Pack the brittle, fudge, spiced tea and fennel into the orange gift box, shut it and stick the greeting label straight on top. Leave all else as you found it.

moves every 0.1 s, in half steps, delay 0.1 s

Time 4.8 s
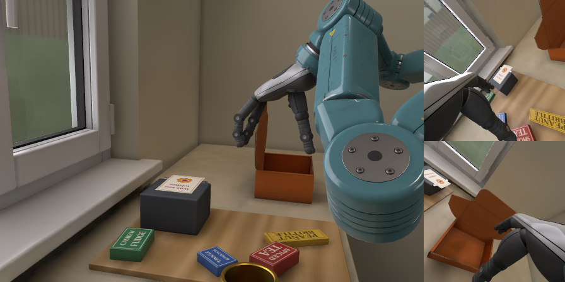C511 R570524503500600500412500547096t515488623i521606624m504606625e640501541 L528532409500600500588500453096t515512623i521394624m504394625e541527339

hold
B498496499
B494485498
B489471496
B485458494
B482450493
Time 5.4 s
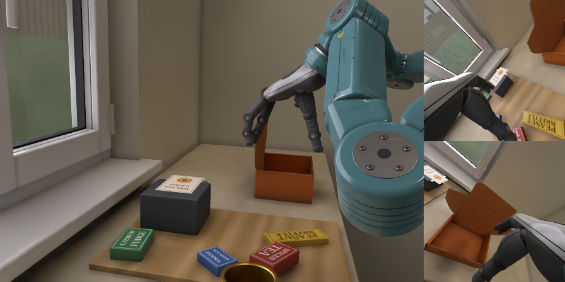C511 R579524512500600500412500548096t515488623i521606624m504606625e650501549 L537532418500600500588500452096t515512623i521394624m504394625e549527349

B480447493
B481449493
B483456493
B487466495
B493480497
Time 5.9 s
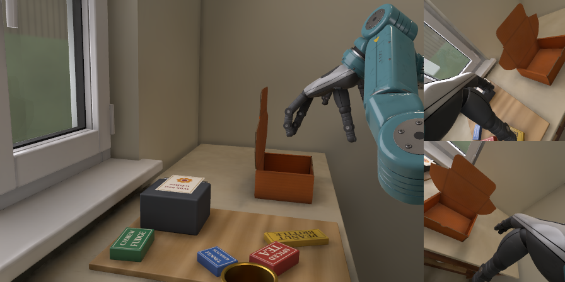C511 R604524533500600500414500550096t515488623i521606624m504606625e674501566 L560531440500600500587500450096t515512623i521394624m504394625e569527369

B498493499
hold
hold
hold
hold
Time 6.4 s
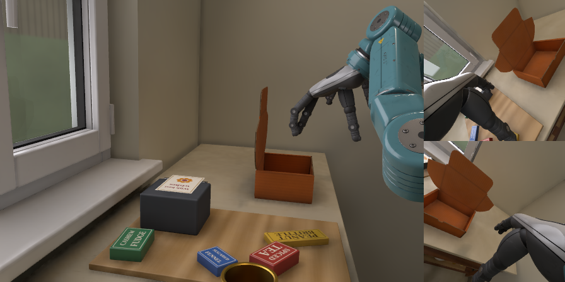C511 R604524533500600500414500551096t515488623i521606624m504606625e676501568 L559532440500600500586500450096t515512623i521394624m504394625e570527370

hold
hold
R503502515500482500500 L485510478500504500500t500497501i500503501m500504500e510486451
R507506530500464500500 L468524453500508500500t500496501i500505501m500505500e529476404
R510508545500446500500 L449538422500514500500t500495501m500505500e555464363
R510510552500438500500 L436546405500516500500t500496501i500504500m500504500e574446351
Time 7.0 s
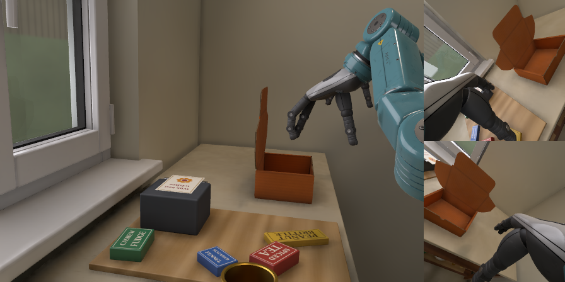C511 R605525537500600500406500535096t515488623i521606624m504606625e687500569 L555535434500600500584500446096t515509624i521398625m504398625e575523353

R509508547500446500500 L433546402500518500500t500495501i500502501m500501500e576428368
R507504539500456502500 L435540409502518500500t500499500i500501500m500501500e573456410
R504504526500472502500 L436542407502518500500m500501500e570498447
R501504513502488500500 L431548399500518500500e563518468
L436546405498516501500
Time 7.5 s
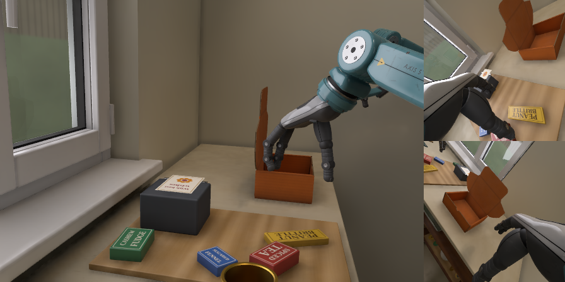C511 R607527547500600499400500497096t515488623i521606624m504606625e698498569 L538546409501600501574500433090t516506625i521401626m504400625e594516332

R500500498 L450536424498512501500
L470522454500508502500
hold
hold
L500500500
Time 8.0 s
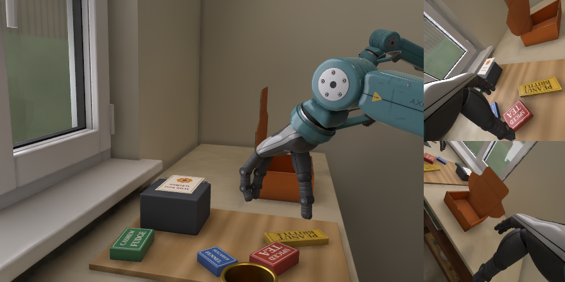C511 R607527547500600500400500497096t515488623i521606624m504606625e698497569 L529553395500600501569501427090t516506624i521401625m504401625e597517330

L500502500
L500508500t500496500i500503500m500503500
L500534500500498500500t500491500i500509500m500509500
L500562500500496500500t500488500i500512500m500512500
L500586498t500489500i500511500m500512500
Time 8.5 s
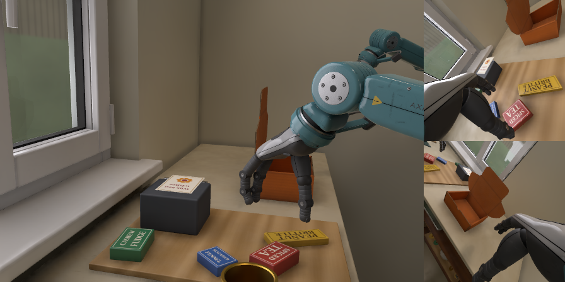C511 R607527547500600500400500497096t515488623i521606624m504606625e698497569 L528557395500600500569500428078t516500625i521407625m504406625e599520331

L500594498500498500500t499489500i500512500m500512500
L500582500t499489500i500512500m500512500
L500558500t500490500i500512500m500512500
L500530500t500490500i500505500m500505500
Lt500502500i500501500m499500500
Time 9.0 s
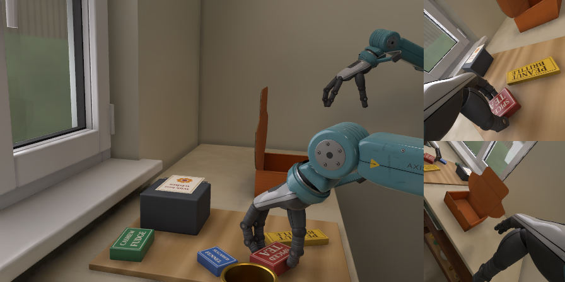C511 R607527547500600500400500497096t515488623i521606624m504606625e698497569 L528576395500600500570500429047t515486625i521424626m504424625e602526334

Lt500498499i500502499m500500499
Lt501494499i500505499m500502499
hold
Lt500492500i500506500m500504500
L500494500
L500470500t500493499
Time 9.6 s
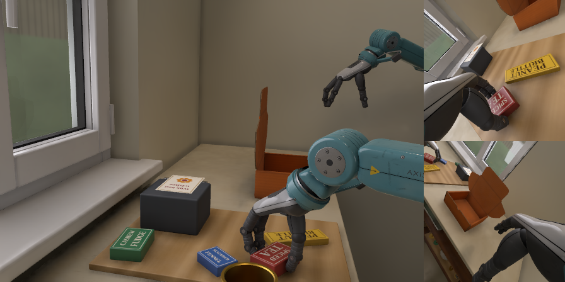C511 R607527547500600500400500497096t515488623i521606624m504606625e698497569 L528577395500600500570500429046t515485624i521424625m504424625e602526334

L501442506500498500500
L507422530500496500500
L515422559500492500500
L521446593500488500500
L528476618500484498500
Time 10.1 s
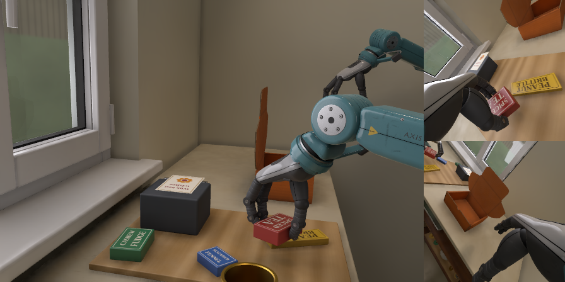C511 R607527547500600500400500497096t515488623i521606624m504606625e698497569 L531562403500600500573500432046t515486624i521425626m504424625e595523335

L529490630500484498500e446562590
L530492633500484500500
L532490635502484500500
L532490635502482500500
L530490633502482500500
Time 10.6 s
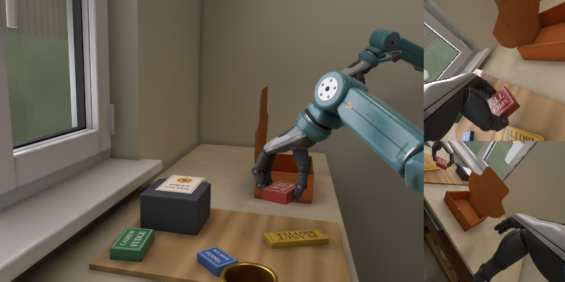C511 R607527547500600501400500497096t515488623i521606624m504606625e698498569 L539559440501600500584500445046t515486624i521425626m504424625e583539364

L530490633500484502500
L531490631500484500500
L533492631500484500500
L533492631500484500500
L532492633500484500500e489468623
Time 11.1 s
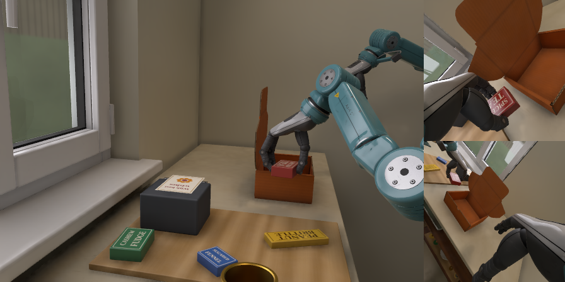C511 R607527547500600501400500497096t515488623i521606624m504606625e698498569 L547557471501600500591499458046t515486624i521425626m504424625e580542401

L531492631502482500500e483446613
L529492630501482502500e501446617
L531492629502484500500e518446622
R500500500 L531492622502486500500e517434611
L524494598502488500500e511432585
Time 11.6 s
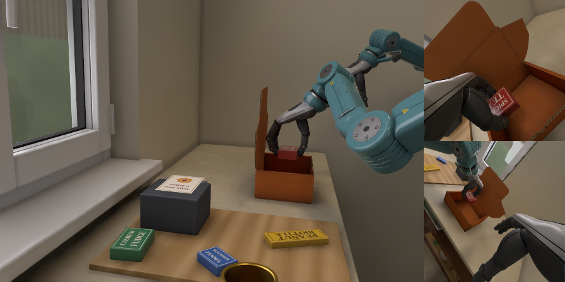C511 R607527547500600500400500497096t515488623i521606624m504606625e698497569 L555554505500600499596500472046t515485624i521425626m504424625e581527432

L515496567502492499500e509446560
L508500535502496499500e505470532
L503500515e499484512
Le493488503
Le492490500
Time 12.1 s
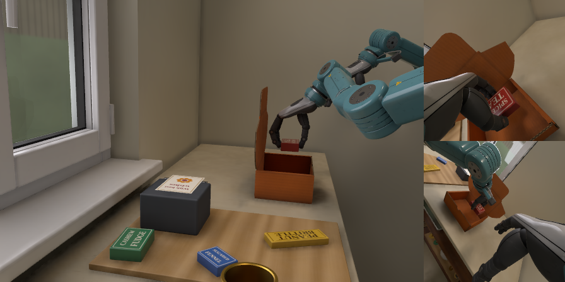C511 R607526547500600500400500497096t515488623i521606624m504606625e698497569 L558554518500600500597500477046t515486624i521425626m504424625e582519440

Le490488500
L500500500e490486500
Le488486499
L500500500500498500500
hold
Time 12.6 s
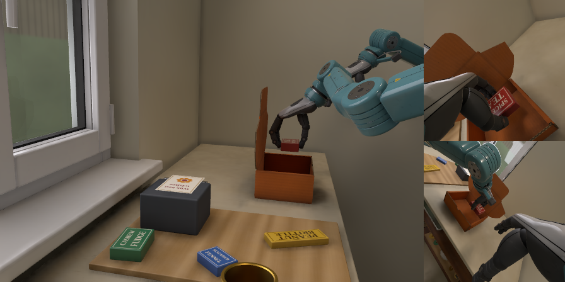C511 R607527547500600500400500497096t515488623i521606624m504606625e698497569 L558554518500600500597500478046t515486624i521425626m504424625e581517439

hold
L500502500
L500522500500502500500e497502497
L502544500e495502495
L500564500e495502495
L500576500e499502498
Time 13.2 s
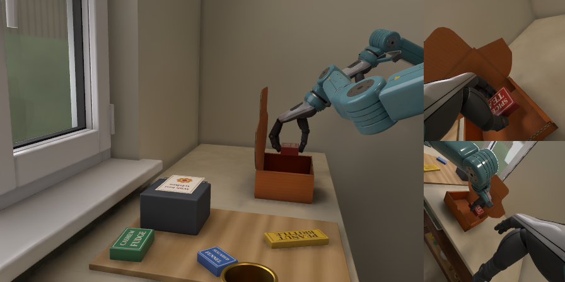C511 R607527547500600500400500497096t515488623i521606624m504606625e698498569 L558560518500600500597500477046t515486624i521425626m504424625e580518439

L500580500e502502500
L500576500e505502503
L500558500e507506504
L500540500
L500520500
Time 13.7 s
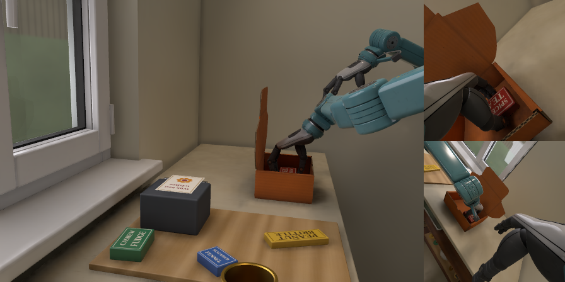C511 R607527547500600500400500497096t515488623i521606624m504606625e698498569 L558579518500600500597500477046t515486624i521425626m504424625e582519439

hold
hold
hold
L500498500t501496500i500503500m500501500
L500496500t500499500i500500501m500501500
L500494500t500501500i500499500m500499500
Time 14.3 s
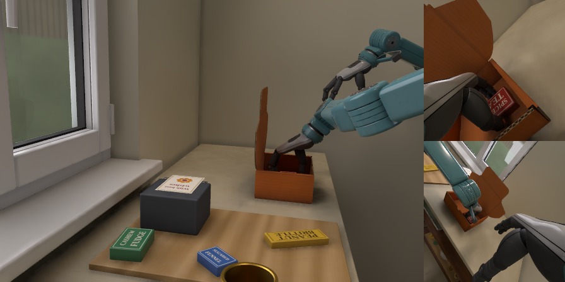C511 R607527547500600500400500497096t515488623i521606624m504606625e698498569 L558579518500600500597500477047t515486624i521424626m504424626e582519439

L500490500t500502500i500498500m500498500
L500474500t500502500i500498499m500497500e486482499
L500452500t500503500i500497500m500497500e478466499
L500424500t500508500i500490500m500491500e472456497
L501404494t500512500i500485500m500486500e466444494
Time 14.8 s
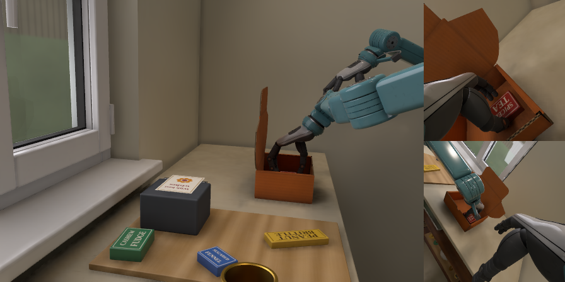C511 R607527547500600500400500497096t515488623i521606624m504606625e698498569 L558569518500600500597500477056t515490624i521420626m504420626e578513439

L498406467t500516500i500483499m500483500e451444472
L495426435t500515500i500487500m500484500e442460443
L493460400499498498500t500509500i500491500e440488416
L494486379i500495500e444506396
L492500369498498500500e452510384
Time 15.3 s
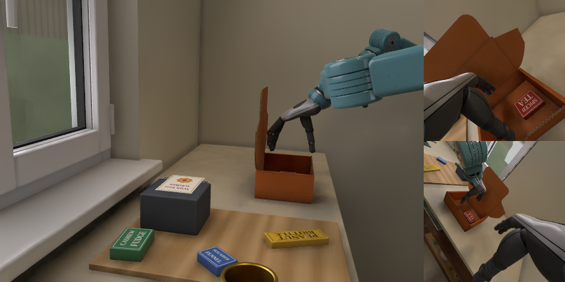C511 R607527547500600500400500497096t515488623i521606624m504606625e698497569 L557553496500600501598500478095t515509624i521399626m504399626e564506422

L493502365498498500500e461508380
L493502365e472504376
L493502367499496498500e482500375
L491504366e492496371
L484504367e503490365
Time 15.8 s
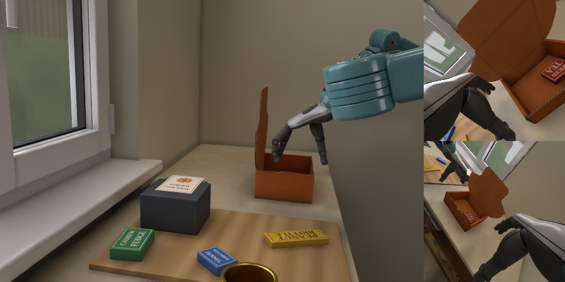C511 R607527547500600500400500497096t515488623i521606624m504606625e698498569 L555553465500600501598500480095t515508624i521398626m504399626e557506390

L469504371498498500500e514482364
L450502381500496500500e527478367
L426504396498496500500e534478383
L406504412498496500500
L389506429498496500500
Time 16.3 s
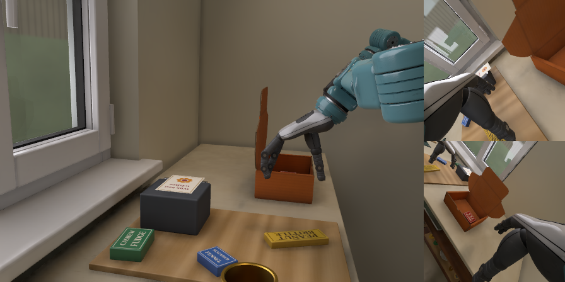C511 R607526546500600500400500497096t515488623i521606624m504606625e698497569 L540554436500600500598500482095t515508624i521399626m504399626e563501358

L380504441500496500500
L379504447500496500500
L379504449501496502500
L378504451501496502500
L376504452500496502500e490494514
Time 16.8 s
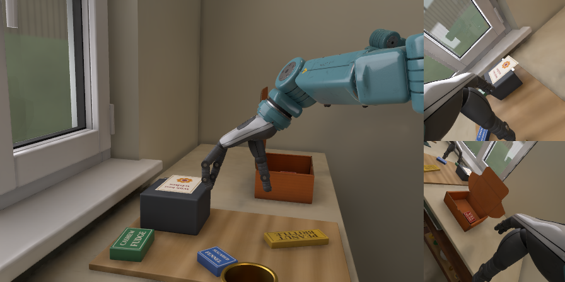C511 R607527547500600500400500497096t515488623i521606624m504606625e698497569 L508555422500600500599500486095t515508624i521399626m504399626e565498353

L378504453500496500500e483496529
L378504453500496500500e478498540
L380504453500496502500
L385504454500496502500
L408504464500496502500
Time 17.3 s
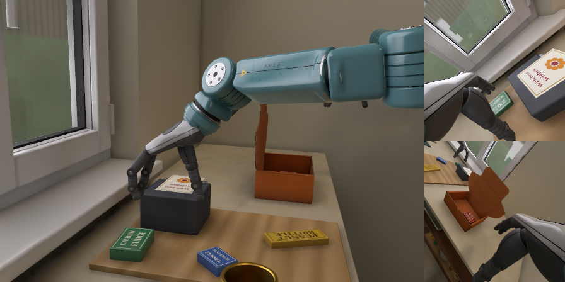C511 R607527547500600500400500497096t515488623i521606624m504606625e698498569 L477556409501600500599499489095t515508624i521399626m504399626e560498364

L434504476
L463502489
L484502496
hold
hold
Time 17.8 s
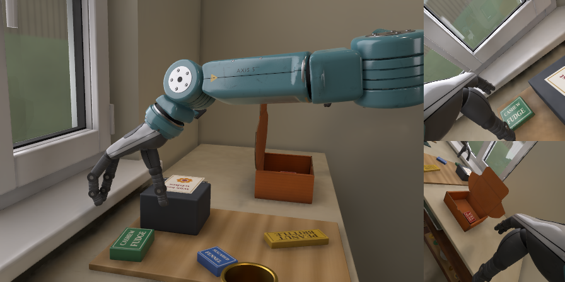C511 R607527547500600500400500497096t515488623i521606624m504606625e698498569 L467557405500600500600500490095t515508624i521399626m504399626e557499373

L500500502
hold
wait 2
L501526502500502500500t500494501i500503500m500504500
L501554502t500488500i500508499m500510499
L501576502500502500500t500488500i500510500m500511500
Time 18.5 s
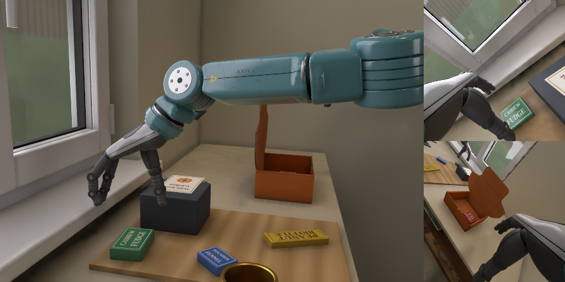C511 R607527547500600500400500497096t515488623i521606624m504606625e698498569 L467562406500600500599500489085t515503625i521403626m504403626e557502375

L500582500500502500500t500491499i500510499m500511499
L500572500t500491500i500511500m500512500
L500552500t500488500i500511500m500512500
L500526500t500488500i500512500m500512500
Lt500491500i500505500m500505500
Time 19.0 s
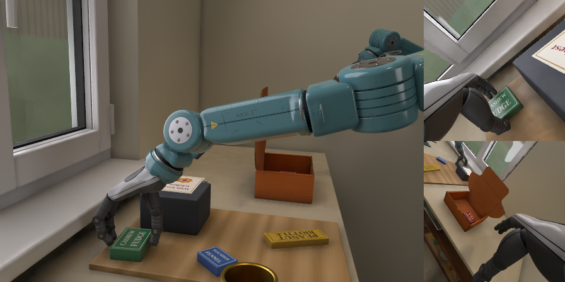C511 R607527547500600500400500497096t515488623i521606624m504606625e698498569 L468577406500600500599500488055t515488625i521418625m504419625e558509382

Lt500502500i499500500m500501500
Lt500497500i500501500
Lt500493499i500504499m500502499
Li500505499
Lt500492499i500506499m500504499
L498500500
hold
Lt501492499
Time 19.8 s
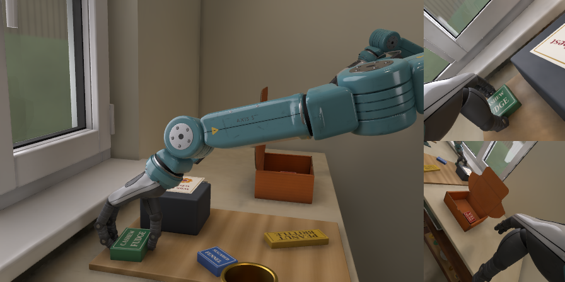C511 R607527547500600500400500497096t515488623i521606624m504606625e698498569 L467577406500600500599500489051t515487624i521421625m504421625e558509383

hold
hold
L500472500
L501440502
L505404503
L518390510e500446438
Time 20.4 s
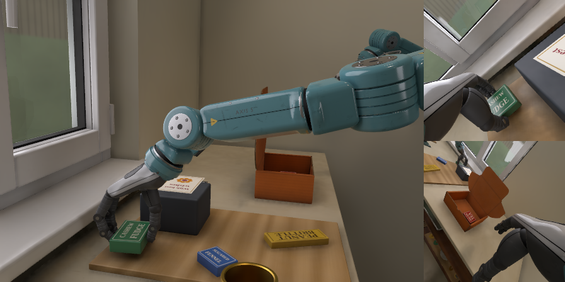C511 R607527547500600500400500497096t515488623i521606624m504606625e698498569 L468569406500600500599500488050t515487624i521421625m504421625e558504376

L549412528500502500500e511454429
L584450545e519472428
L606480558500504498500
L614494566
L619500569500504498500
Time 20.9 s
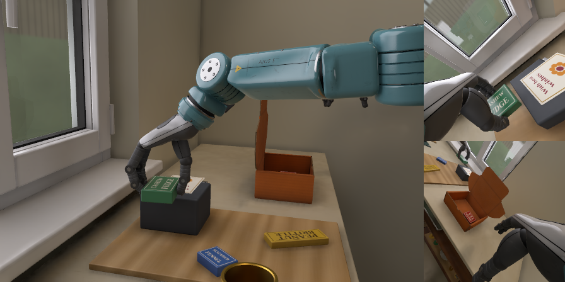C511 R607527547500600500400500497096t515488623i521606624m504606625e698497569 L488553418500600500599500487050t515487624i521421625m504421625e562498360

L621500572
L619502569500504498500
L619502571500504498500e495504511
L619502571500504498500
L619500571
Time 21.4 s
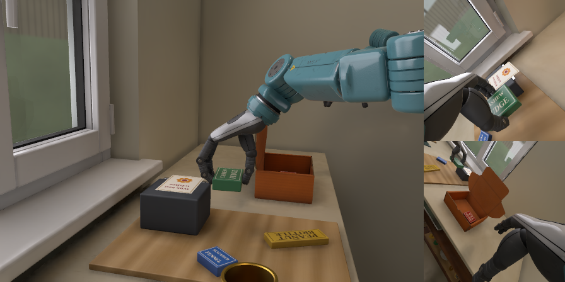C511 R607527547500600500400500497096t515488623i521606624m504606625e698497569 L516554433499600500599501484050t515487624i521421625m504421625e562499360

L616500575500504498500
L611500580e479520571
L597500593500504498500e477520595
L582500606499504498500e481522617
L560500619498504500500e488520629
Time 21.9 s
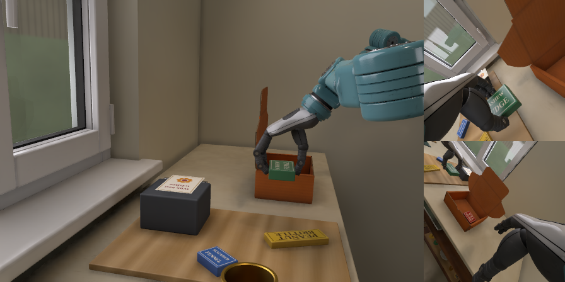C511 R607527547500600500400500497096t515488623i521606624m504606625e698497569 L544553455500600500598500481050t515487624i521421625m504421625e557505380

L539500629500504500500e499514633
L522500633500504500500e508508629
L512498630500504500500e518502623
L507498609502504500500e522498600
L504498579t499492500m501504500e520496571
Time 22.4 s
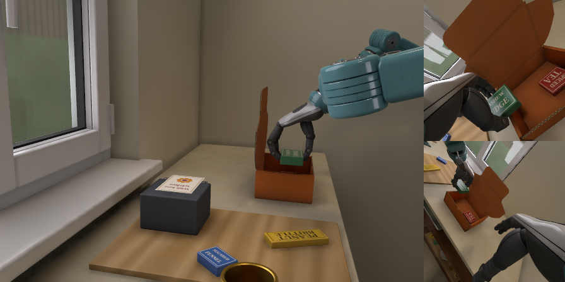C511 R607527547500600500400500497096t515488623i521606624m504606625e697498569 L553554490500600499598500478050t515487624i521421625m504421625e560507413

L502500546502502500500
L499500520
L498500508
hold
hold
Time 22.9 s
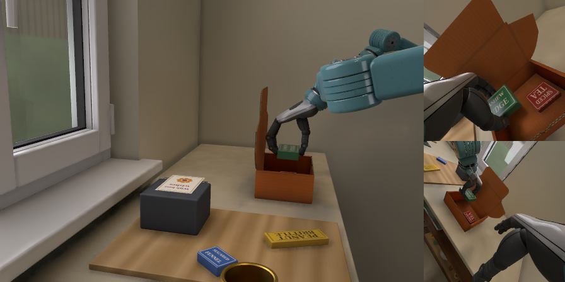C511 R607527547500600500400500497096t515488623i521606624m504606625e698498569 L553554496500600500597500477050t514487625i521422625m505421626e562506419

hold
hold
L500520500
L502544500t501492499
L502568500
L502578500
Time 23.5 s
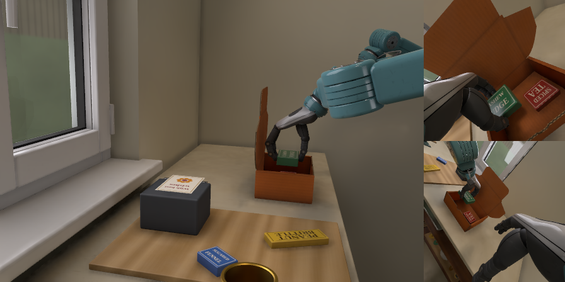C511 R607527547500600500400500497096t515488623i521606624m504606625e698498569 L553564496500600500597500477050t515487624i521422625m505421626e563511418

L500580500e514532501
L500574500e514528501
L500558500e512522501
L500540498
L500520500
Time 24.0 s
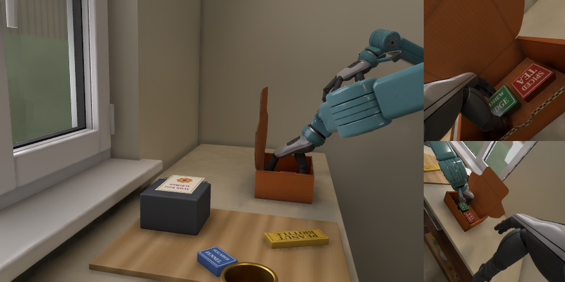C511 R607527547500600500400500497096t515488623i521606624m504606625e698497569 L553579496500600500597500477050t515487624i521422625m505421626e567518419

hold
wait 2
L500498500t501496500i500502500m500502500
L500494500t500501500i500501500m500501500
L500492500i500499500m500499500
L500490500t500501500i500498500m500498500
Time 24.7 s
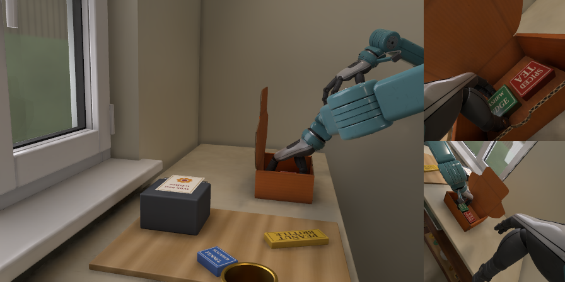C511 R607527547500600500400500497096t515488623i521606624m504606625e698497569 L553579496500600500597500477053t515489624i521421625m505421626e567518419

L500476500t500501500i500497500m500497500
L500456500t500502500i500497500m500497500
L498426500t500509500i500492500m500491500
L499404496500502500500t500513500i500487500m500487500e477454494
L499406471500508500500i500488501m500488500e469452468
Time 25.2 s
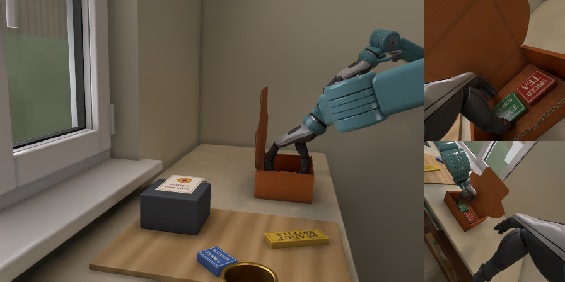C511 R607527547500600500400500497096t515488623i521606624m504606625e698498569 L553562496500600500597500476074t515499625i521409625m505409626e564512418

L497422442498514500500i500493500
L493454408498522500500t500501500
L492484385500530498500
L491500373500536498500e486484341
L490502370498540500500e502476334
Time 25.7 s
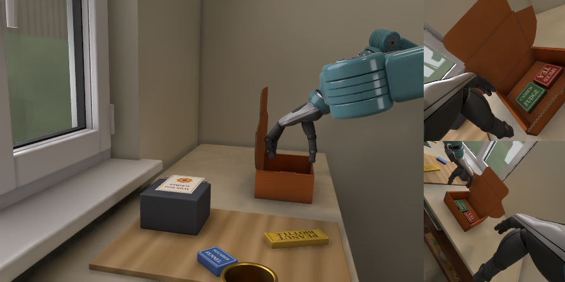C511 R607527547500600500400500497096t515488623i521606624m504606625e698497569 L551553469500600501588501453082t515502625i522405625m504405626e556505389

L488504370498544500500e522470330
L486508369499550498500e543462327
L481508370499556498500
L479506374500560498500
L477508388500558498500
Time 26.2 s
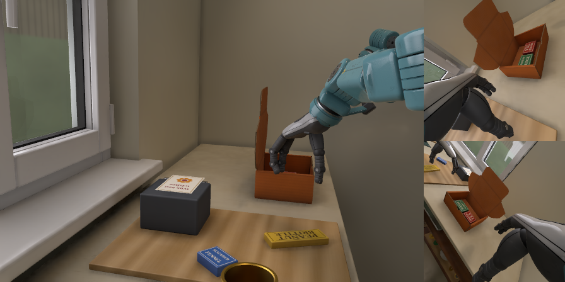C511 R607526546500600500400500497096t515488623i521606624m504606625e698498569 L547555439500600500560499420082t515501625i522405625m505405626e568495347

L476508402500554500500
L479506417500550500500
L484506430500542500500
L489504450500530500500
L494502474500518500500
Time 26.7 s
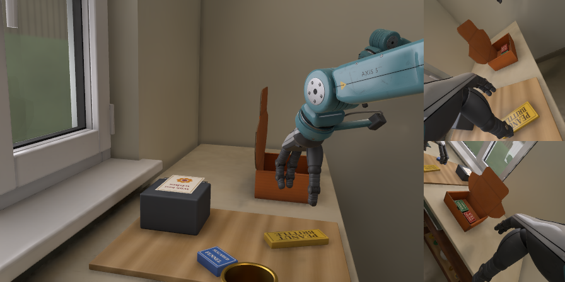C511 R607527547500600500400500497096t515488623i521606624m504606625e698498569 L543556419500600500525500403082t515501625i522405625m505405626e580490334

L498500489
hold
hold
L500502500
hold
hold
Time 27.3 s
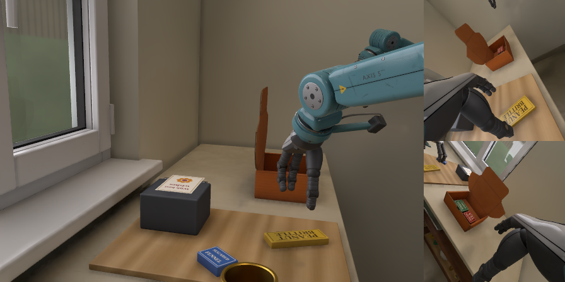C511 R607527547500600500400500497096t515488623i521606624m504606625e698498569 L542557417500600500521500402082t515501625i522405625m505405626e580490334

hold
L500524500500502500500t500496500i500505500m500504500
L502552500t500491500i500511500m500510500
L502578500t500489500i500512500m500511500
L500584502t500490500i500512500m500512500
L500574500t500490500i500512500m500512500
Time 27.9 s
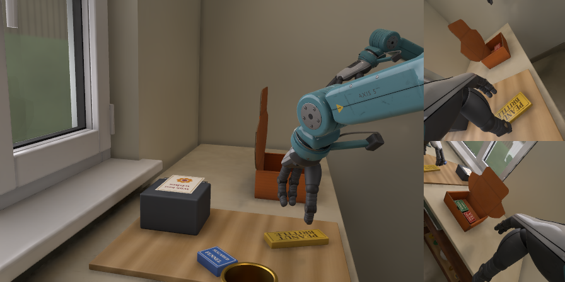C511 R607527547500600500400500497096t515488623i521606624m504606625e698498569 L542571417500600500520500402059t515491625i521418625m505416626e577494337

L500552500t500490500i500512500m500512500
L500528500t500491500i500510500m500512500
Lt500490500i500499500m500506500
Lt500501500i500501500m500501500
Lt500497499i499503499m500501499
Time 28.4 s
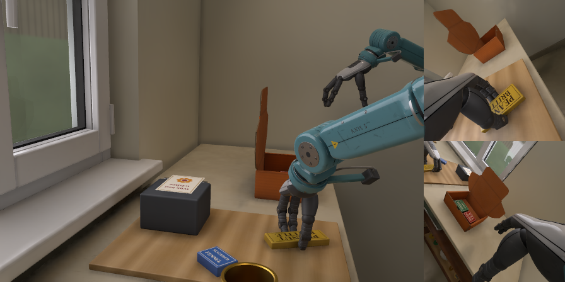C511 R607527547500600500400500497096t515488623i521606624m504606625e698498569 L542578418500600500520500402040t515482625i522426626m505428626e576496338

Lt500495498i499506499m500503498
L500486500
L500462500t501492499i500506499m500504499
L500434510500498500500
L506414528500492500500
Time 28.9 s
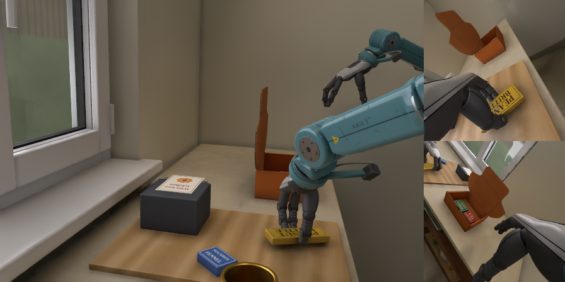C511 R607527547500600500400500497096t515488623i521606624m504606625e698498569 L542573417500600500521500402038t515482624i521429625m505429625e577494337

L509422558500480500500
L513454592498466500500e459504542
L516480615500458500500
L516488625502454500500
L517488627502452500500
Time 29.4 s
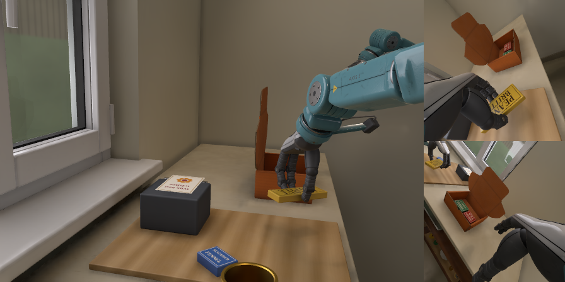C511 R607527547500600500400500497096t515488623i521606624m504606625e697498569 L546559438500600499544499410038t515482624i521429625m505429625e567497349

L517488627500452500500
L517488627500452500500e452534643
L517490627502454500500e466528652
L517488627501454502500e481522660
L518488625500454502500e498518664
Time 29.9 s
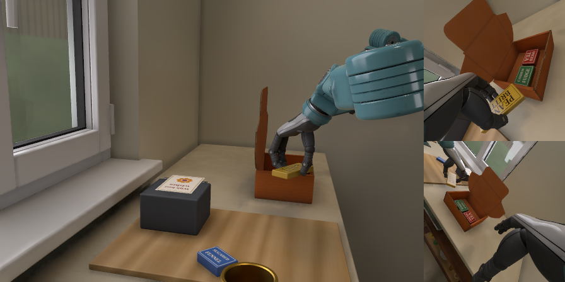C511 R607527547500600501400500497096t515488623i521606624m504606625e697498569 L550556474500600500580500440038t515482624i521429625m505429625e556505387

L520488626500454500500t499492499e517512664
L520490624502456500500e534506658
L517492611502460500500e543500640
L513492585500470502500
L508496553500480502500
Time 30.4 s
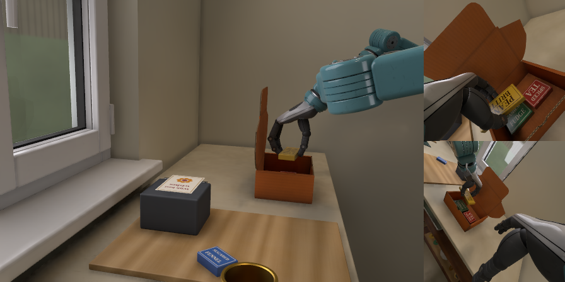C511 R607527547500600500400500497096t515488623i521606624m504606625e697498569 L555554503500600499596499472038t514482624i521429625m505429625e565506424

L504498526
L500500508502496500500
L500500502
hold
hold
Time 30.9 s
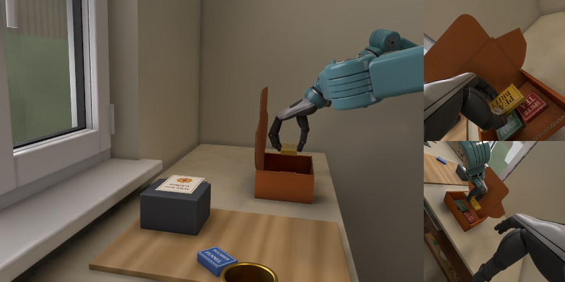C511 R607527547500600500400500497096t515488623i521606624m504606625e698498569 L555554507500600500597500477038t514482624i521429625m505429625e567506429

L500500500
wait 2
L500526500t501491499
L500554500
L500576500
L500582500e514534501
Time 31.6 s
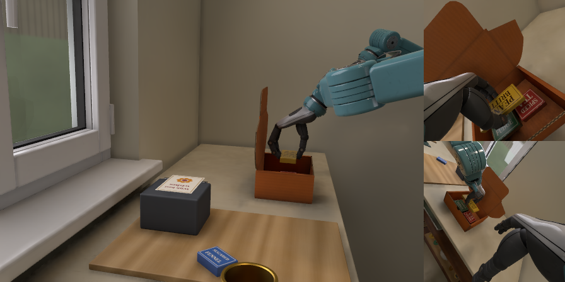C511 R607527547500600500400500497096t515488623i521606624m504606625e698498569 L555565507500600500597500477038t515482624i521429625m505429625e569511428

L502570500
L502548500
L500524500
hold
hold
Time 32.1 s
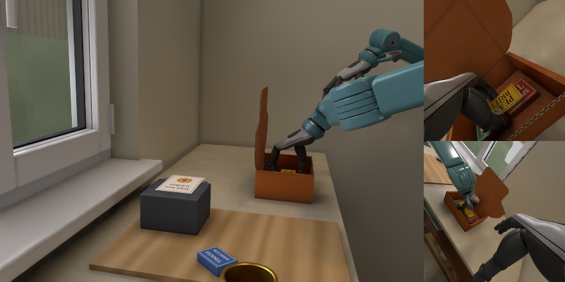C511 R607527547500600500400500497096t515488623i521606624m504606625e698498569 L555574507500600500597500477038t515482624i521429625m505429625e571515429

hold
Lt501496500i500503500m500502500
L500496500t499500500i500501500m500501500
L500494500t500501500i500499500m500499500
L500490500t500501500i500498500m500498500
L500474500t500502500i500497500m500497500
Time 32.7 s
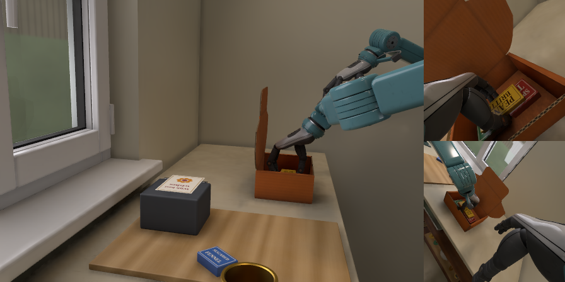C511 R607527547500600500400500497096t515488623i521606624m504606625e698498569 L555572507500600500597500477042t514484624i521428625m505427626e571515429

L500452498t500503500i500497500m500497500
L501422494t500508500i500490500m500490500
L500406482500502500500t501512500i500485500m500485500e471454483
L497426442498506500500t501515500i500482500m500482500e458464443
L497462399498510500500t501517500i500482500m500482500e452486400
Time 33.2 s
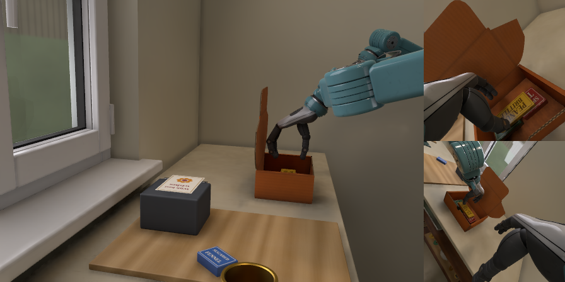C511 R607527547500600500400500497096t515488623i521606624m504606625e698498569 L555555502499600500597501475068t515496625i521413626m504412626e564507423

L495488372500512498500t500516498i500483499m500483499e456500374
L497498366500512498500t500509499i500489499e467500363
L499502366499512498500e480496360
L499502364498512500500e493492356
L493504365498514500500e506484351
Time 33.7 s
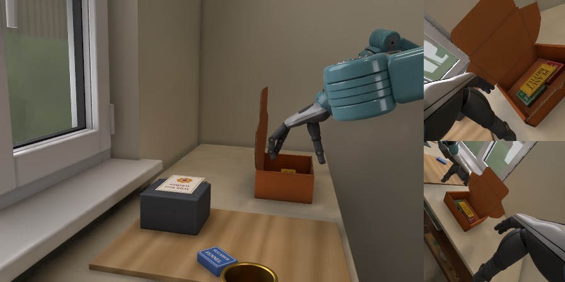C511 R607527547500600500400500497096t515488623i521606624m504606625e698497569 L554553468499600501594501465096t515510624i521396625m504396625e557506388

L485504365499516498500e522476345
L472504368499516498500e539468343
L458504375498518500500e554460348
L441504383498522500500e564454367
L427506390499526498500e568452389
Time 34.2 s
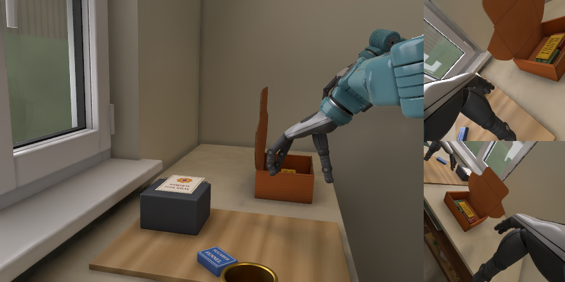C511 R607527547500600500400500497096t515488623i521606624m504606625e698497569 L545554435500600500587500450096t515510624i521396625m504396625e567497349

L413506397500526498500
L406504404502528500500
L403506407500528502500
L402506409500528502500
L404506410500528500500
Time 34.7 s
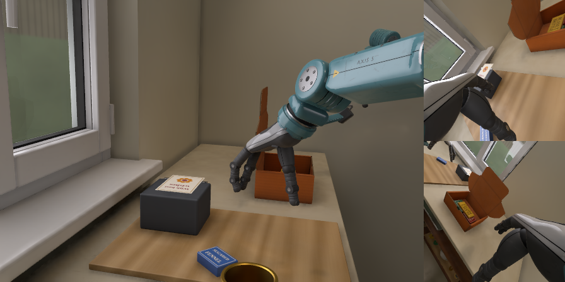C511 R607527547500600500400500497096t515488623i521606624m504606625e698498569 L519556407500600500570500429096t515510624i521396625m504396625e579490335

L410506413500528500500
L428504432500522502500
L449502453500516502500
L473502473500510500500
L488502489
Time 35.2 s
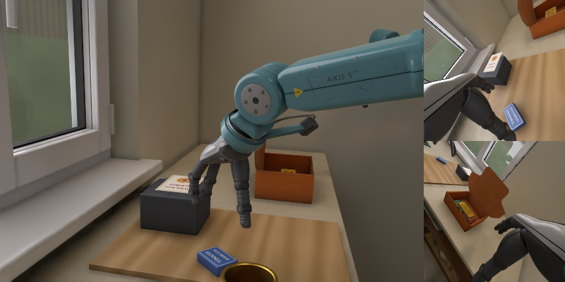C511 R607527547500600500400500497096t515488623i521606624m504606625e698498569 L505556394500600500559500419096t515510624i521396625m504396625e576492337

hold
L498500500
hold
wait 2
L500526500500502500500t500492501i500507501m500507501
L500552500500504500500t500487501i500512501m500512501
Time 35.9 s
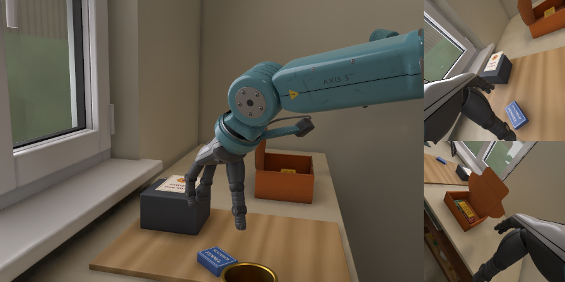C511 R607527547500600500400500497096t515488623i521606624m504606625e698498569 L504557394500600500559500419096t515510624i521396625m504396625e576492338

L500576500t500487500i500513500m500512500
L498584500500502502500t500490500i500510500m500511500
L500574500t500490500i500510500m500511500
L500552498t500488500i500511500m500512500
L500526500t500495500i500510500m500511500
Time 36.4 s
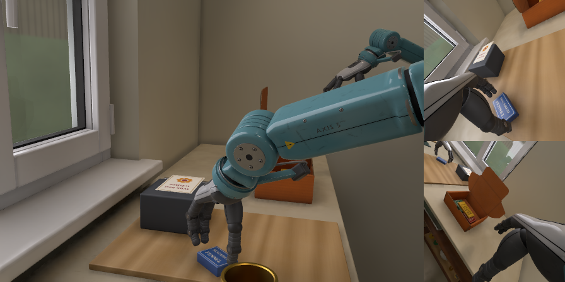C511 R607527547500600500400500497096t515488623i521606624m504606625e698498569 L504575394500600500557500418063t515492625i521415626m505414626e573499342

L500508500500500500500t500497500i500499500m500500499
Lt500493499i500500499m500499499
Lt500491499
Lt500491500i500504500m500502500
L500486502t500492500i500506500m500505500e499488498
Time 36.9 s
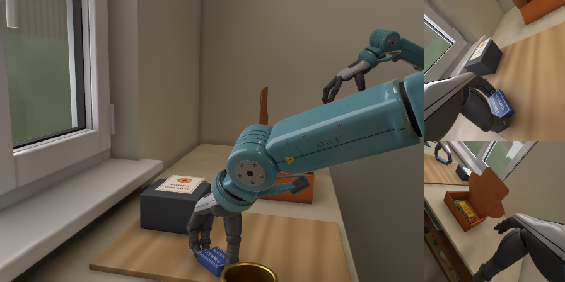C511 R607527547500600500400500497096t515488623i521606624m504606625e698498569 L504577393500600500557500418057t515488624i521416625m505416625e573500342

L500458502e502474490
L505430512500498500500
L521414532500494500500t501492499
L541424563500488500500
L556454591500480500500
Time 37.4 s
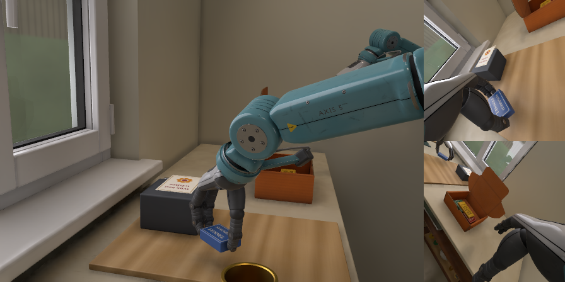C511 R607526547500600500400500497096t515488623i521606624m504606625e697498569 L508561400500600500560500420056t515488624i521417625m505417625e576492338

L569480609500476498500
L571486616500476498500
L571486616500476500500
L571488616502476500500
L571488616502476500500
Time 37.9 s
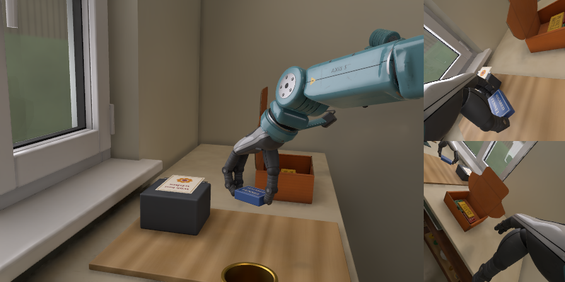C511 R607527547500600500400500497096t515488623i521606624m504606625e697498569 L527557429500600499575500434056t516488624i521417625m505417625e570495346

L571486616502476500500e448522588
L569488617500476500500
L564490620500476500500
L557492624500476498500
L548492627500476500500
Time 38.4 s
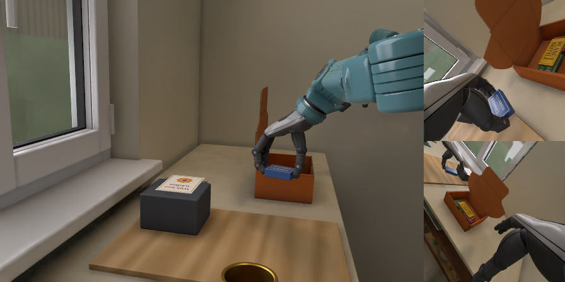C511 R607527547500600500400500497096t515488623i521606624m504606625e697498569 L544554460500600500588500452056t516488624i521417625m505417625e557502375

L541496629500478500500e490516656
L535498632500480500500e504508655
L528498632500480500500e521506653
L526500634502480500500e537504648
L522498616502482500500
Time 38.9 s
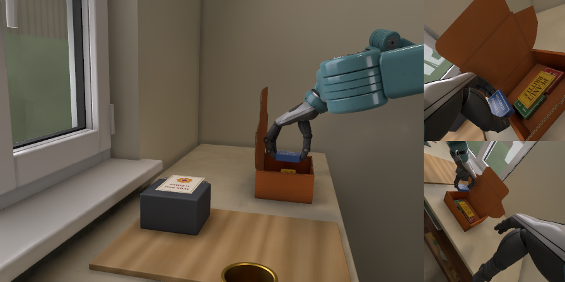C511 R607527547500600501400500497096t515488623i521606624m504606625e697498569 L552554491501600499595499468056t516488624i521417625m505417625e560505415

L518500589501486502500
L509500556501492502500
L504500528
hold
L500500502500500500500
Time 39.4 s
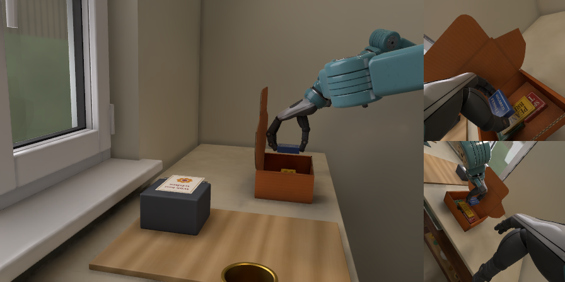C511 R607527547500600500400500497096t515488623i521606624m504606625e698498569 L555554508500600500597500477056t516488624i521417625m505417625e567505429

hold
hold
hold
hold
L500520500
L502544500
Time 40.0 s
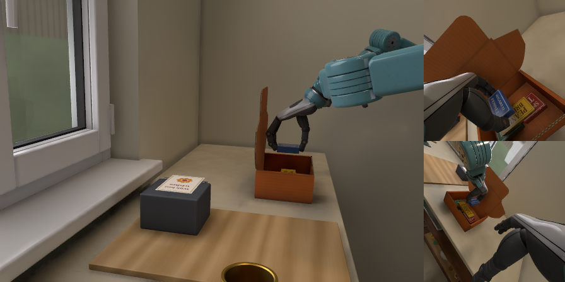C511 R607527547500600500400500497096t515488623i521606624m504606625e698497569 L555554508500600500597500477056t516488624i521417625m505417625e567506429

L502564500
L500568502
L500558500e510522502
L500540500
L500520500
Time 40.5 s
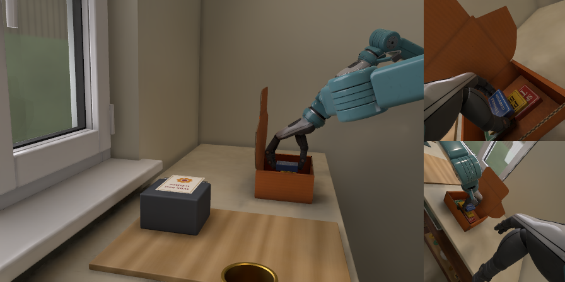C511 R607527547500600500400500497096t515488623i521606624m504606625e698498569 L555569508500600500597500477056t516488624i521417625m505417625e570512430

hold
hold
hold
R478492491498502500500t500505501i500495501m500494500 L500500500t500496500i500502500m500502500
R452480478498506500500t500511501i500489501m500489500 L500496500t500500501i500500501m500501500
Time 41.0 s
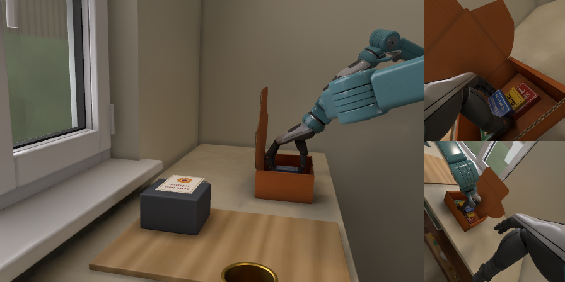C511 R606526546500600500400500497096t515489623i521604625m504605625e696498569 L556570508500600500597500477056t516488624i521417625m505417625e570513430

R420466463500510500500t500511501i500488501m500488500 L500494500t500501500i500499500m500499500
R400456454502514500500t500513500i500488500m500488500 L500490500t500501500i500498500m500498500
R389450449500516500500t500512500i500489500m500488500 L500474500t500502500i500497500m500497500
R387450449500516500500t500512500i500489500m500488500 L499452498500502500500t500503500i500497500m500497500
R387450447502516500500t500513500i500489500m500488500 L498432489500516500500t500505500i500496500m500496500
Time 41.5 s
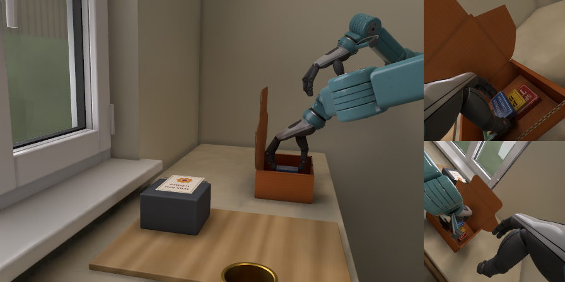C511 R580515535501600499400501509062t515508624i521585626m504586625e662498564 L556565508500600500597500476062t515491625i521414626m504414625e569510429

R387450447501516502500t500512500i500489500m500488500 L501424478500534500500e460460453
R387456447501514502500t500510500i500488500m500488500 L503450462500558500500e452468423
R389464447500512502500t500508500i500495500m500495500 L503486451500576498500e454484399
R391480448500510502500t500502500i500495500m500496500 L503508445499586498500e463492388
R397498449501508502500t500503500i500498500m500498500 L503510445500588498500e474490393
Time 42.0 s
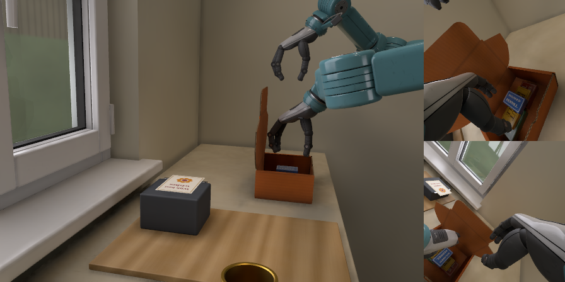C511 R552505521501600499402501521036t515522624i521572626m504573625e634488546 L556555498500600500571500430069t515495625i521411626m504411625e558504409

R419512460i500496499 L505510446500588498500e482486403
R441516472t500501500i500499500 L505510446500588498500e487482415
R466512486t500501500 L504510448500586500500
R485506494i500501500 L501508451500582500500
R496502499 L501506459500568498500
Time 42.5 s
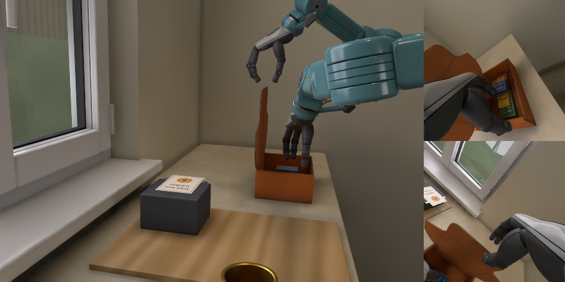C511 R538507514500600500403500523032t515523625i521570625m504570625e625485534 L557557483499600500496500400069t515495625i521411626m504411625e555500389

L501506469500550498500
L500506482500530498500
L500502492500514500500
hold
L500500500
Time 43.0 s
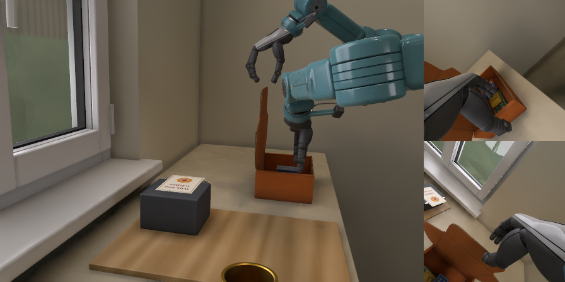C511 R538508514500600500403500523032t515523625i521570625m504570625e625485534 L557558480500600500477500403069t515495625i521411626m504411625e555501386

hold
R498500500
hold
R500500500
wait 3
R500520500t500505500i500496500m500495500 L500522500t500496500i500504500m500505500
R500538498 L500542500
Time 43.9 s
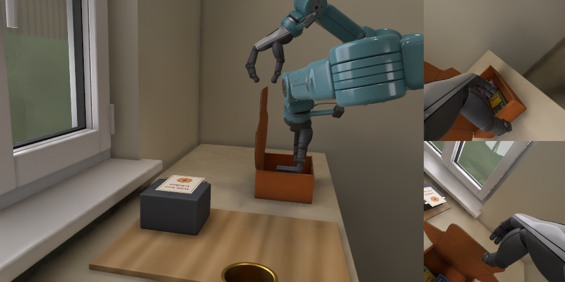C511 R538508514500600500403500523032t515523625i521570625m504570625e625486534 L557558480500600500477500403069t515495625i521411626m504411625e555501386

R500546498t500505500i500496500m500495500 L502552499t500496500i500504500m500505500
R500542500t500505500i500496500m500495500 L500546500t500496500i500504500m500505500
R502526500t500505500i500496500m500495500 L502530500i500505500m500505500
Ri500496500m500495500 L500510500t500496500m500505500
Rt500505500i500496500m500495500 Lt499496500i500505500m500505500
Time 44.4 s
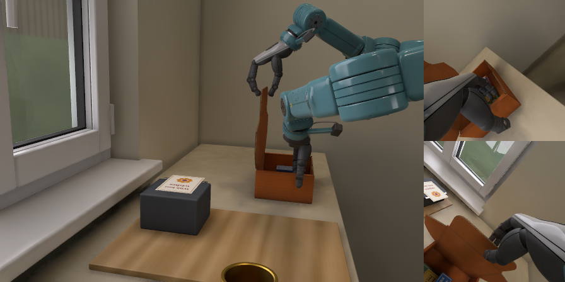C511 R538517514500600500403500523016t515531625i521563625m504562625e626491535 L558569480500600500477500403055t516489625i521418626m505420625e557506387

Rt500505500i500496500m500495500 Lt499496500i500505500m500505500
R498500500t500505500i500496500m500495500 L500500500t500496500i500505500m500505500
Rt500505500i500495500m500494500 Lt500496500i500506500m500505500
Rt500505500i500495500m500494500 Lt500496500i500506500m500505500
Rt499505500i500495500 Lt500495500i500506500m499505500
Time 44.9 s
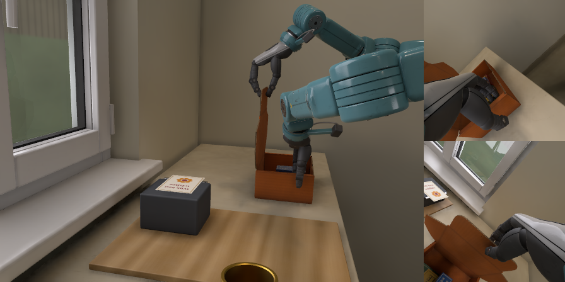C511 R538517514500600500403500523003t516538625i521557625m504554626e626491535 L557568480500600500477500403042t515484625i521426626m505427625e557506387

Rt500500499i500495500m500499499 Lt500495500i500506500m499505500
Rt500503499i500498500m500497499 Lt500495500i500506500m500505500
Rt501511497i500496498m500495498 Lt500495500i500506500m500505500
Rt501519494i499492496m500493497 Lt500495500i500506500m500505500
Rt502523491i499490495m501492496 Lt500494500i500506500m500505500
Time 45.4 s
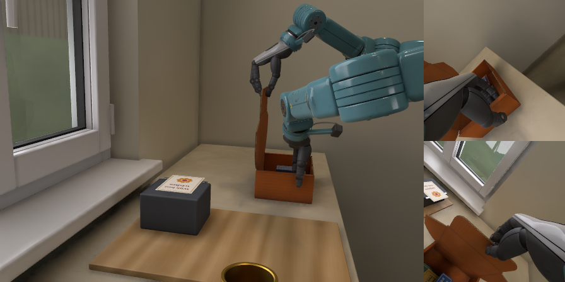C511 R538517514500600500403500523000t515540625i521553625m504553626e626491535 L558568480500600500477500403025t515476625i521436626m504435626e557506387

Rt502521491i499489495 Lt500494500i500506500m500506500
Rm501490495 Lt500494500i500506500m500506500
Lt500494500i500506500m500506500
Lt500494500i500507500m500506500
Lt500494499i500502499m500501499
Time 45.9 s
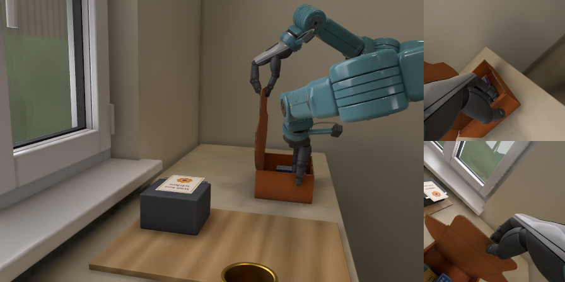C511 R538517514500600500403500523000t515541624i521553625m505553626e626491535 L558568480500600500477500403011t515468625i521443626m504442626e557506387

Lt500494500
Lt500495499i499506498m500503499
Lt501489496i499512496m500507498
Lt502483493i498517494m501509497
Lt502481492i499516494m501509496
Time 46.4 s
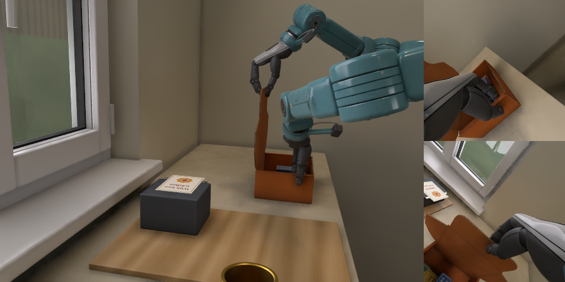C511 R538517514500600500403500523000t516541624i521553625m505553626e626491535 L557568480500600500477500403005t515465624i521446626m504445626e557506387

hold
Lt502480493m500507497
R504500501502500509500e509502514
R508502500505500524500
R512504501508500537500
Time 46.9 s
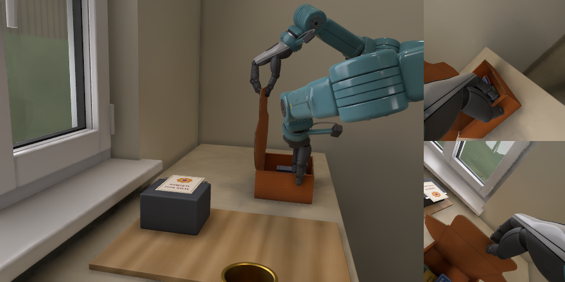C511 R538517514495600501403495523000t516541624i521553625m505553626e628493538 L557568480500600500478500403004t516465624i523447626m504446625e557506387

R515506499510500545500
R517508498512500552500
R519512496512500554500
R523516497512500554500
R526520496512500552500
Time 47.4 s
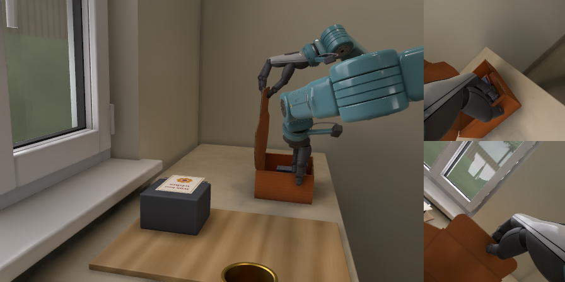C511 R540518513453588511414452520000t516542624i521555625m505554627e641508548 L557568480500600500478500403004t516465625i523447626m504446625e557506387

R526528496512500552500t502518493i499486494m500488494e555576509
R526536496512500554500e556580499
R526548496511500550500
R523558497510502545500
R519566498510502537500t501515494i498484494m502487493
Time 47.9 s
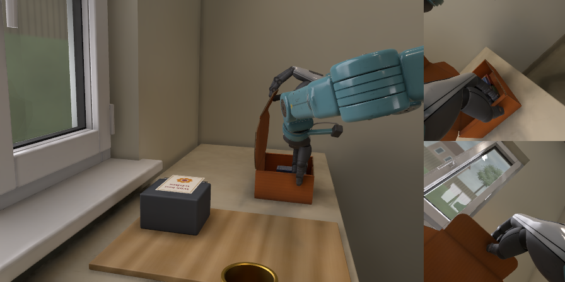C511 R547522512417552519450414512000t516543624i522556626m503555627e655527547 L557568480500600500478500403004t516465625i523447626m504446626e557506387

R513568499507500530500
R506554499506500520500
Rt501519493i498488495
hold
hold
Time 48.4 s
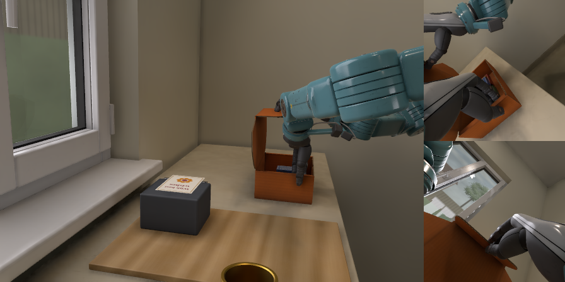C511 R549530511409536521465407508000t516540625i521553625m506554626e660536543 L557568480500600500478500403004t516465625i523447626m504446625e557506387

R498510501499500496500t501511496i500494497m499494497 L500498500t501489497i498507498m500503499
R498508501497500493500t500499500i501500500m500499500 L500496500t500499500i500501500m500501500
R498504501498500491500i501501500m500501500 L500494500t500501500i500499500m500499500
R500502500t500498500i500501500m501501500 L500492500t500501500i501499500m500498500
R500500500499502494500t500498500i500502500m501502500 L500490500t500502499i500498499m500498499
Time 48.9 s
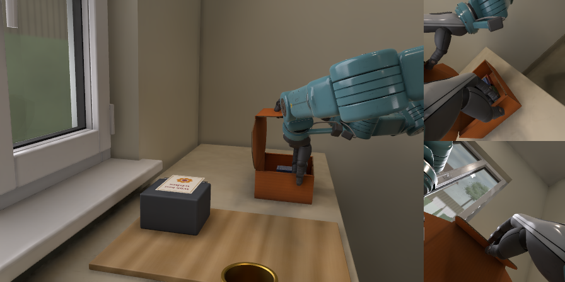C511 R549530511410539520462408509002t516538625i522555625m506556627e660535544 L558568480500600500477500403008t515467625i523445627m504444626e557506387

R500498500497502493500t500497500i500502500m501502500e494488507 L498490500t500502499i500497499m500497499
R500486500497500487500t500492500i500508500m500508499 L498482500t500508500i500486500m500491500
R508474502496500481500t499488499i500515499m499515499 L499468498500496498500t500510500i499486500m500488500
R529460499493500470500i499516499m499515498 L493446486502476490500t500506500e494470474
R550452495491502461500i498513498m498508498 L484432472502452482500i498496499
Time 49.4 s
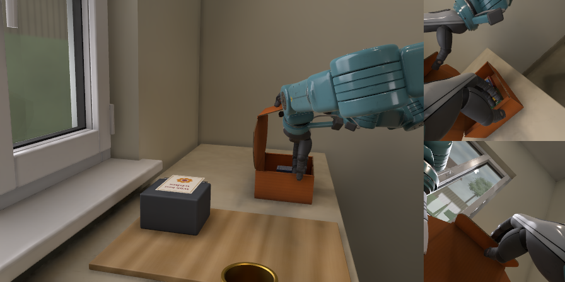C511 R551526511415549519452413511023t516529625i522567625m506567626e659530548 L557562479501600500480501402027t515475625i523432626m504434625e556502384

R568452498488500454500i499502500m498500499 L477428460504434474500
R575462514483500449500i500496501e503430546 L474432453507424471500i499500500
R558486557475502443500 L472438454507420469500
R536506601467506439500 L468442460509420469500
R519518628461508439500 L462450470512424474500
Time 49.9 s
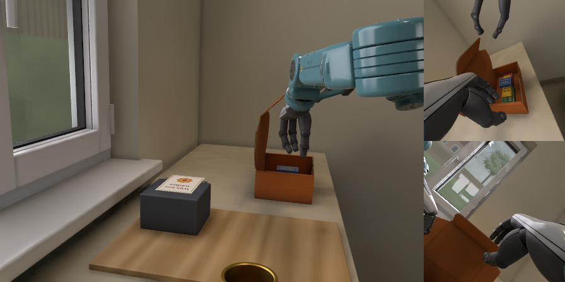C511 R568519518445583509420445523031t515525624i521570625m504570625e663513560 L552544469521597513542503409031t515476624i521430626m504431625e558495367

R510522630456506442500 L456458479516430477500
R487524616451498454500 L451466488519436482500
R459526603448490467500 L450472494520440484500e508500485
R440528578451486482500 L455476500517448488500e503500495
R434526554456484496500 L459480501515454489500
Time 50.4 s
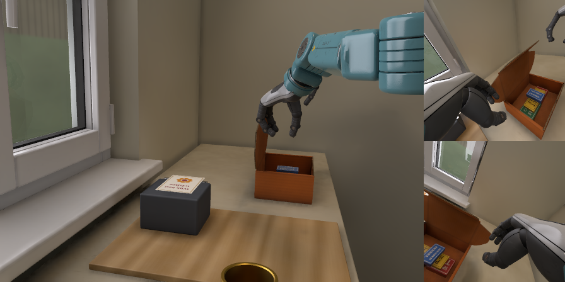C511 R566525546484594471406494533030t515524624i521570625m504570625e664505563 L540534466522588541586503449031t515476624i521430626m504431625e561494361

R429524539462484503500 L460482503514458491500
R430524527470486505500 L461490507512466493500
R435524513481492504500 L459500517507478496500
R452520501491496502500 L464506520505488497500
R473512500 L478504513502494499500
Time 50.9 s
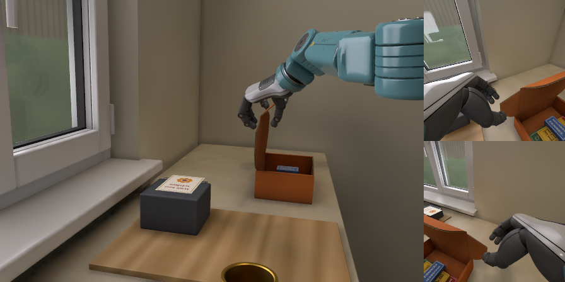C511 R548531552487582444402500522030t515524624i521570625m504570625e645504553 L528531469513582555597500476031t515476624i521430626m504431625e559497365

hold
R498500501 L498500501
hold
hold
R500502500
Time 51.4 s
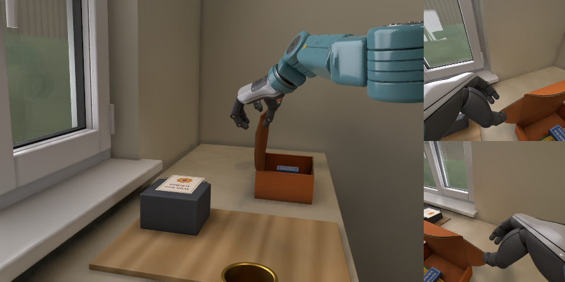C511 R546531553487582444403500522030t515524624i521570625m504570625e643503552 L527532470513582556597500477031t515476624i521430626m504431625e559497366

hold
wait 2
R505516487500502500500t500504500i500495500m500496500 L504516511500502500500t500495500i500506500m500505500
R508532473500504500500 L505532522500504500500e496512516
R505540470t500504500i500495500 L506542526i500506500m500505500e495514521
R498536473t500504500i500494500m500496500 L505536522t500496500i500506500m500505500
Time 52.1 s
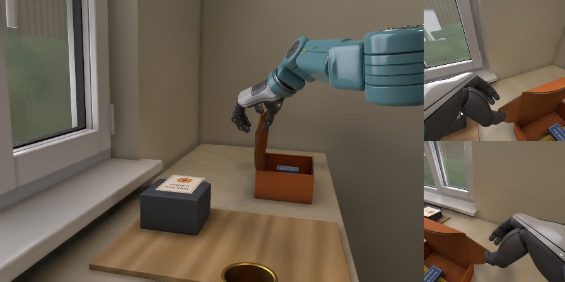C511 R547537549486582445403500524023t515528624i521565625m504566625e647508553 L528537474514582555597500476021t515472624i521436626m504435625e558499369

R496522483i500495500m500496501 L505522514t500496500i500506500m500505500
Rt500503501i500494500m500496501 Li500506500m500505500
R500500500t500503500i500494500m500495500 Lt500496500i500506500m500505500
Rt500504500i500494500m500494500 L500500500t500496500i500506500m500505500
Rt500506500i500494500m500494500 Lt500496500i500507500m500506500
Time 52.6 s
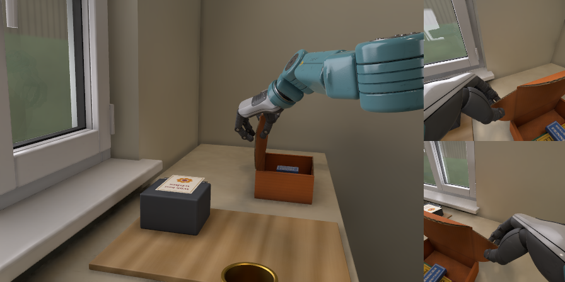C511 R547540546486582445403500524012t515532625i521557626m504561625e647510552 L529540475514582555597500476010t516467624i521443626m504442626e558500370

Ri500494500m500495500 Lt500496500m500506500
Rt500505500m500494500 Lt499496500m500505500
Rt500506500m500494500 Lt499495500
Rt500502499i500496498m500499499 Lt500496499i500505498m501502499
Rt500508497i499492497m500499498 Lt501490496i499510496m501503497
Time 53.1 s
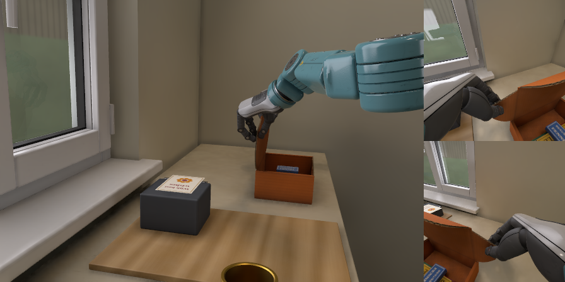C511 R547540546486582445403500524000t515537625i521552626m504553626e647510552 L529540475514582555597500476000t515463625i521448626m504448626e558500370

Rt501514494i499488495m500497497 Lt502484493i499513494m501505496
Rt502518493i498487495m500496498 Lt502483493m500505497
L500500500i498512495m500505498
Rm501496498
R502500500500508500500 L502500500500494500500
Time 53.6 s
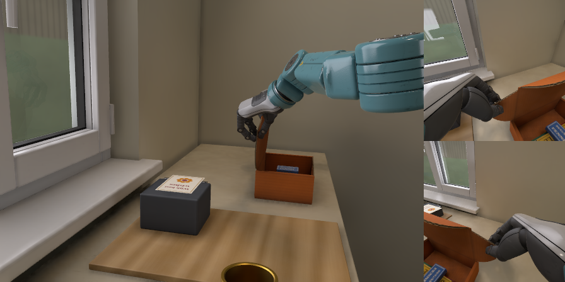C511 R547540546486582445403500524000t515539624i521551626m504553625e647510552 L529540475514582555597500476000t516462624i521450625m504449625e558500370

R506500499500524500500 L504500499500478500500
R511500498500540500500 L511500498500460500500
R516502493500552500500 L519500498500448500500
R521502489498556500500 L525500500500442500500
R529502480498558500500 L534500504500442500500e492518570
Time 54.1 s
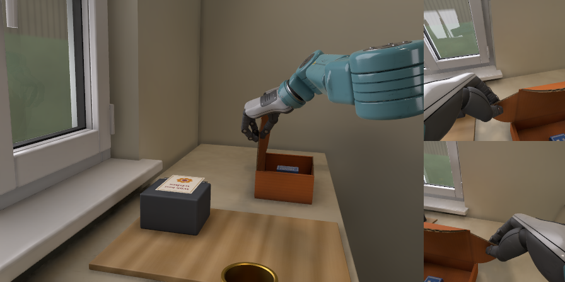C511 R549540546470582452415500552000t514539624i520550626m505554625e657514557 L531540475497582557600500505000t514463624i520451625m504448625e558505377

R532500471498552500500e525518506 L542500512500448500500e493516581
R530500460498540500500m500493497e513516499 L546500521500460500500t505484494m501508496e499516584
R522498450498528501500 L546498531500472500500e504516579
R513500444498516501500 L540498540500484500500e506510571
R506500450498508500500 L528500537500494500500m500504498
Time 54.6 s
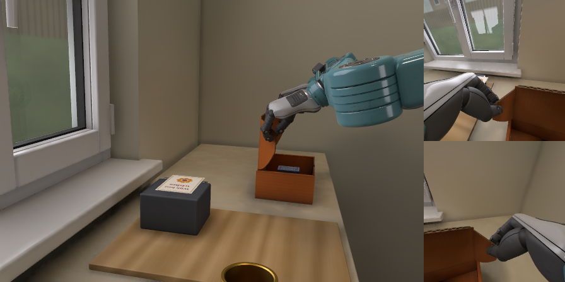C511 R556540539454582466440499580000t515539624i520553627m504551624e661518557 L540540478476582552591500542000t516462624i519448626m505451624e558509396

R500502467i500484494m500499500 L517502525t501484494i500515494m499500500
Rt499515494
Lt498484495m500501500
hold
Lt497485494i502517493
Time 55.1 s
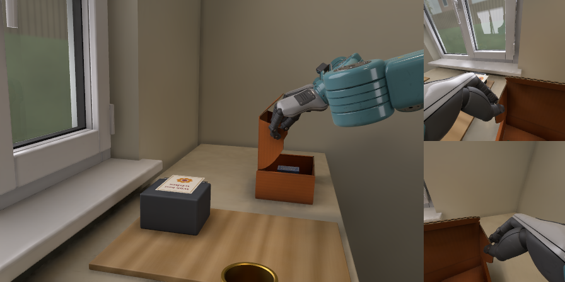C511 R556540535452582468444499583000t520538624i524555627m504549623e660519556 L542539481474582551589501545000t519463624i518446626m504453623e558509399

R497500487t497511496i497489496 Lt498490496i502512496m500501499
R498500489498494500500t499503499i499497499 L503502507t499498499i500503499m500500499
R498498491t500499500i500501500m500501500 L503498505t499501500i498500500m500498500
R499496496498494500500t500498500i501501500m500502500 L503496503t499501500i499499500m500497501
R499494498t499498500i501501500m500503500 L502498500t499502500i499499500m500497501
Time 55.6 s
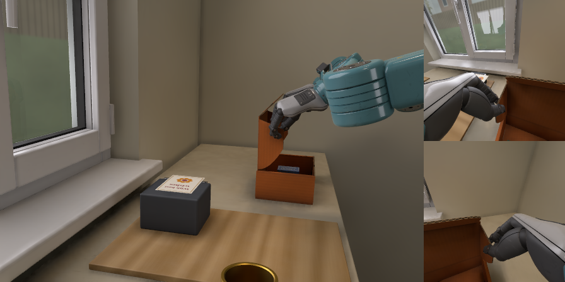C511 R556539535453582467443500582002t521536625i523557627m504550623e660519556 L542539481474582551590500545001t520464624i518443627m504452623e558509399

R500494500500496500500t499498500i501501500m500503500 L500498498500504500500t499503500i499497500m500497500
R501492504500496500500t498494500i500506499m500508501 L499494494500506500500t498507500i499491499m499490501
R507484514500494500500t497489500i500512497m500514501 L500484484500508500500t497512500i501484497m500485501
R510476525500488500500t496485500i499516496m500518502 L498474473498512500500t497516500i503479495m500484502
R509466539502478499500t497482500i497522495m500519501 L489466460496520499500t498517500i502475494m500483501
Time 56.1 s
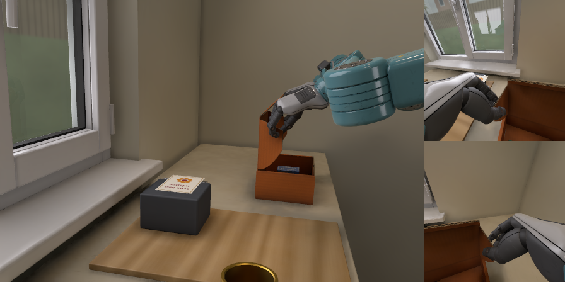C511 R557537537454582465439500579021t518528625i524566626m504561624e662517558 L542537479477582552591500540022t517473625i518434625m504439624e557507394

R495464546507466496500i497513499m500516500 L474466463492534500500t498512500i503487500m500482501
R464478541516446493500t499494499i498505501m500509500 L449480482483554502500t499505500i502497502m500488500e496458421
R437494530522432493500i500498502 L432494502476570505500i501504503e499458436
R431502523524430495500t499500500 L427502512476570505500e499466459
R436502520524434495500i500498501 L433502513478566505500i500502501e498474481
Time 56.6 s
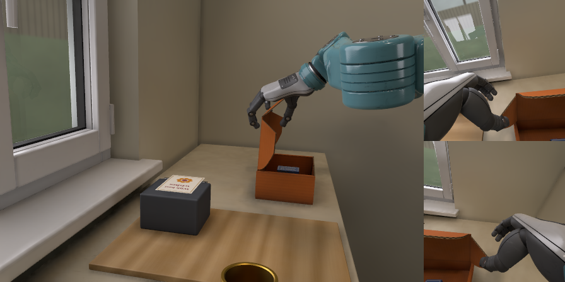C511 R550532546475588460411496546050t516514624i521581625m504579625e653506558 L532532474497589546600505498052t515487625i521419625m504421625e556498378

R445502516519442496500 L444500511483558504500e497478495
R456502512517454496500 L453500509487548503500i500501500
R471502508513470499500 L468500507491530502500
R486502505506484499500 L485502505495516503500
hold
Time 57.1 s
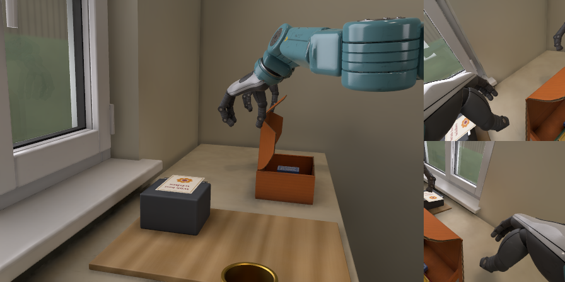C511 R540532549494594466400495505050t515514625i521579626m504579625e635497546 L521532476511594533590505457051t515486625i521421625m504421625e555494378

L500500502500502500500
R500500502502500500500 L500500500
hold
hold
R509516488510492500500 L516516504492506506500
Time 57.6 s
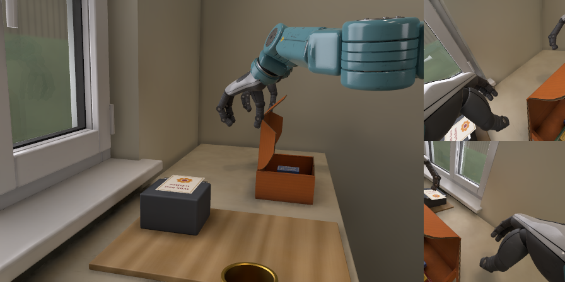C511 R540532550494594467400495504050t515514625i521579626m504579625e634497545 L521532476511594532590505456051t515486625i521421625m504421625e555494378

R521530474518486502500 L531530507485512511500
R528530470516488502500 L538530511485512511500
R525520473510492502500 L533520510490508508500
R520510478506496501500 L529510509495504503500
R517508479 L525506508
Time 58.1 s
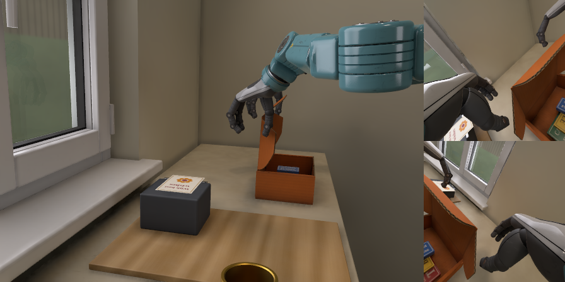C511 R545538544495597477400493495050t515514625i521579626m504579625e642504551 L528538478506597523586507449051t515486625i521421625m504420625e555496381

R517504481 L522504509
R515504479496500499500 L522504513502500499500
R510502476494500499500 L523504518505502497500t500499500
R507502471492498500500t501500500 L519504523507502496500
R504504466488498499500 L518502529510500494500t501499500
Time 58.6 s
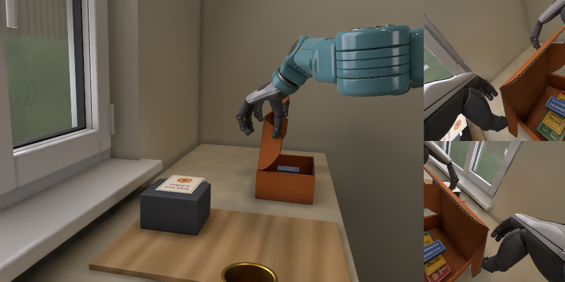C511 R548539538495597475400494495050t514514625i521579626m504579625e645506553 L534539481508597525585507448050t514486624i521421625m504420625e555497383

R499504463484500498500t502501500 L517504533512500493500e501506515
R495506462484500500500t503501500 L514506534514500491500
R496510464485498501500t503502500 L513508532514502493500t503499500
R506516475489498502500 L516516518
R515520487t503502500 L519520505504500501500
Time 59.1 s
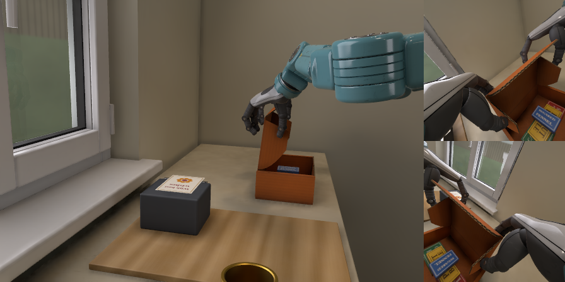C511 R548541528495593463400493494051t514514624i521579626m504579625e645510551 L538541489514593535585507448050t514486624i521421625m504420625e555500386

R522524495499500504500 L523524497503500503500t503499500
R522524495501498504500t503502500 L522524495503502505500
R519528496503496505500 L518528494501504504500
R517530496503492505500 L516530493499508506500
R517538498505482505500 L518538494498518510500
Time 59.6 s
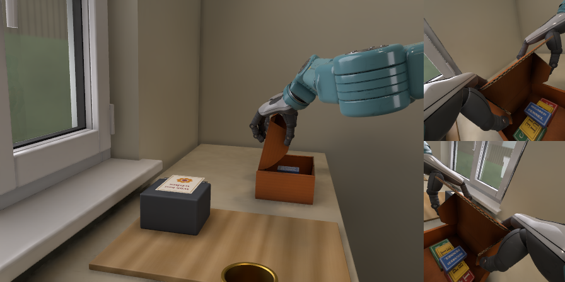C511 R553546527493593463401489492050t516514624i521581626m504579625e652515553 L543546488512593536584510446051t516486624i521420625m504420625e557505384

R517542498508470508500t501501500 L517542496497530514500
R515546497513458513500t500501500i500497500 L515546495494542517500
R513544497517448516500 L512544495491552520500i500503500e496486491
R511540505519450517500i501496499 L509538490493550523500i500504500
R510534509517460514500t500502499 L503534486493538521500
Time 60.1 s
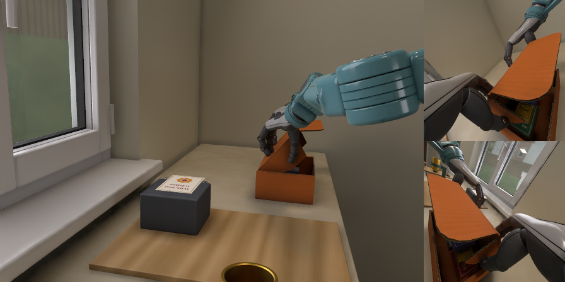C511 R557557527493596472413481455051t516514624i521581625m504579625e651520550 L547557486507596528555519419052t516486624i521418625m504420625e557504381

R508522508510478509500t499502499i500496499 L501522488495522511500t500498499i500505500
R505510505503492503500t499500500 L499510494497508503500t499499500
Lt499500500i500506500
Ri500496500
Lt499501500i500506500
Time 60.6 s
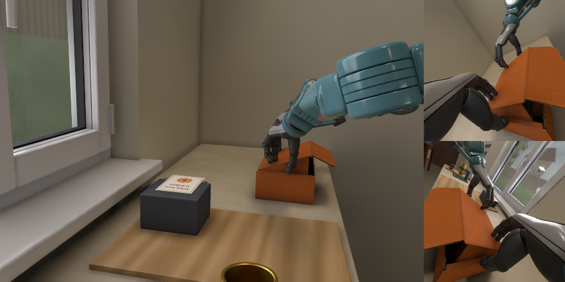C511 R558560528492596475419479446050t515515624i521580625m504580625e651520550 L547560485504597526546521413050t516485624i521419625m504420625e557504380

R499490504503506497500t500498500i500497501m500502500e500486508 L499490498497494497500t499502500i500504500m500499500
R496466507506514493500e502472517 L493470494493486496500
R489440514509528488500i500500501m500501500 L474454496486480497500i500502500
R482420516513540480500i500502500 L446452502479478495500t500501500
R489408514516544475500i500503500 L423468515474492498500i500498500
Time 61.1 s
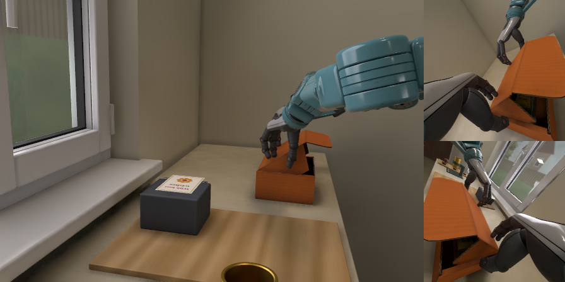C511 R556550531497598482409490460051t515513624i521578626m504581625e650512553 L541553484504598517556512418051t515487624i521423626m504420625e555498383

R509400504517540473500 L412488526472520504500i500497500e490452578
R526402494515536473500 L415506537478542507500i500497500
R526412475515534473500 L443518548497554512500i500498500
R521428456513534472500 L476538556515560514500
R510456432512530474500 L497546555529560515500
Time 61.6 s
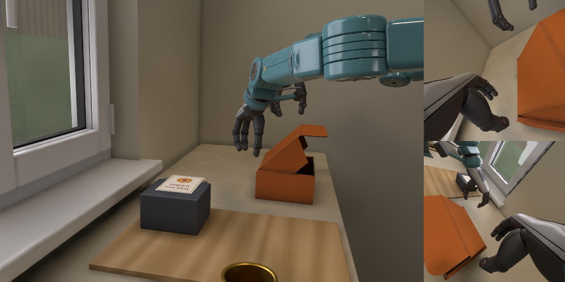C511 R561528529515599494402514489053t515513624i521580626m504581625e643495554 L525554493502600504530504405052t515487624i521420626m504419625e555497402

R497486415509524480500 L509546556538558515500e528594539
R492506414506518483500 L515544551536552513500e538592548
R493510426505512487500 L511538540529542509500
R496506448504508493500 L508526527519528507500
R499504471501506496500 L505512514511514505500
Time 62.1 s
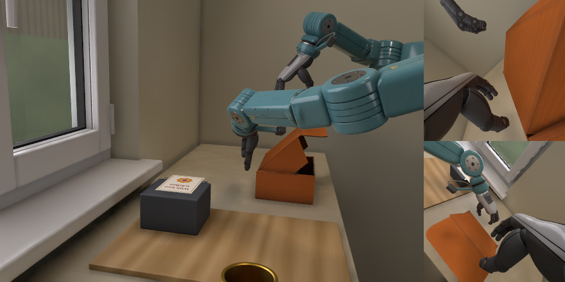C511 R561526510530595497405530508053t515513624i521580626m504581625e631491543 L527564506501595532485531406053t515487624i521420626m504419625e564515414

R499502487 L503506505505506503500
R499502498500500500500
hold
R500500500
hold
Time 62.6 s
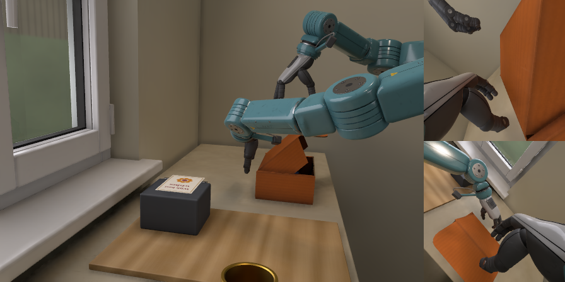C511 R561526507531595497405531510053t515513624i521580626m504581625e631491542 L528566507501594535481535408053t515487624i521420626m504419625e565516415

hold
R511522496501500506500e515510516 L510514509t500505500i500495500m500495500
R522544495501500513500 L521526515
R528562496502500519500 L530530513t500504500
R528562494502500525500 L527526506
R524552495504500534500 L516516500
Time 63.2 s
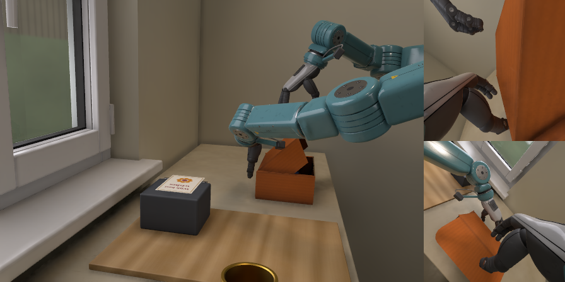C511 R565535507520598498403520511053t515513624i521580626m504581625e638499548 L532570510500594535481534408061t515491624i521415626m504415625e566519416

R517536496504500542500
R515528497503500546500
R513528499503500546500t500501500
R504528501503500546500
R496530501504500542500t500503500
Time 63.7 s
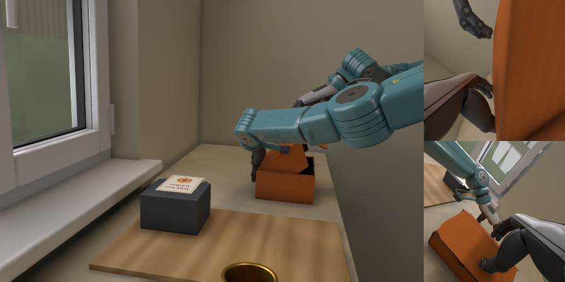C511 R567545506478598502403478511054t515511624i521580626m504581625e653512555 L534572509500594535480534408062t515492624i521415626m504415625e566520415

R487532503503500530500e529538501
R482532506502500517500e511524496
R480530508t500504500
R484530507500500500500t501505500 L500500500t501500500
R491530504500500500500
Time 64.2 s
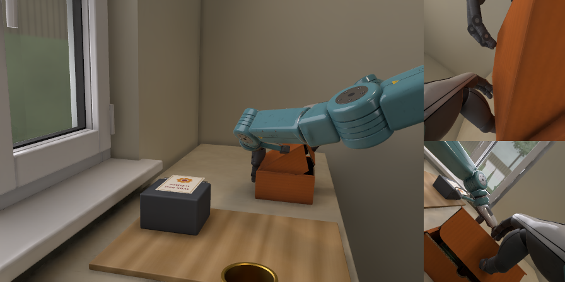C511 R564552507464593503407464510054t515511624i521580626m504581625e656518555 L534571509501594535480534408062t514492624i521415626m504415625e566520415

R500530502501502504500
R508526500503502507500t501506501
R514520501 Lt502500501
R518514502498500489500t500505500
R520508503497500470500t500503500i500499500
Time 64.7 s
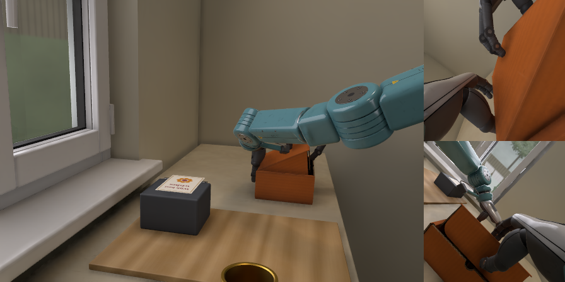C511 R566557506462592504408462510055t515513625i521583626m504582625e659521554 L534572509501594535480534408062t515492625i521415626m504415625e566520415

R514510503498500458500t500507499i500495499m500495499 Lt501500500
R508516502496500456500m500495499 Lt499500500
R502520500497502460500e461470491
R502520500497500469500t500505499i500495500m500494500
R502522499498500481500t500505499
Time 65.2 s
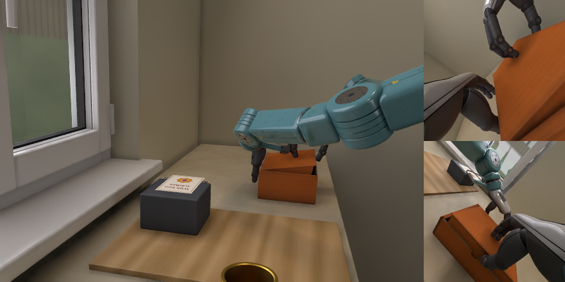C511 R569560507494600501401494511047t516518624i521580625m504581625e651514553 L534572509500594535481534408062t515492625i521415626m504415625e566520415

R502522499498500491500t500501500m500498500
R500514500t499492500i500502500m500503500 Lt500500499
R500506500t499491501
Ri500504501
Ri500504501m500502501
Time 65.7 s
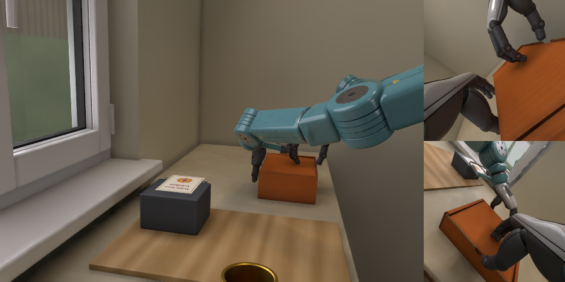C511 R570563506499600500401499511050t515514624i521578625m504579625e650514553 L534571509500594535481534408062t515492624i521415626m504415625e566520415

R500500500500500500500i500504501m500502501
Ri500505501
hold
Ri500504500
hold
hold
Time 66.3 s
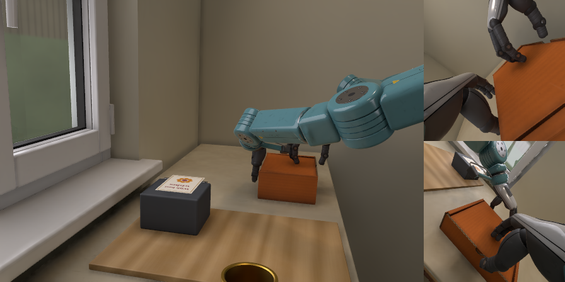C511 R570563506499600499401499511053t515513625i521582626m504581625e650514553 L534571509500594535481534408062t515492624i521415626m504415625e566520415

R496504501
R496508501500500498500i500501500
R496510501i500501499
Rm500501500 L500502502
hold
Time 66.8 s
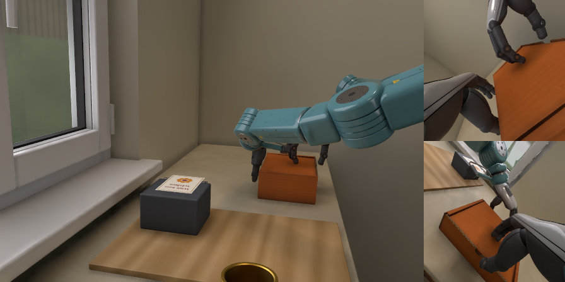C511 R570563506499600500401499511052t515513625i521581625m504579625e650514552 L534572510500594535481534408062t515492624i521415626m504415625e566520415

R500508502
Ri500502501
Rm500503501
hold
hold
Rm499503501 L500502502
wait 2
R501484506503498497500t500501500i500500501m500501501 L490478491t500498500i500501500m500501500
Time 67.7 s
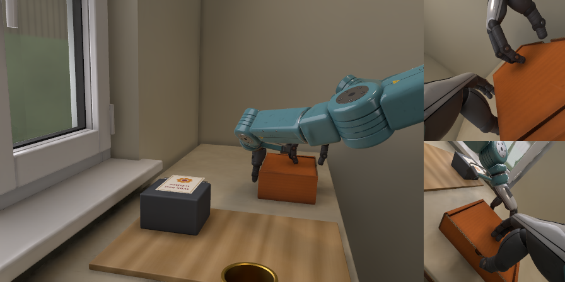C511 R570563506499600499401499511052t515513625i521580625m504580625e650514552 L534572510500594535481534408062t515492624i521415626m504415625e566520415

R501462513503492497500i500499500 L478454478498500500500t500492500i500506500m500507500
R497450522503470495500t501506499i500495499m500497499 L469434458491500502500t500487500i500511500m500512500
R495458530504446491500t501511499i500492499m500495499 L467428439481500502500i500511500m500511500
R492468535507430489500t500503500i500497500 L469438415464498504500t500496500i500502500m500501500
R490478533507424489500t500504500i500497500 L471454397448494504500t500501500i500502500m500501500e466422451
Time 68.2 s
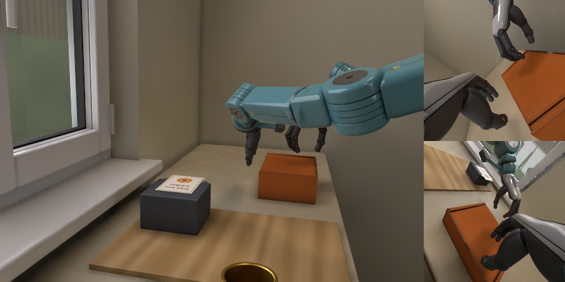C511 R569554512505600504403506477040t516520624i521575625m504577625e651506557 L527557497498598522480521404040t515480624i521425626m504426625e559510405

R490480533507422487500t500497500i500501500 L471464386441492505500i500502500e472420463
R492482533507422487500 L470468384439494504500t500495499i500507499m500504499
R493482531505422487500 L470476384439494504500t500499500i500502500m500502500
R493482529505426489500 L468482382439494504500t500497500i500502500
R494484523506436491500 L467492381441494505500t500493499i500505499m500502500
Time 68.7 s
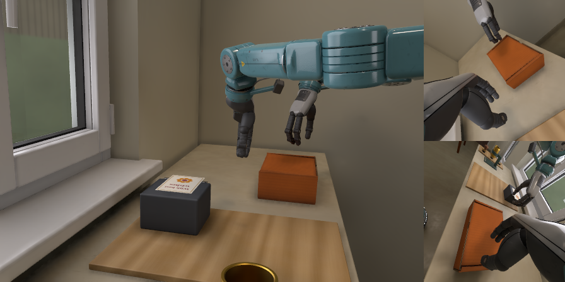C511 R567548521509598515440517422043t515518624i521576625m504576625e643499553 L519549465494595470487469406037t515480624i521429625m504427625e554493398

R498490518506452493500 L467498381441494505500t500499500i500501500m500500501
R498494510503474497500 L468504382443494505500i500498500m500501500e497478503
R499498504500490498500 L469508386446496504500e498484508
L473508405454496503500t500502501
L481506434467498502500
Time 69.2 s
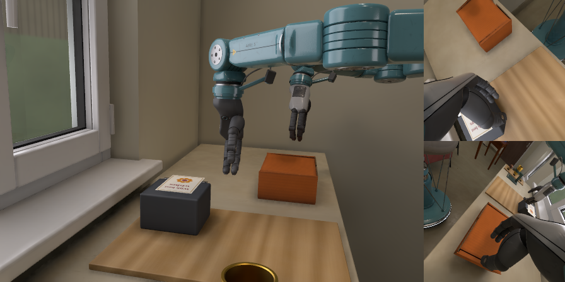C511 R567547524509598519460521411043t515518624i521576625m504576625e639498549 L511549434493570429494429430035t515478624i521428625m504428625e554489398

L490504465481498502500
hold
hold
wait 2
B501500499
B510501492
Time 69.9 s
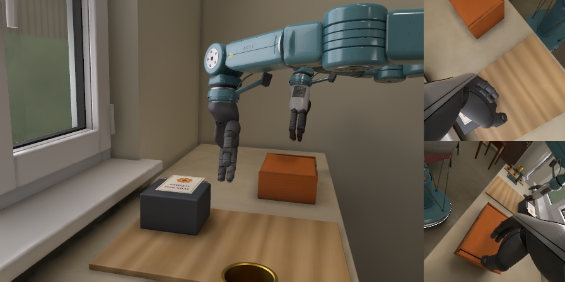C511 R567547524509598519460521411043t515518624i521576625m504576625e639498550 L509549429493564424495423436036t515479625i521428625m504428625e554489399

B525502479
B539502467
B546502461
B543502463
B532502472
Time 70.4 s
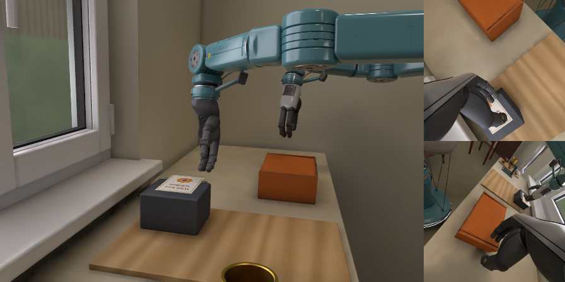C511 R561547543511598518451521415043t515518624i521576625m504576625e636498562 L494550455485564425488423437036t515479625i521428625m504428625e534489422

B516501486
hold
hold
hold
hold
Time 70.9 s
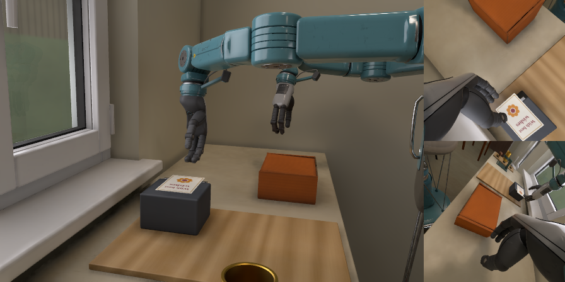C511 R560547550511598517448521417043t515518624i521576625m504576625e635498565 L490549464483564425486423437036t515479625i521428625m504428625e530489427

hold
hold
L500520490t500497500i500501500m500501500
L498540481t500494500i500505500m500505500
L496546474
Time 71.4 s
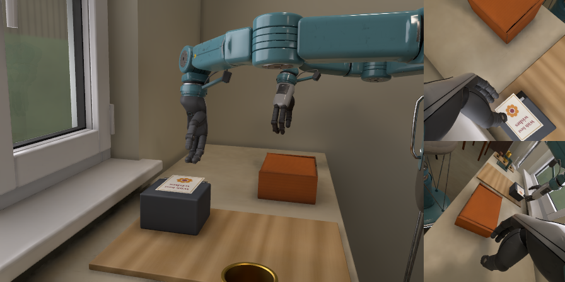C511 R560547550511598517448521417043t515518624i521576625m504576625e635498565 L490552463483564425486423437034t515478625i521428625m504428625e530491426

L496542474500502500500t500495500i500505500m500505500
L494532474t500495500i500505500m500505500
L495524476t500495500i500505500m500505500
L495512485t500495500i500505500m500505500
L499506494t500495500i500505500m500505500
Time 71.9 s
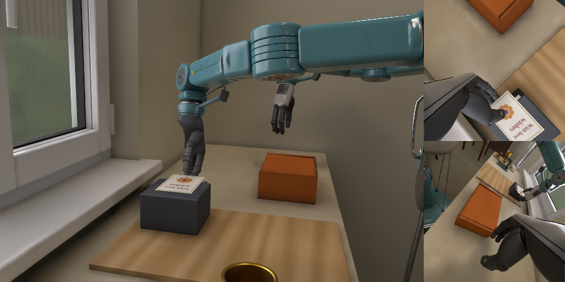C511 R560547550511598517448521417043t515518624i521576625m504576625e635498565 L489561456482564425485423438018t515470625i521437625m504437625e529494421

Lt500495500i500505500m500505500
Lt500495500i500505500m500505500
Lt500495500i500505500m500505500
Lt499495500i500505500m500505500
Lt499495500i500506500m500505500
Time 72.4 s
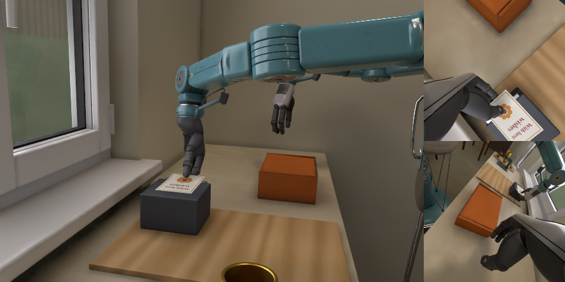C511 R560547550511598517448521417043t515518624i521576625m504576625e635498565 L489561456482564425485423437002t516462625i521444626m504445625e529494421

Lm500503500
Lt501494498i500503498m500501499
Lt501489496i499505497
Lt502485494i499506497m500502498
Lt501487495m500503498
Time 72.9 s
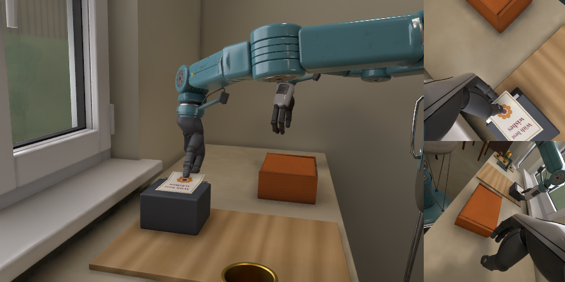C511 R560547550511598517448521417043t515518624i521576625m504576625e635498565 L489561456482564425485423438000t515460625i521447625m504446625e529494421

Lt501487495i500508497m500505498
hold
hold
L500484500
L499468498
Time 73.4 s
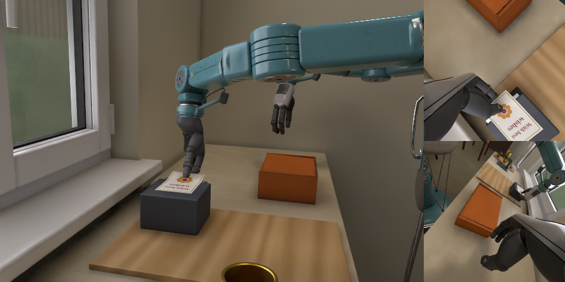C511 R560547550511598517448521417043t515518624i521576625m504576625e635498565 L488560456482564425485423438000t515459624i522448625m504447625e529494421

L499458494
L498452491
L497448487
L495444485
L496438483e498464481
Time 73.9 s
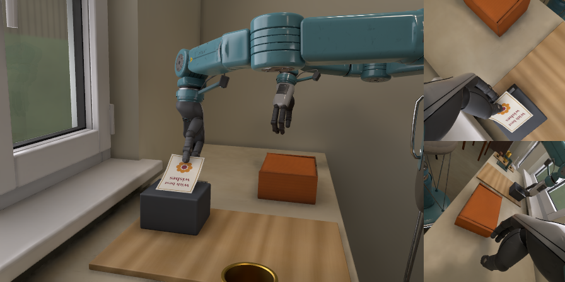C511 R560547550511598517448521417043t515518624i521576625m504576625e635498565 L488549453482564426485423437000t515459624i522448625m504448625e528488416

L503432488500504500500
L527440506500518500500
L557454530500534498500
L580474552498548500500
L593492565498556500500
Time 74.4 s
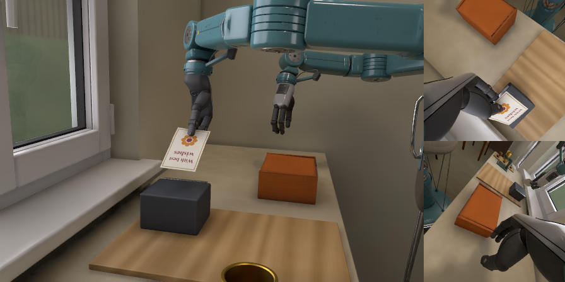C511 R560547550511598517448521417043t515518624i521576625m504576625e635498565 L495534456470565430475424440000t515459624i522448625m504448625e528481412

L599500569500560500500e501492523
L601502569500560498500e502492533
L599504569500560498500e504494542
L599506569500560498500
L597506566500560500500
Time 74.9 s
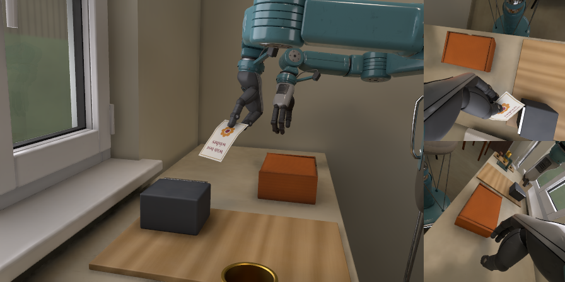C511 R560547550511598517448521417043t515518624i521576625m504576625e635498565 L519534475437564456448423462000t515459624i522448625m504448625e529480421

L597508566500560500500
L595508566500560500500
L595508566499560498500
L593508565500560498500e525498570
L588508564500558500500
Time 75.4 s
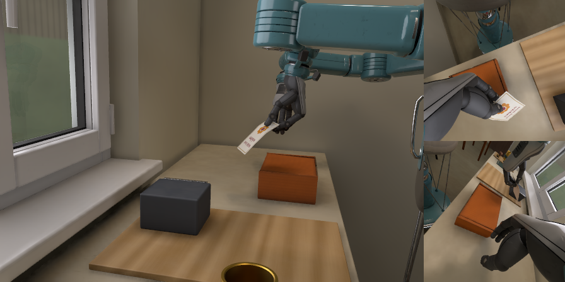C511 R560547550511598517448521417043t515518624i521576625m504576625e635498565 L544536493423564495436423496000t515459624i522448625m504448625e534481438

L570506552500546500500
L551504537500534498500
L528504519500520498500
L512502509
L503500503500502500500
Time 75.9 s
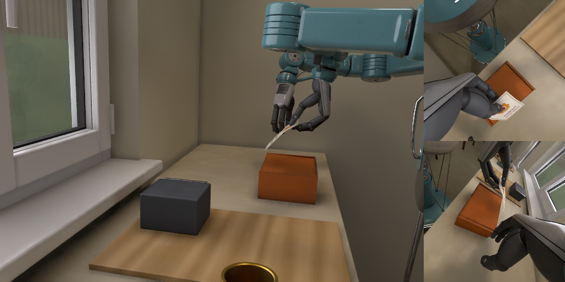C511 R560547550511598517448521417043t515518624i521576625m504576625e635498565 L558538504426564519438423516000t515459624i522448625m504448625e538481447

hold
hold
hold
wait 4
L500500498
hold
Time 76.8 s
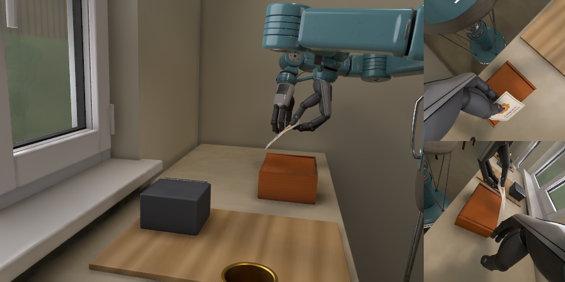C511 R560547550511598517448521417043t515518624i521576625m504576625e635498565 L559538505426564520438423516000t515459624i522448625m504448625e538481447

hold
hold
L506520501500498500500
L510538502500496500500
L514550501
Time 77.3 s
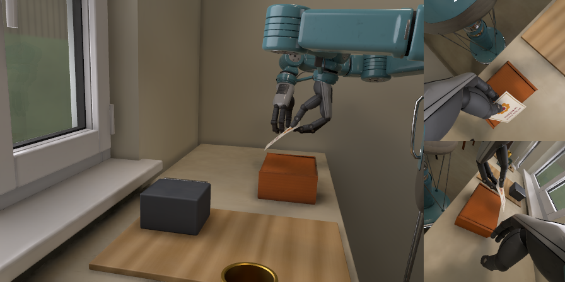C511 R560547550511598517448521417043t515518624i521576625m504576625e635498565 L560541504426564518438423515000t515459624i522448625m504448625e538483448

L515550499
L517546498
L517540496
L518534494t502487495
L518532494
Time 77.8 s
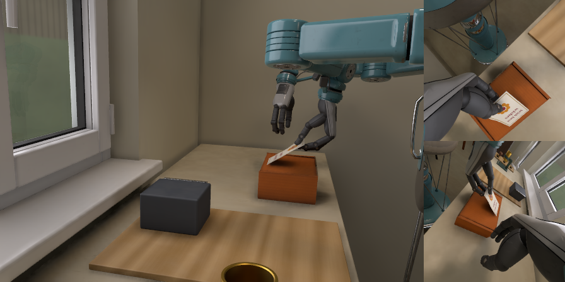C511 R560547550511598517448521417043t515518624i521576625m504576625e635498565 L564553504425564518438423515000t515459624i522448625m504448625e540490450

L515528497
L513524499
L506516499
hold
L500502500
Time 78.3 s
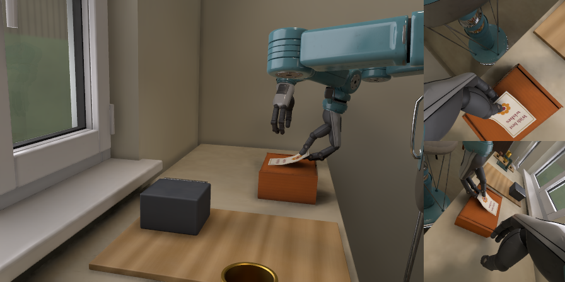C511 R560547550511598517448521417043t515518624i521576625m504576625e635498565 L566558503425564518438423515000t515459624i522448625m504448625e541493452

hold
hold
hold
hold
R493506476
R487510450
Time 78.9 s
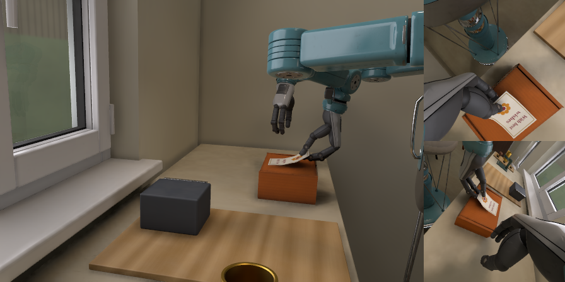C511 R560547548511598517448521417043t515518624i521576625m504576625e635498565 L567558503426564518438423515000t515459624i522448625m504448625e541493452

R481516424
R477518408500498500500
R474522399
R475522397e462508462
R476522402
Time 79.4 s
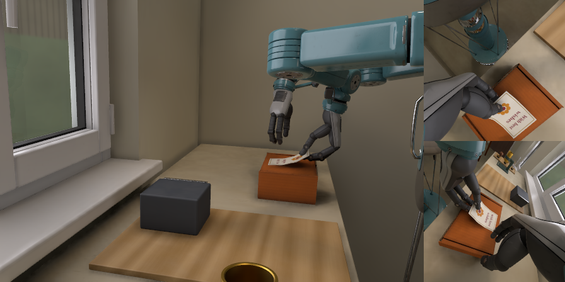C511 R554553525512598518449521417043t515518624i521576625m504576625e626501557 L566558503426564518438423515000t515459624i522448625m504448625e541493452

R477524414
R486534445500498502500
R493540476
R499538494 L496500501
R500528500 L491500502
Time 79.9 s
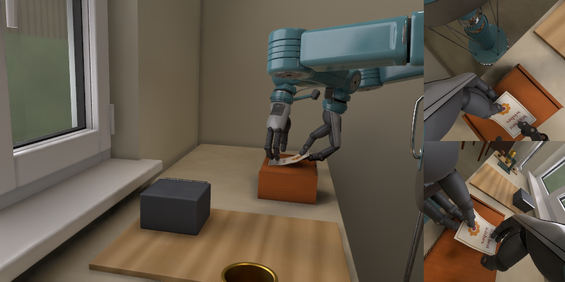C511 R550561512510598517449520416042t515518624i521574625m504576625e622506550 L566558503426564518438423515000t515459624i522448625m504448625e541493451

R501518502
R501516504i500503501m500501501
hold
Ri501505502m501503502
Ri501506502
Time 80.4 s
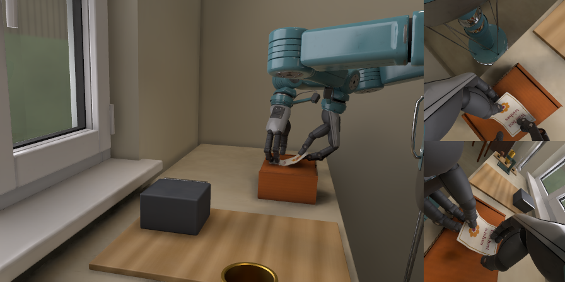C511 R550561512509598516449519416041t515518624i521573625m504574624e622506550 L566558503426564518438423515000t515459624i522448625m504448624e541493451

Ri501507502m501504502 L496500501t501493498i499504499m500502499
Ri500508501m500505501 L494500501t500499500i500501500m500501500
Rm500505501 Lt500501500i500499500m500499500
Ri500509500 L494500501t500501500i500498500m500498500
Ri500509501 L500498500498500491500t500501499i500497500m500497500e495490495
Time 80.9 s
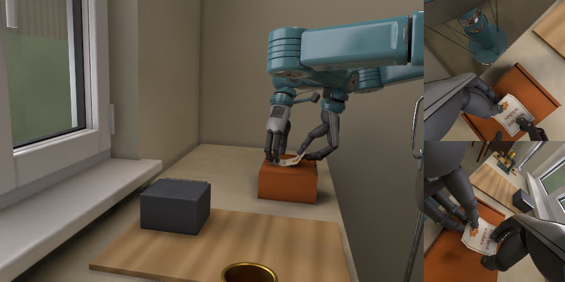C511 R550561512509598516449519416042t515518624i521574625m504575625e622506550 L565558504425564518438423515000t515461625i521447625m504447625e540493451

Ri500509501m500505501 L506494499495500478500t500502499i500496500m500497500
Ri500510501m500505502 L513494497495500470500t500509500i500489500m500491500
Rm500505502 L519496496493500470500t500514501i500482500m500486501
Ri500511501m499506502 L530496493494500474500i500482499m500488500
Rm499506502 L537494492494500480500i500484499m501492500
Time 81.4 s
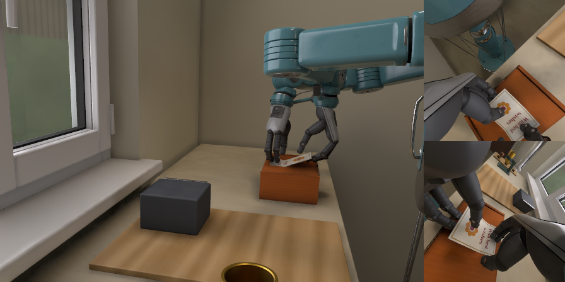C511 R550561512509598516449519416043t515518624i522575625m505576625e622506550 L569557502441580514423439518025t515473625i521432625m503433625e538494447

Rm499506502 L530494493497500487500t500503500i500494500m501497500
Ri499510501 L524498495496500489500i500503501
L517500496498500491500i500506501
L509500498m500501500
Li500503500
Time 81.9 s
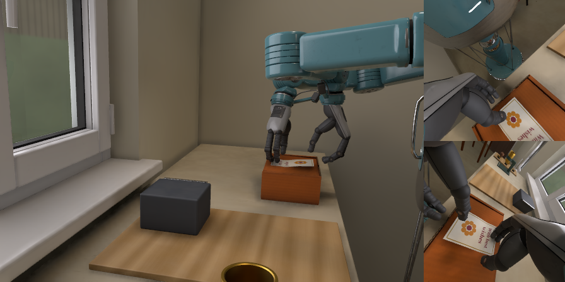C511 R550561512509598516449519416044t515518624i521576626m504577625e622506550 L576556501448585513418447520031t515475625i521429625m504430625e539495448

hold
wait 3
Rm500504501
hold
hold
hold
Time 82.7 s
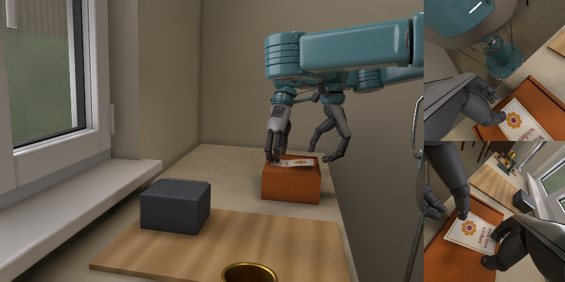C511 R550561512509598516449519416044t515518624i521576626m504577625e622506550 L575556501448585513418447520029t515475625i521431625m504431625e539495447

hold
L498502501
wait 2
Rm500503501
Ri500510500
hold
R505510503505502497500 L494496490t500506500i500494500m500494500
R516496502 L490484473500498498500t500511500i500489500m500489500
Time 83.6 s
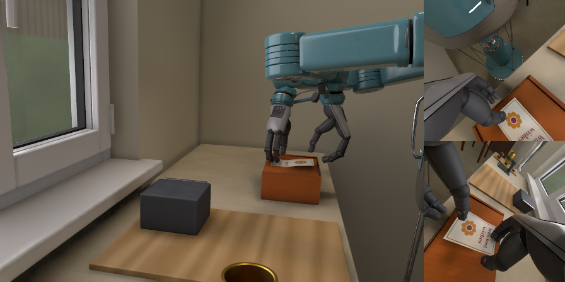C511 R551560512510598517449519416046t515518624i521579625m504578626e622506551 L575556500448585513418447520035t515478625i521428625m504428625e538495447

R531490497 L471478450502484490500t500514500i500486500m500486500
R545496492i500504500m500500501 L449478430507462481500
R539508493i500494500m500498499 L431484418509442471500
R520522494i500492500m500497499e512506509 L426486413510434465500m500498500
R504520499i500492500 L432486412510432465500
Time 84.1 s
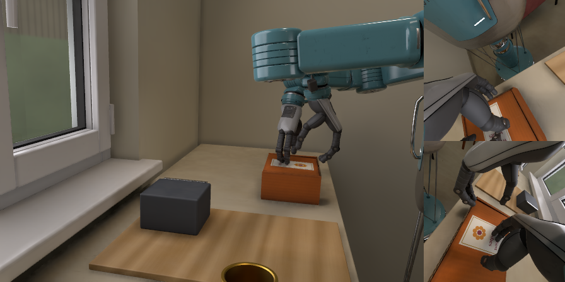C511 R558560510510598517448520417047t515517624i521581625m504578626e627507556 L562551482463593502408463485059t515490625i521416625m504416625e529496417

Ri501494500 L445480413512430466500
R509510506i501495500 L458476416512430466500
R513496505503500497500i501495500 L466474416510432465500
R525490500i500496500 L475476424509442469500
R537494492i500499500 L481480440507454477500
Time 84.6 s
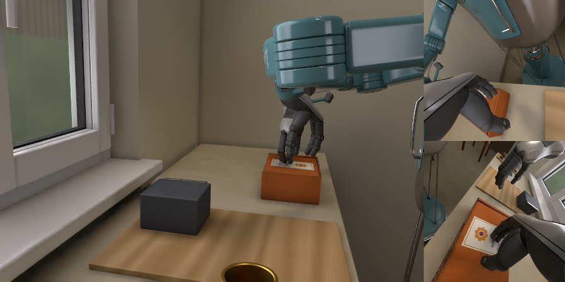C511 R561560510511598517448520417043t515517624i521575625m504577625e628506557 L553546461493600499428494431059t515490625i521416625m504416625e536494376

R537508492i500501500 L488488462504470484500
R519522496i500502500 L493494484502486492500
R504522501
hold
R506506501i500504501
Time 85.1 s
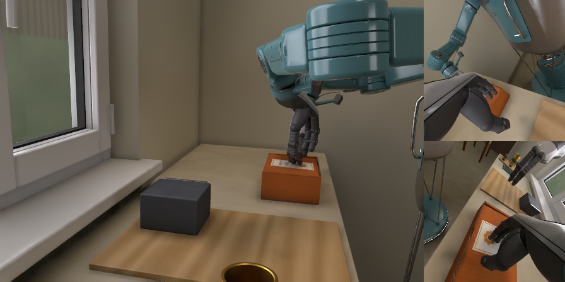C511 R565561509510598517448520417041t515518624i521573625m504575624e631508559 L552544456500600501438501422059t515490625i521416625m504416625e541492368

R510492500
R523488497i500504501m500502501
R537494490
R537508492i500499500
R520520494i500499500
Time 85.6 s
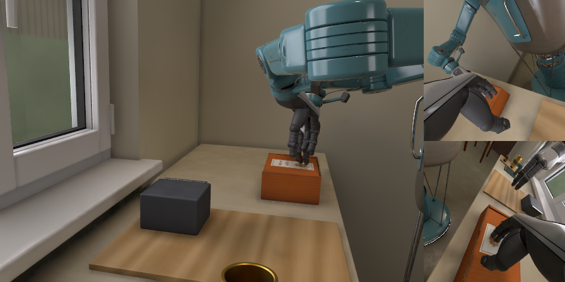C511 R572561508511598518449521417044t515518624i521577626m504577626e635508562 L552544456500600500437500422059t515490625i521416625m504416625e541492368

R504522499 L500502500
hold
R503516503
Ri500503500
hold
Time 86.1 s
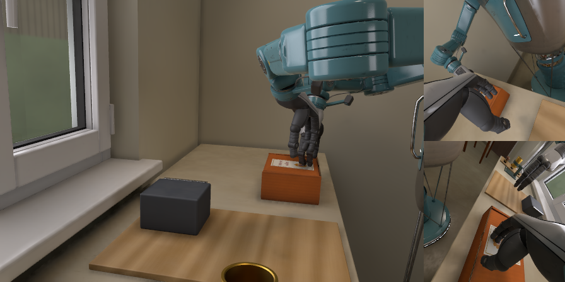C511 R572562507510598517448519417042t515518624i521574625m504575625e635509562 L552544456500600500437500422059t515490625i521416625m504416625e541492368

Ri501504501
Rm500503501
Ri501505501
Rm500504501 L500500500
Ri501506501
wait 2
R504494507t500494500i501512501m501510501e499486504
R505472515502502499500t500489500i501520500m501518500e504476511
R502450535497506503500t500487500i501520499m501517500e521472524
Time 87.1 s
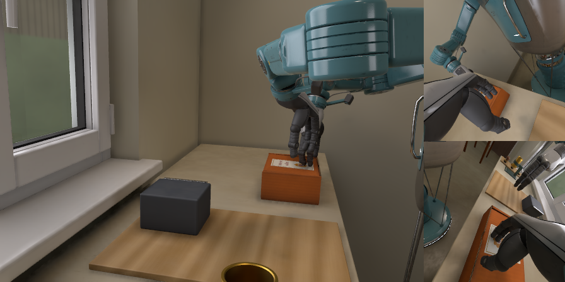C511 R573559509510598517448520417057t515513624i522586626m505584626e636507563 L552544456500600500437500422059t515490625i521416625m504416625e541492368

R503440558490512508500t500491500i500506499m500507499
R502448579485518513500i499497500m499499500
R501462593482524516500
R501470599479524520500
R501470601479524520500m500499500
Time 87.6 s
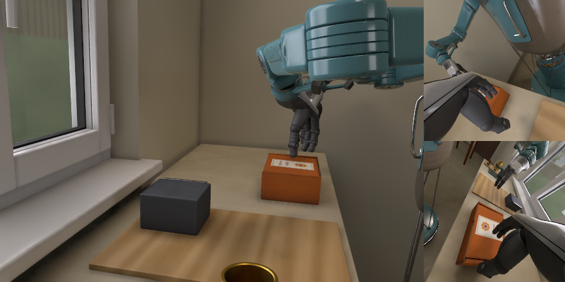C511 R573547528500600502433502425071t515504624i521590625m504590625e653504573 L552544456500600500437500422059t515490625i521416625m504416625e541492368

R501472599481526518500
R500472595481526518500
R502478577484520515500
R501484556488514509500
R499492531494508507500
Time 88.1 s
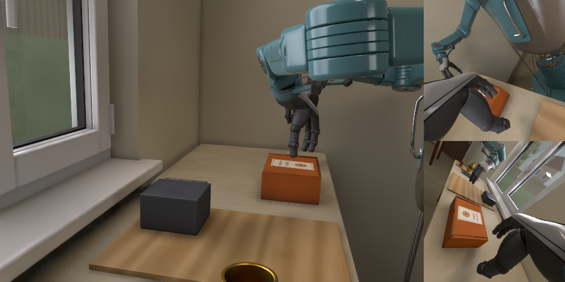C511 R573541549485598489422481441071t515504624i521590625m504590625e668505576 L552544456500600500437500422059t515490625i521416625m504416625e541492368

R499498514
hold
R500500502
hold
R500500500498500500500
hold
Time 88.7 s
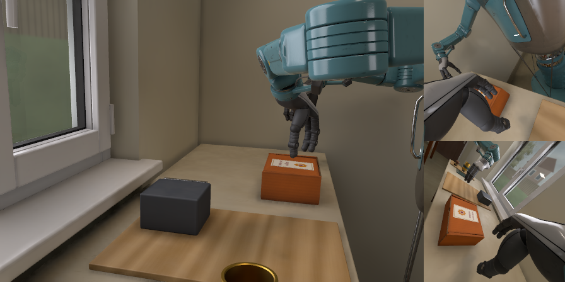C511 R573540551483598488421479442071t515504624i521590625m504590625e669506576 L552544456500600500437500422059t515490625i521416625m504416625e541492368

hold
hold
hold
hold
hold
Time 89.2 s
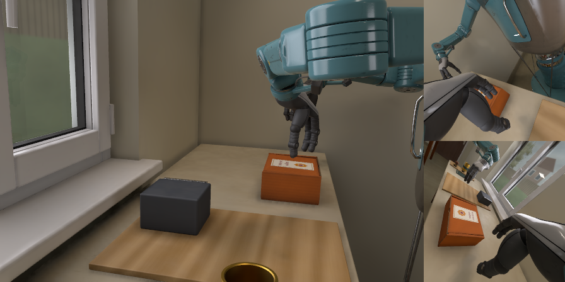C511 R573540551483598487421479442071t515504624i521590625m504590625e669506576 L552544456500600500437500422059t515490625i521416625m504416625e541492368

hold
hold
hold
hold
hold
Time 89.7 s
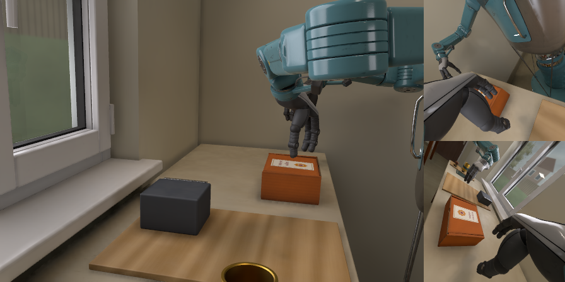C511 R573540551483598487421479442071t515504624i521590625m504590625e669506576 L552544456500600500437500422059t515490625i521416625m504416625e541492368

done
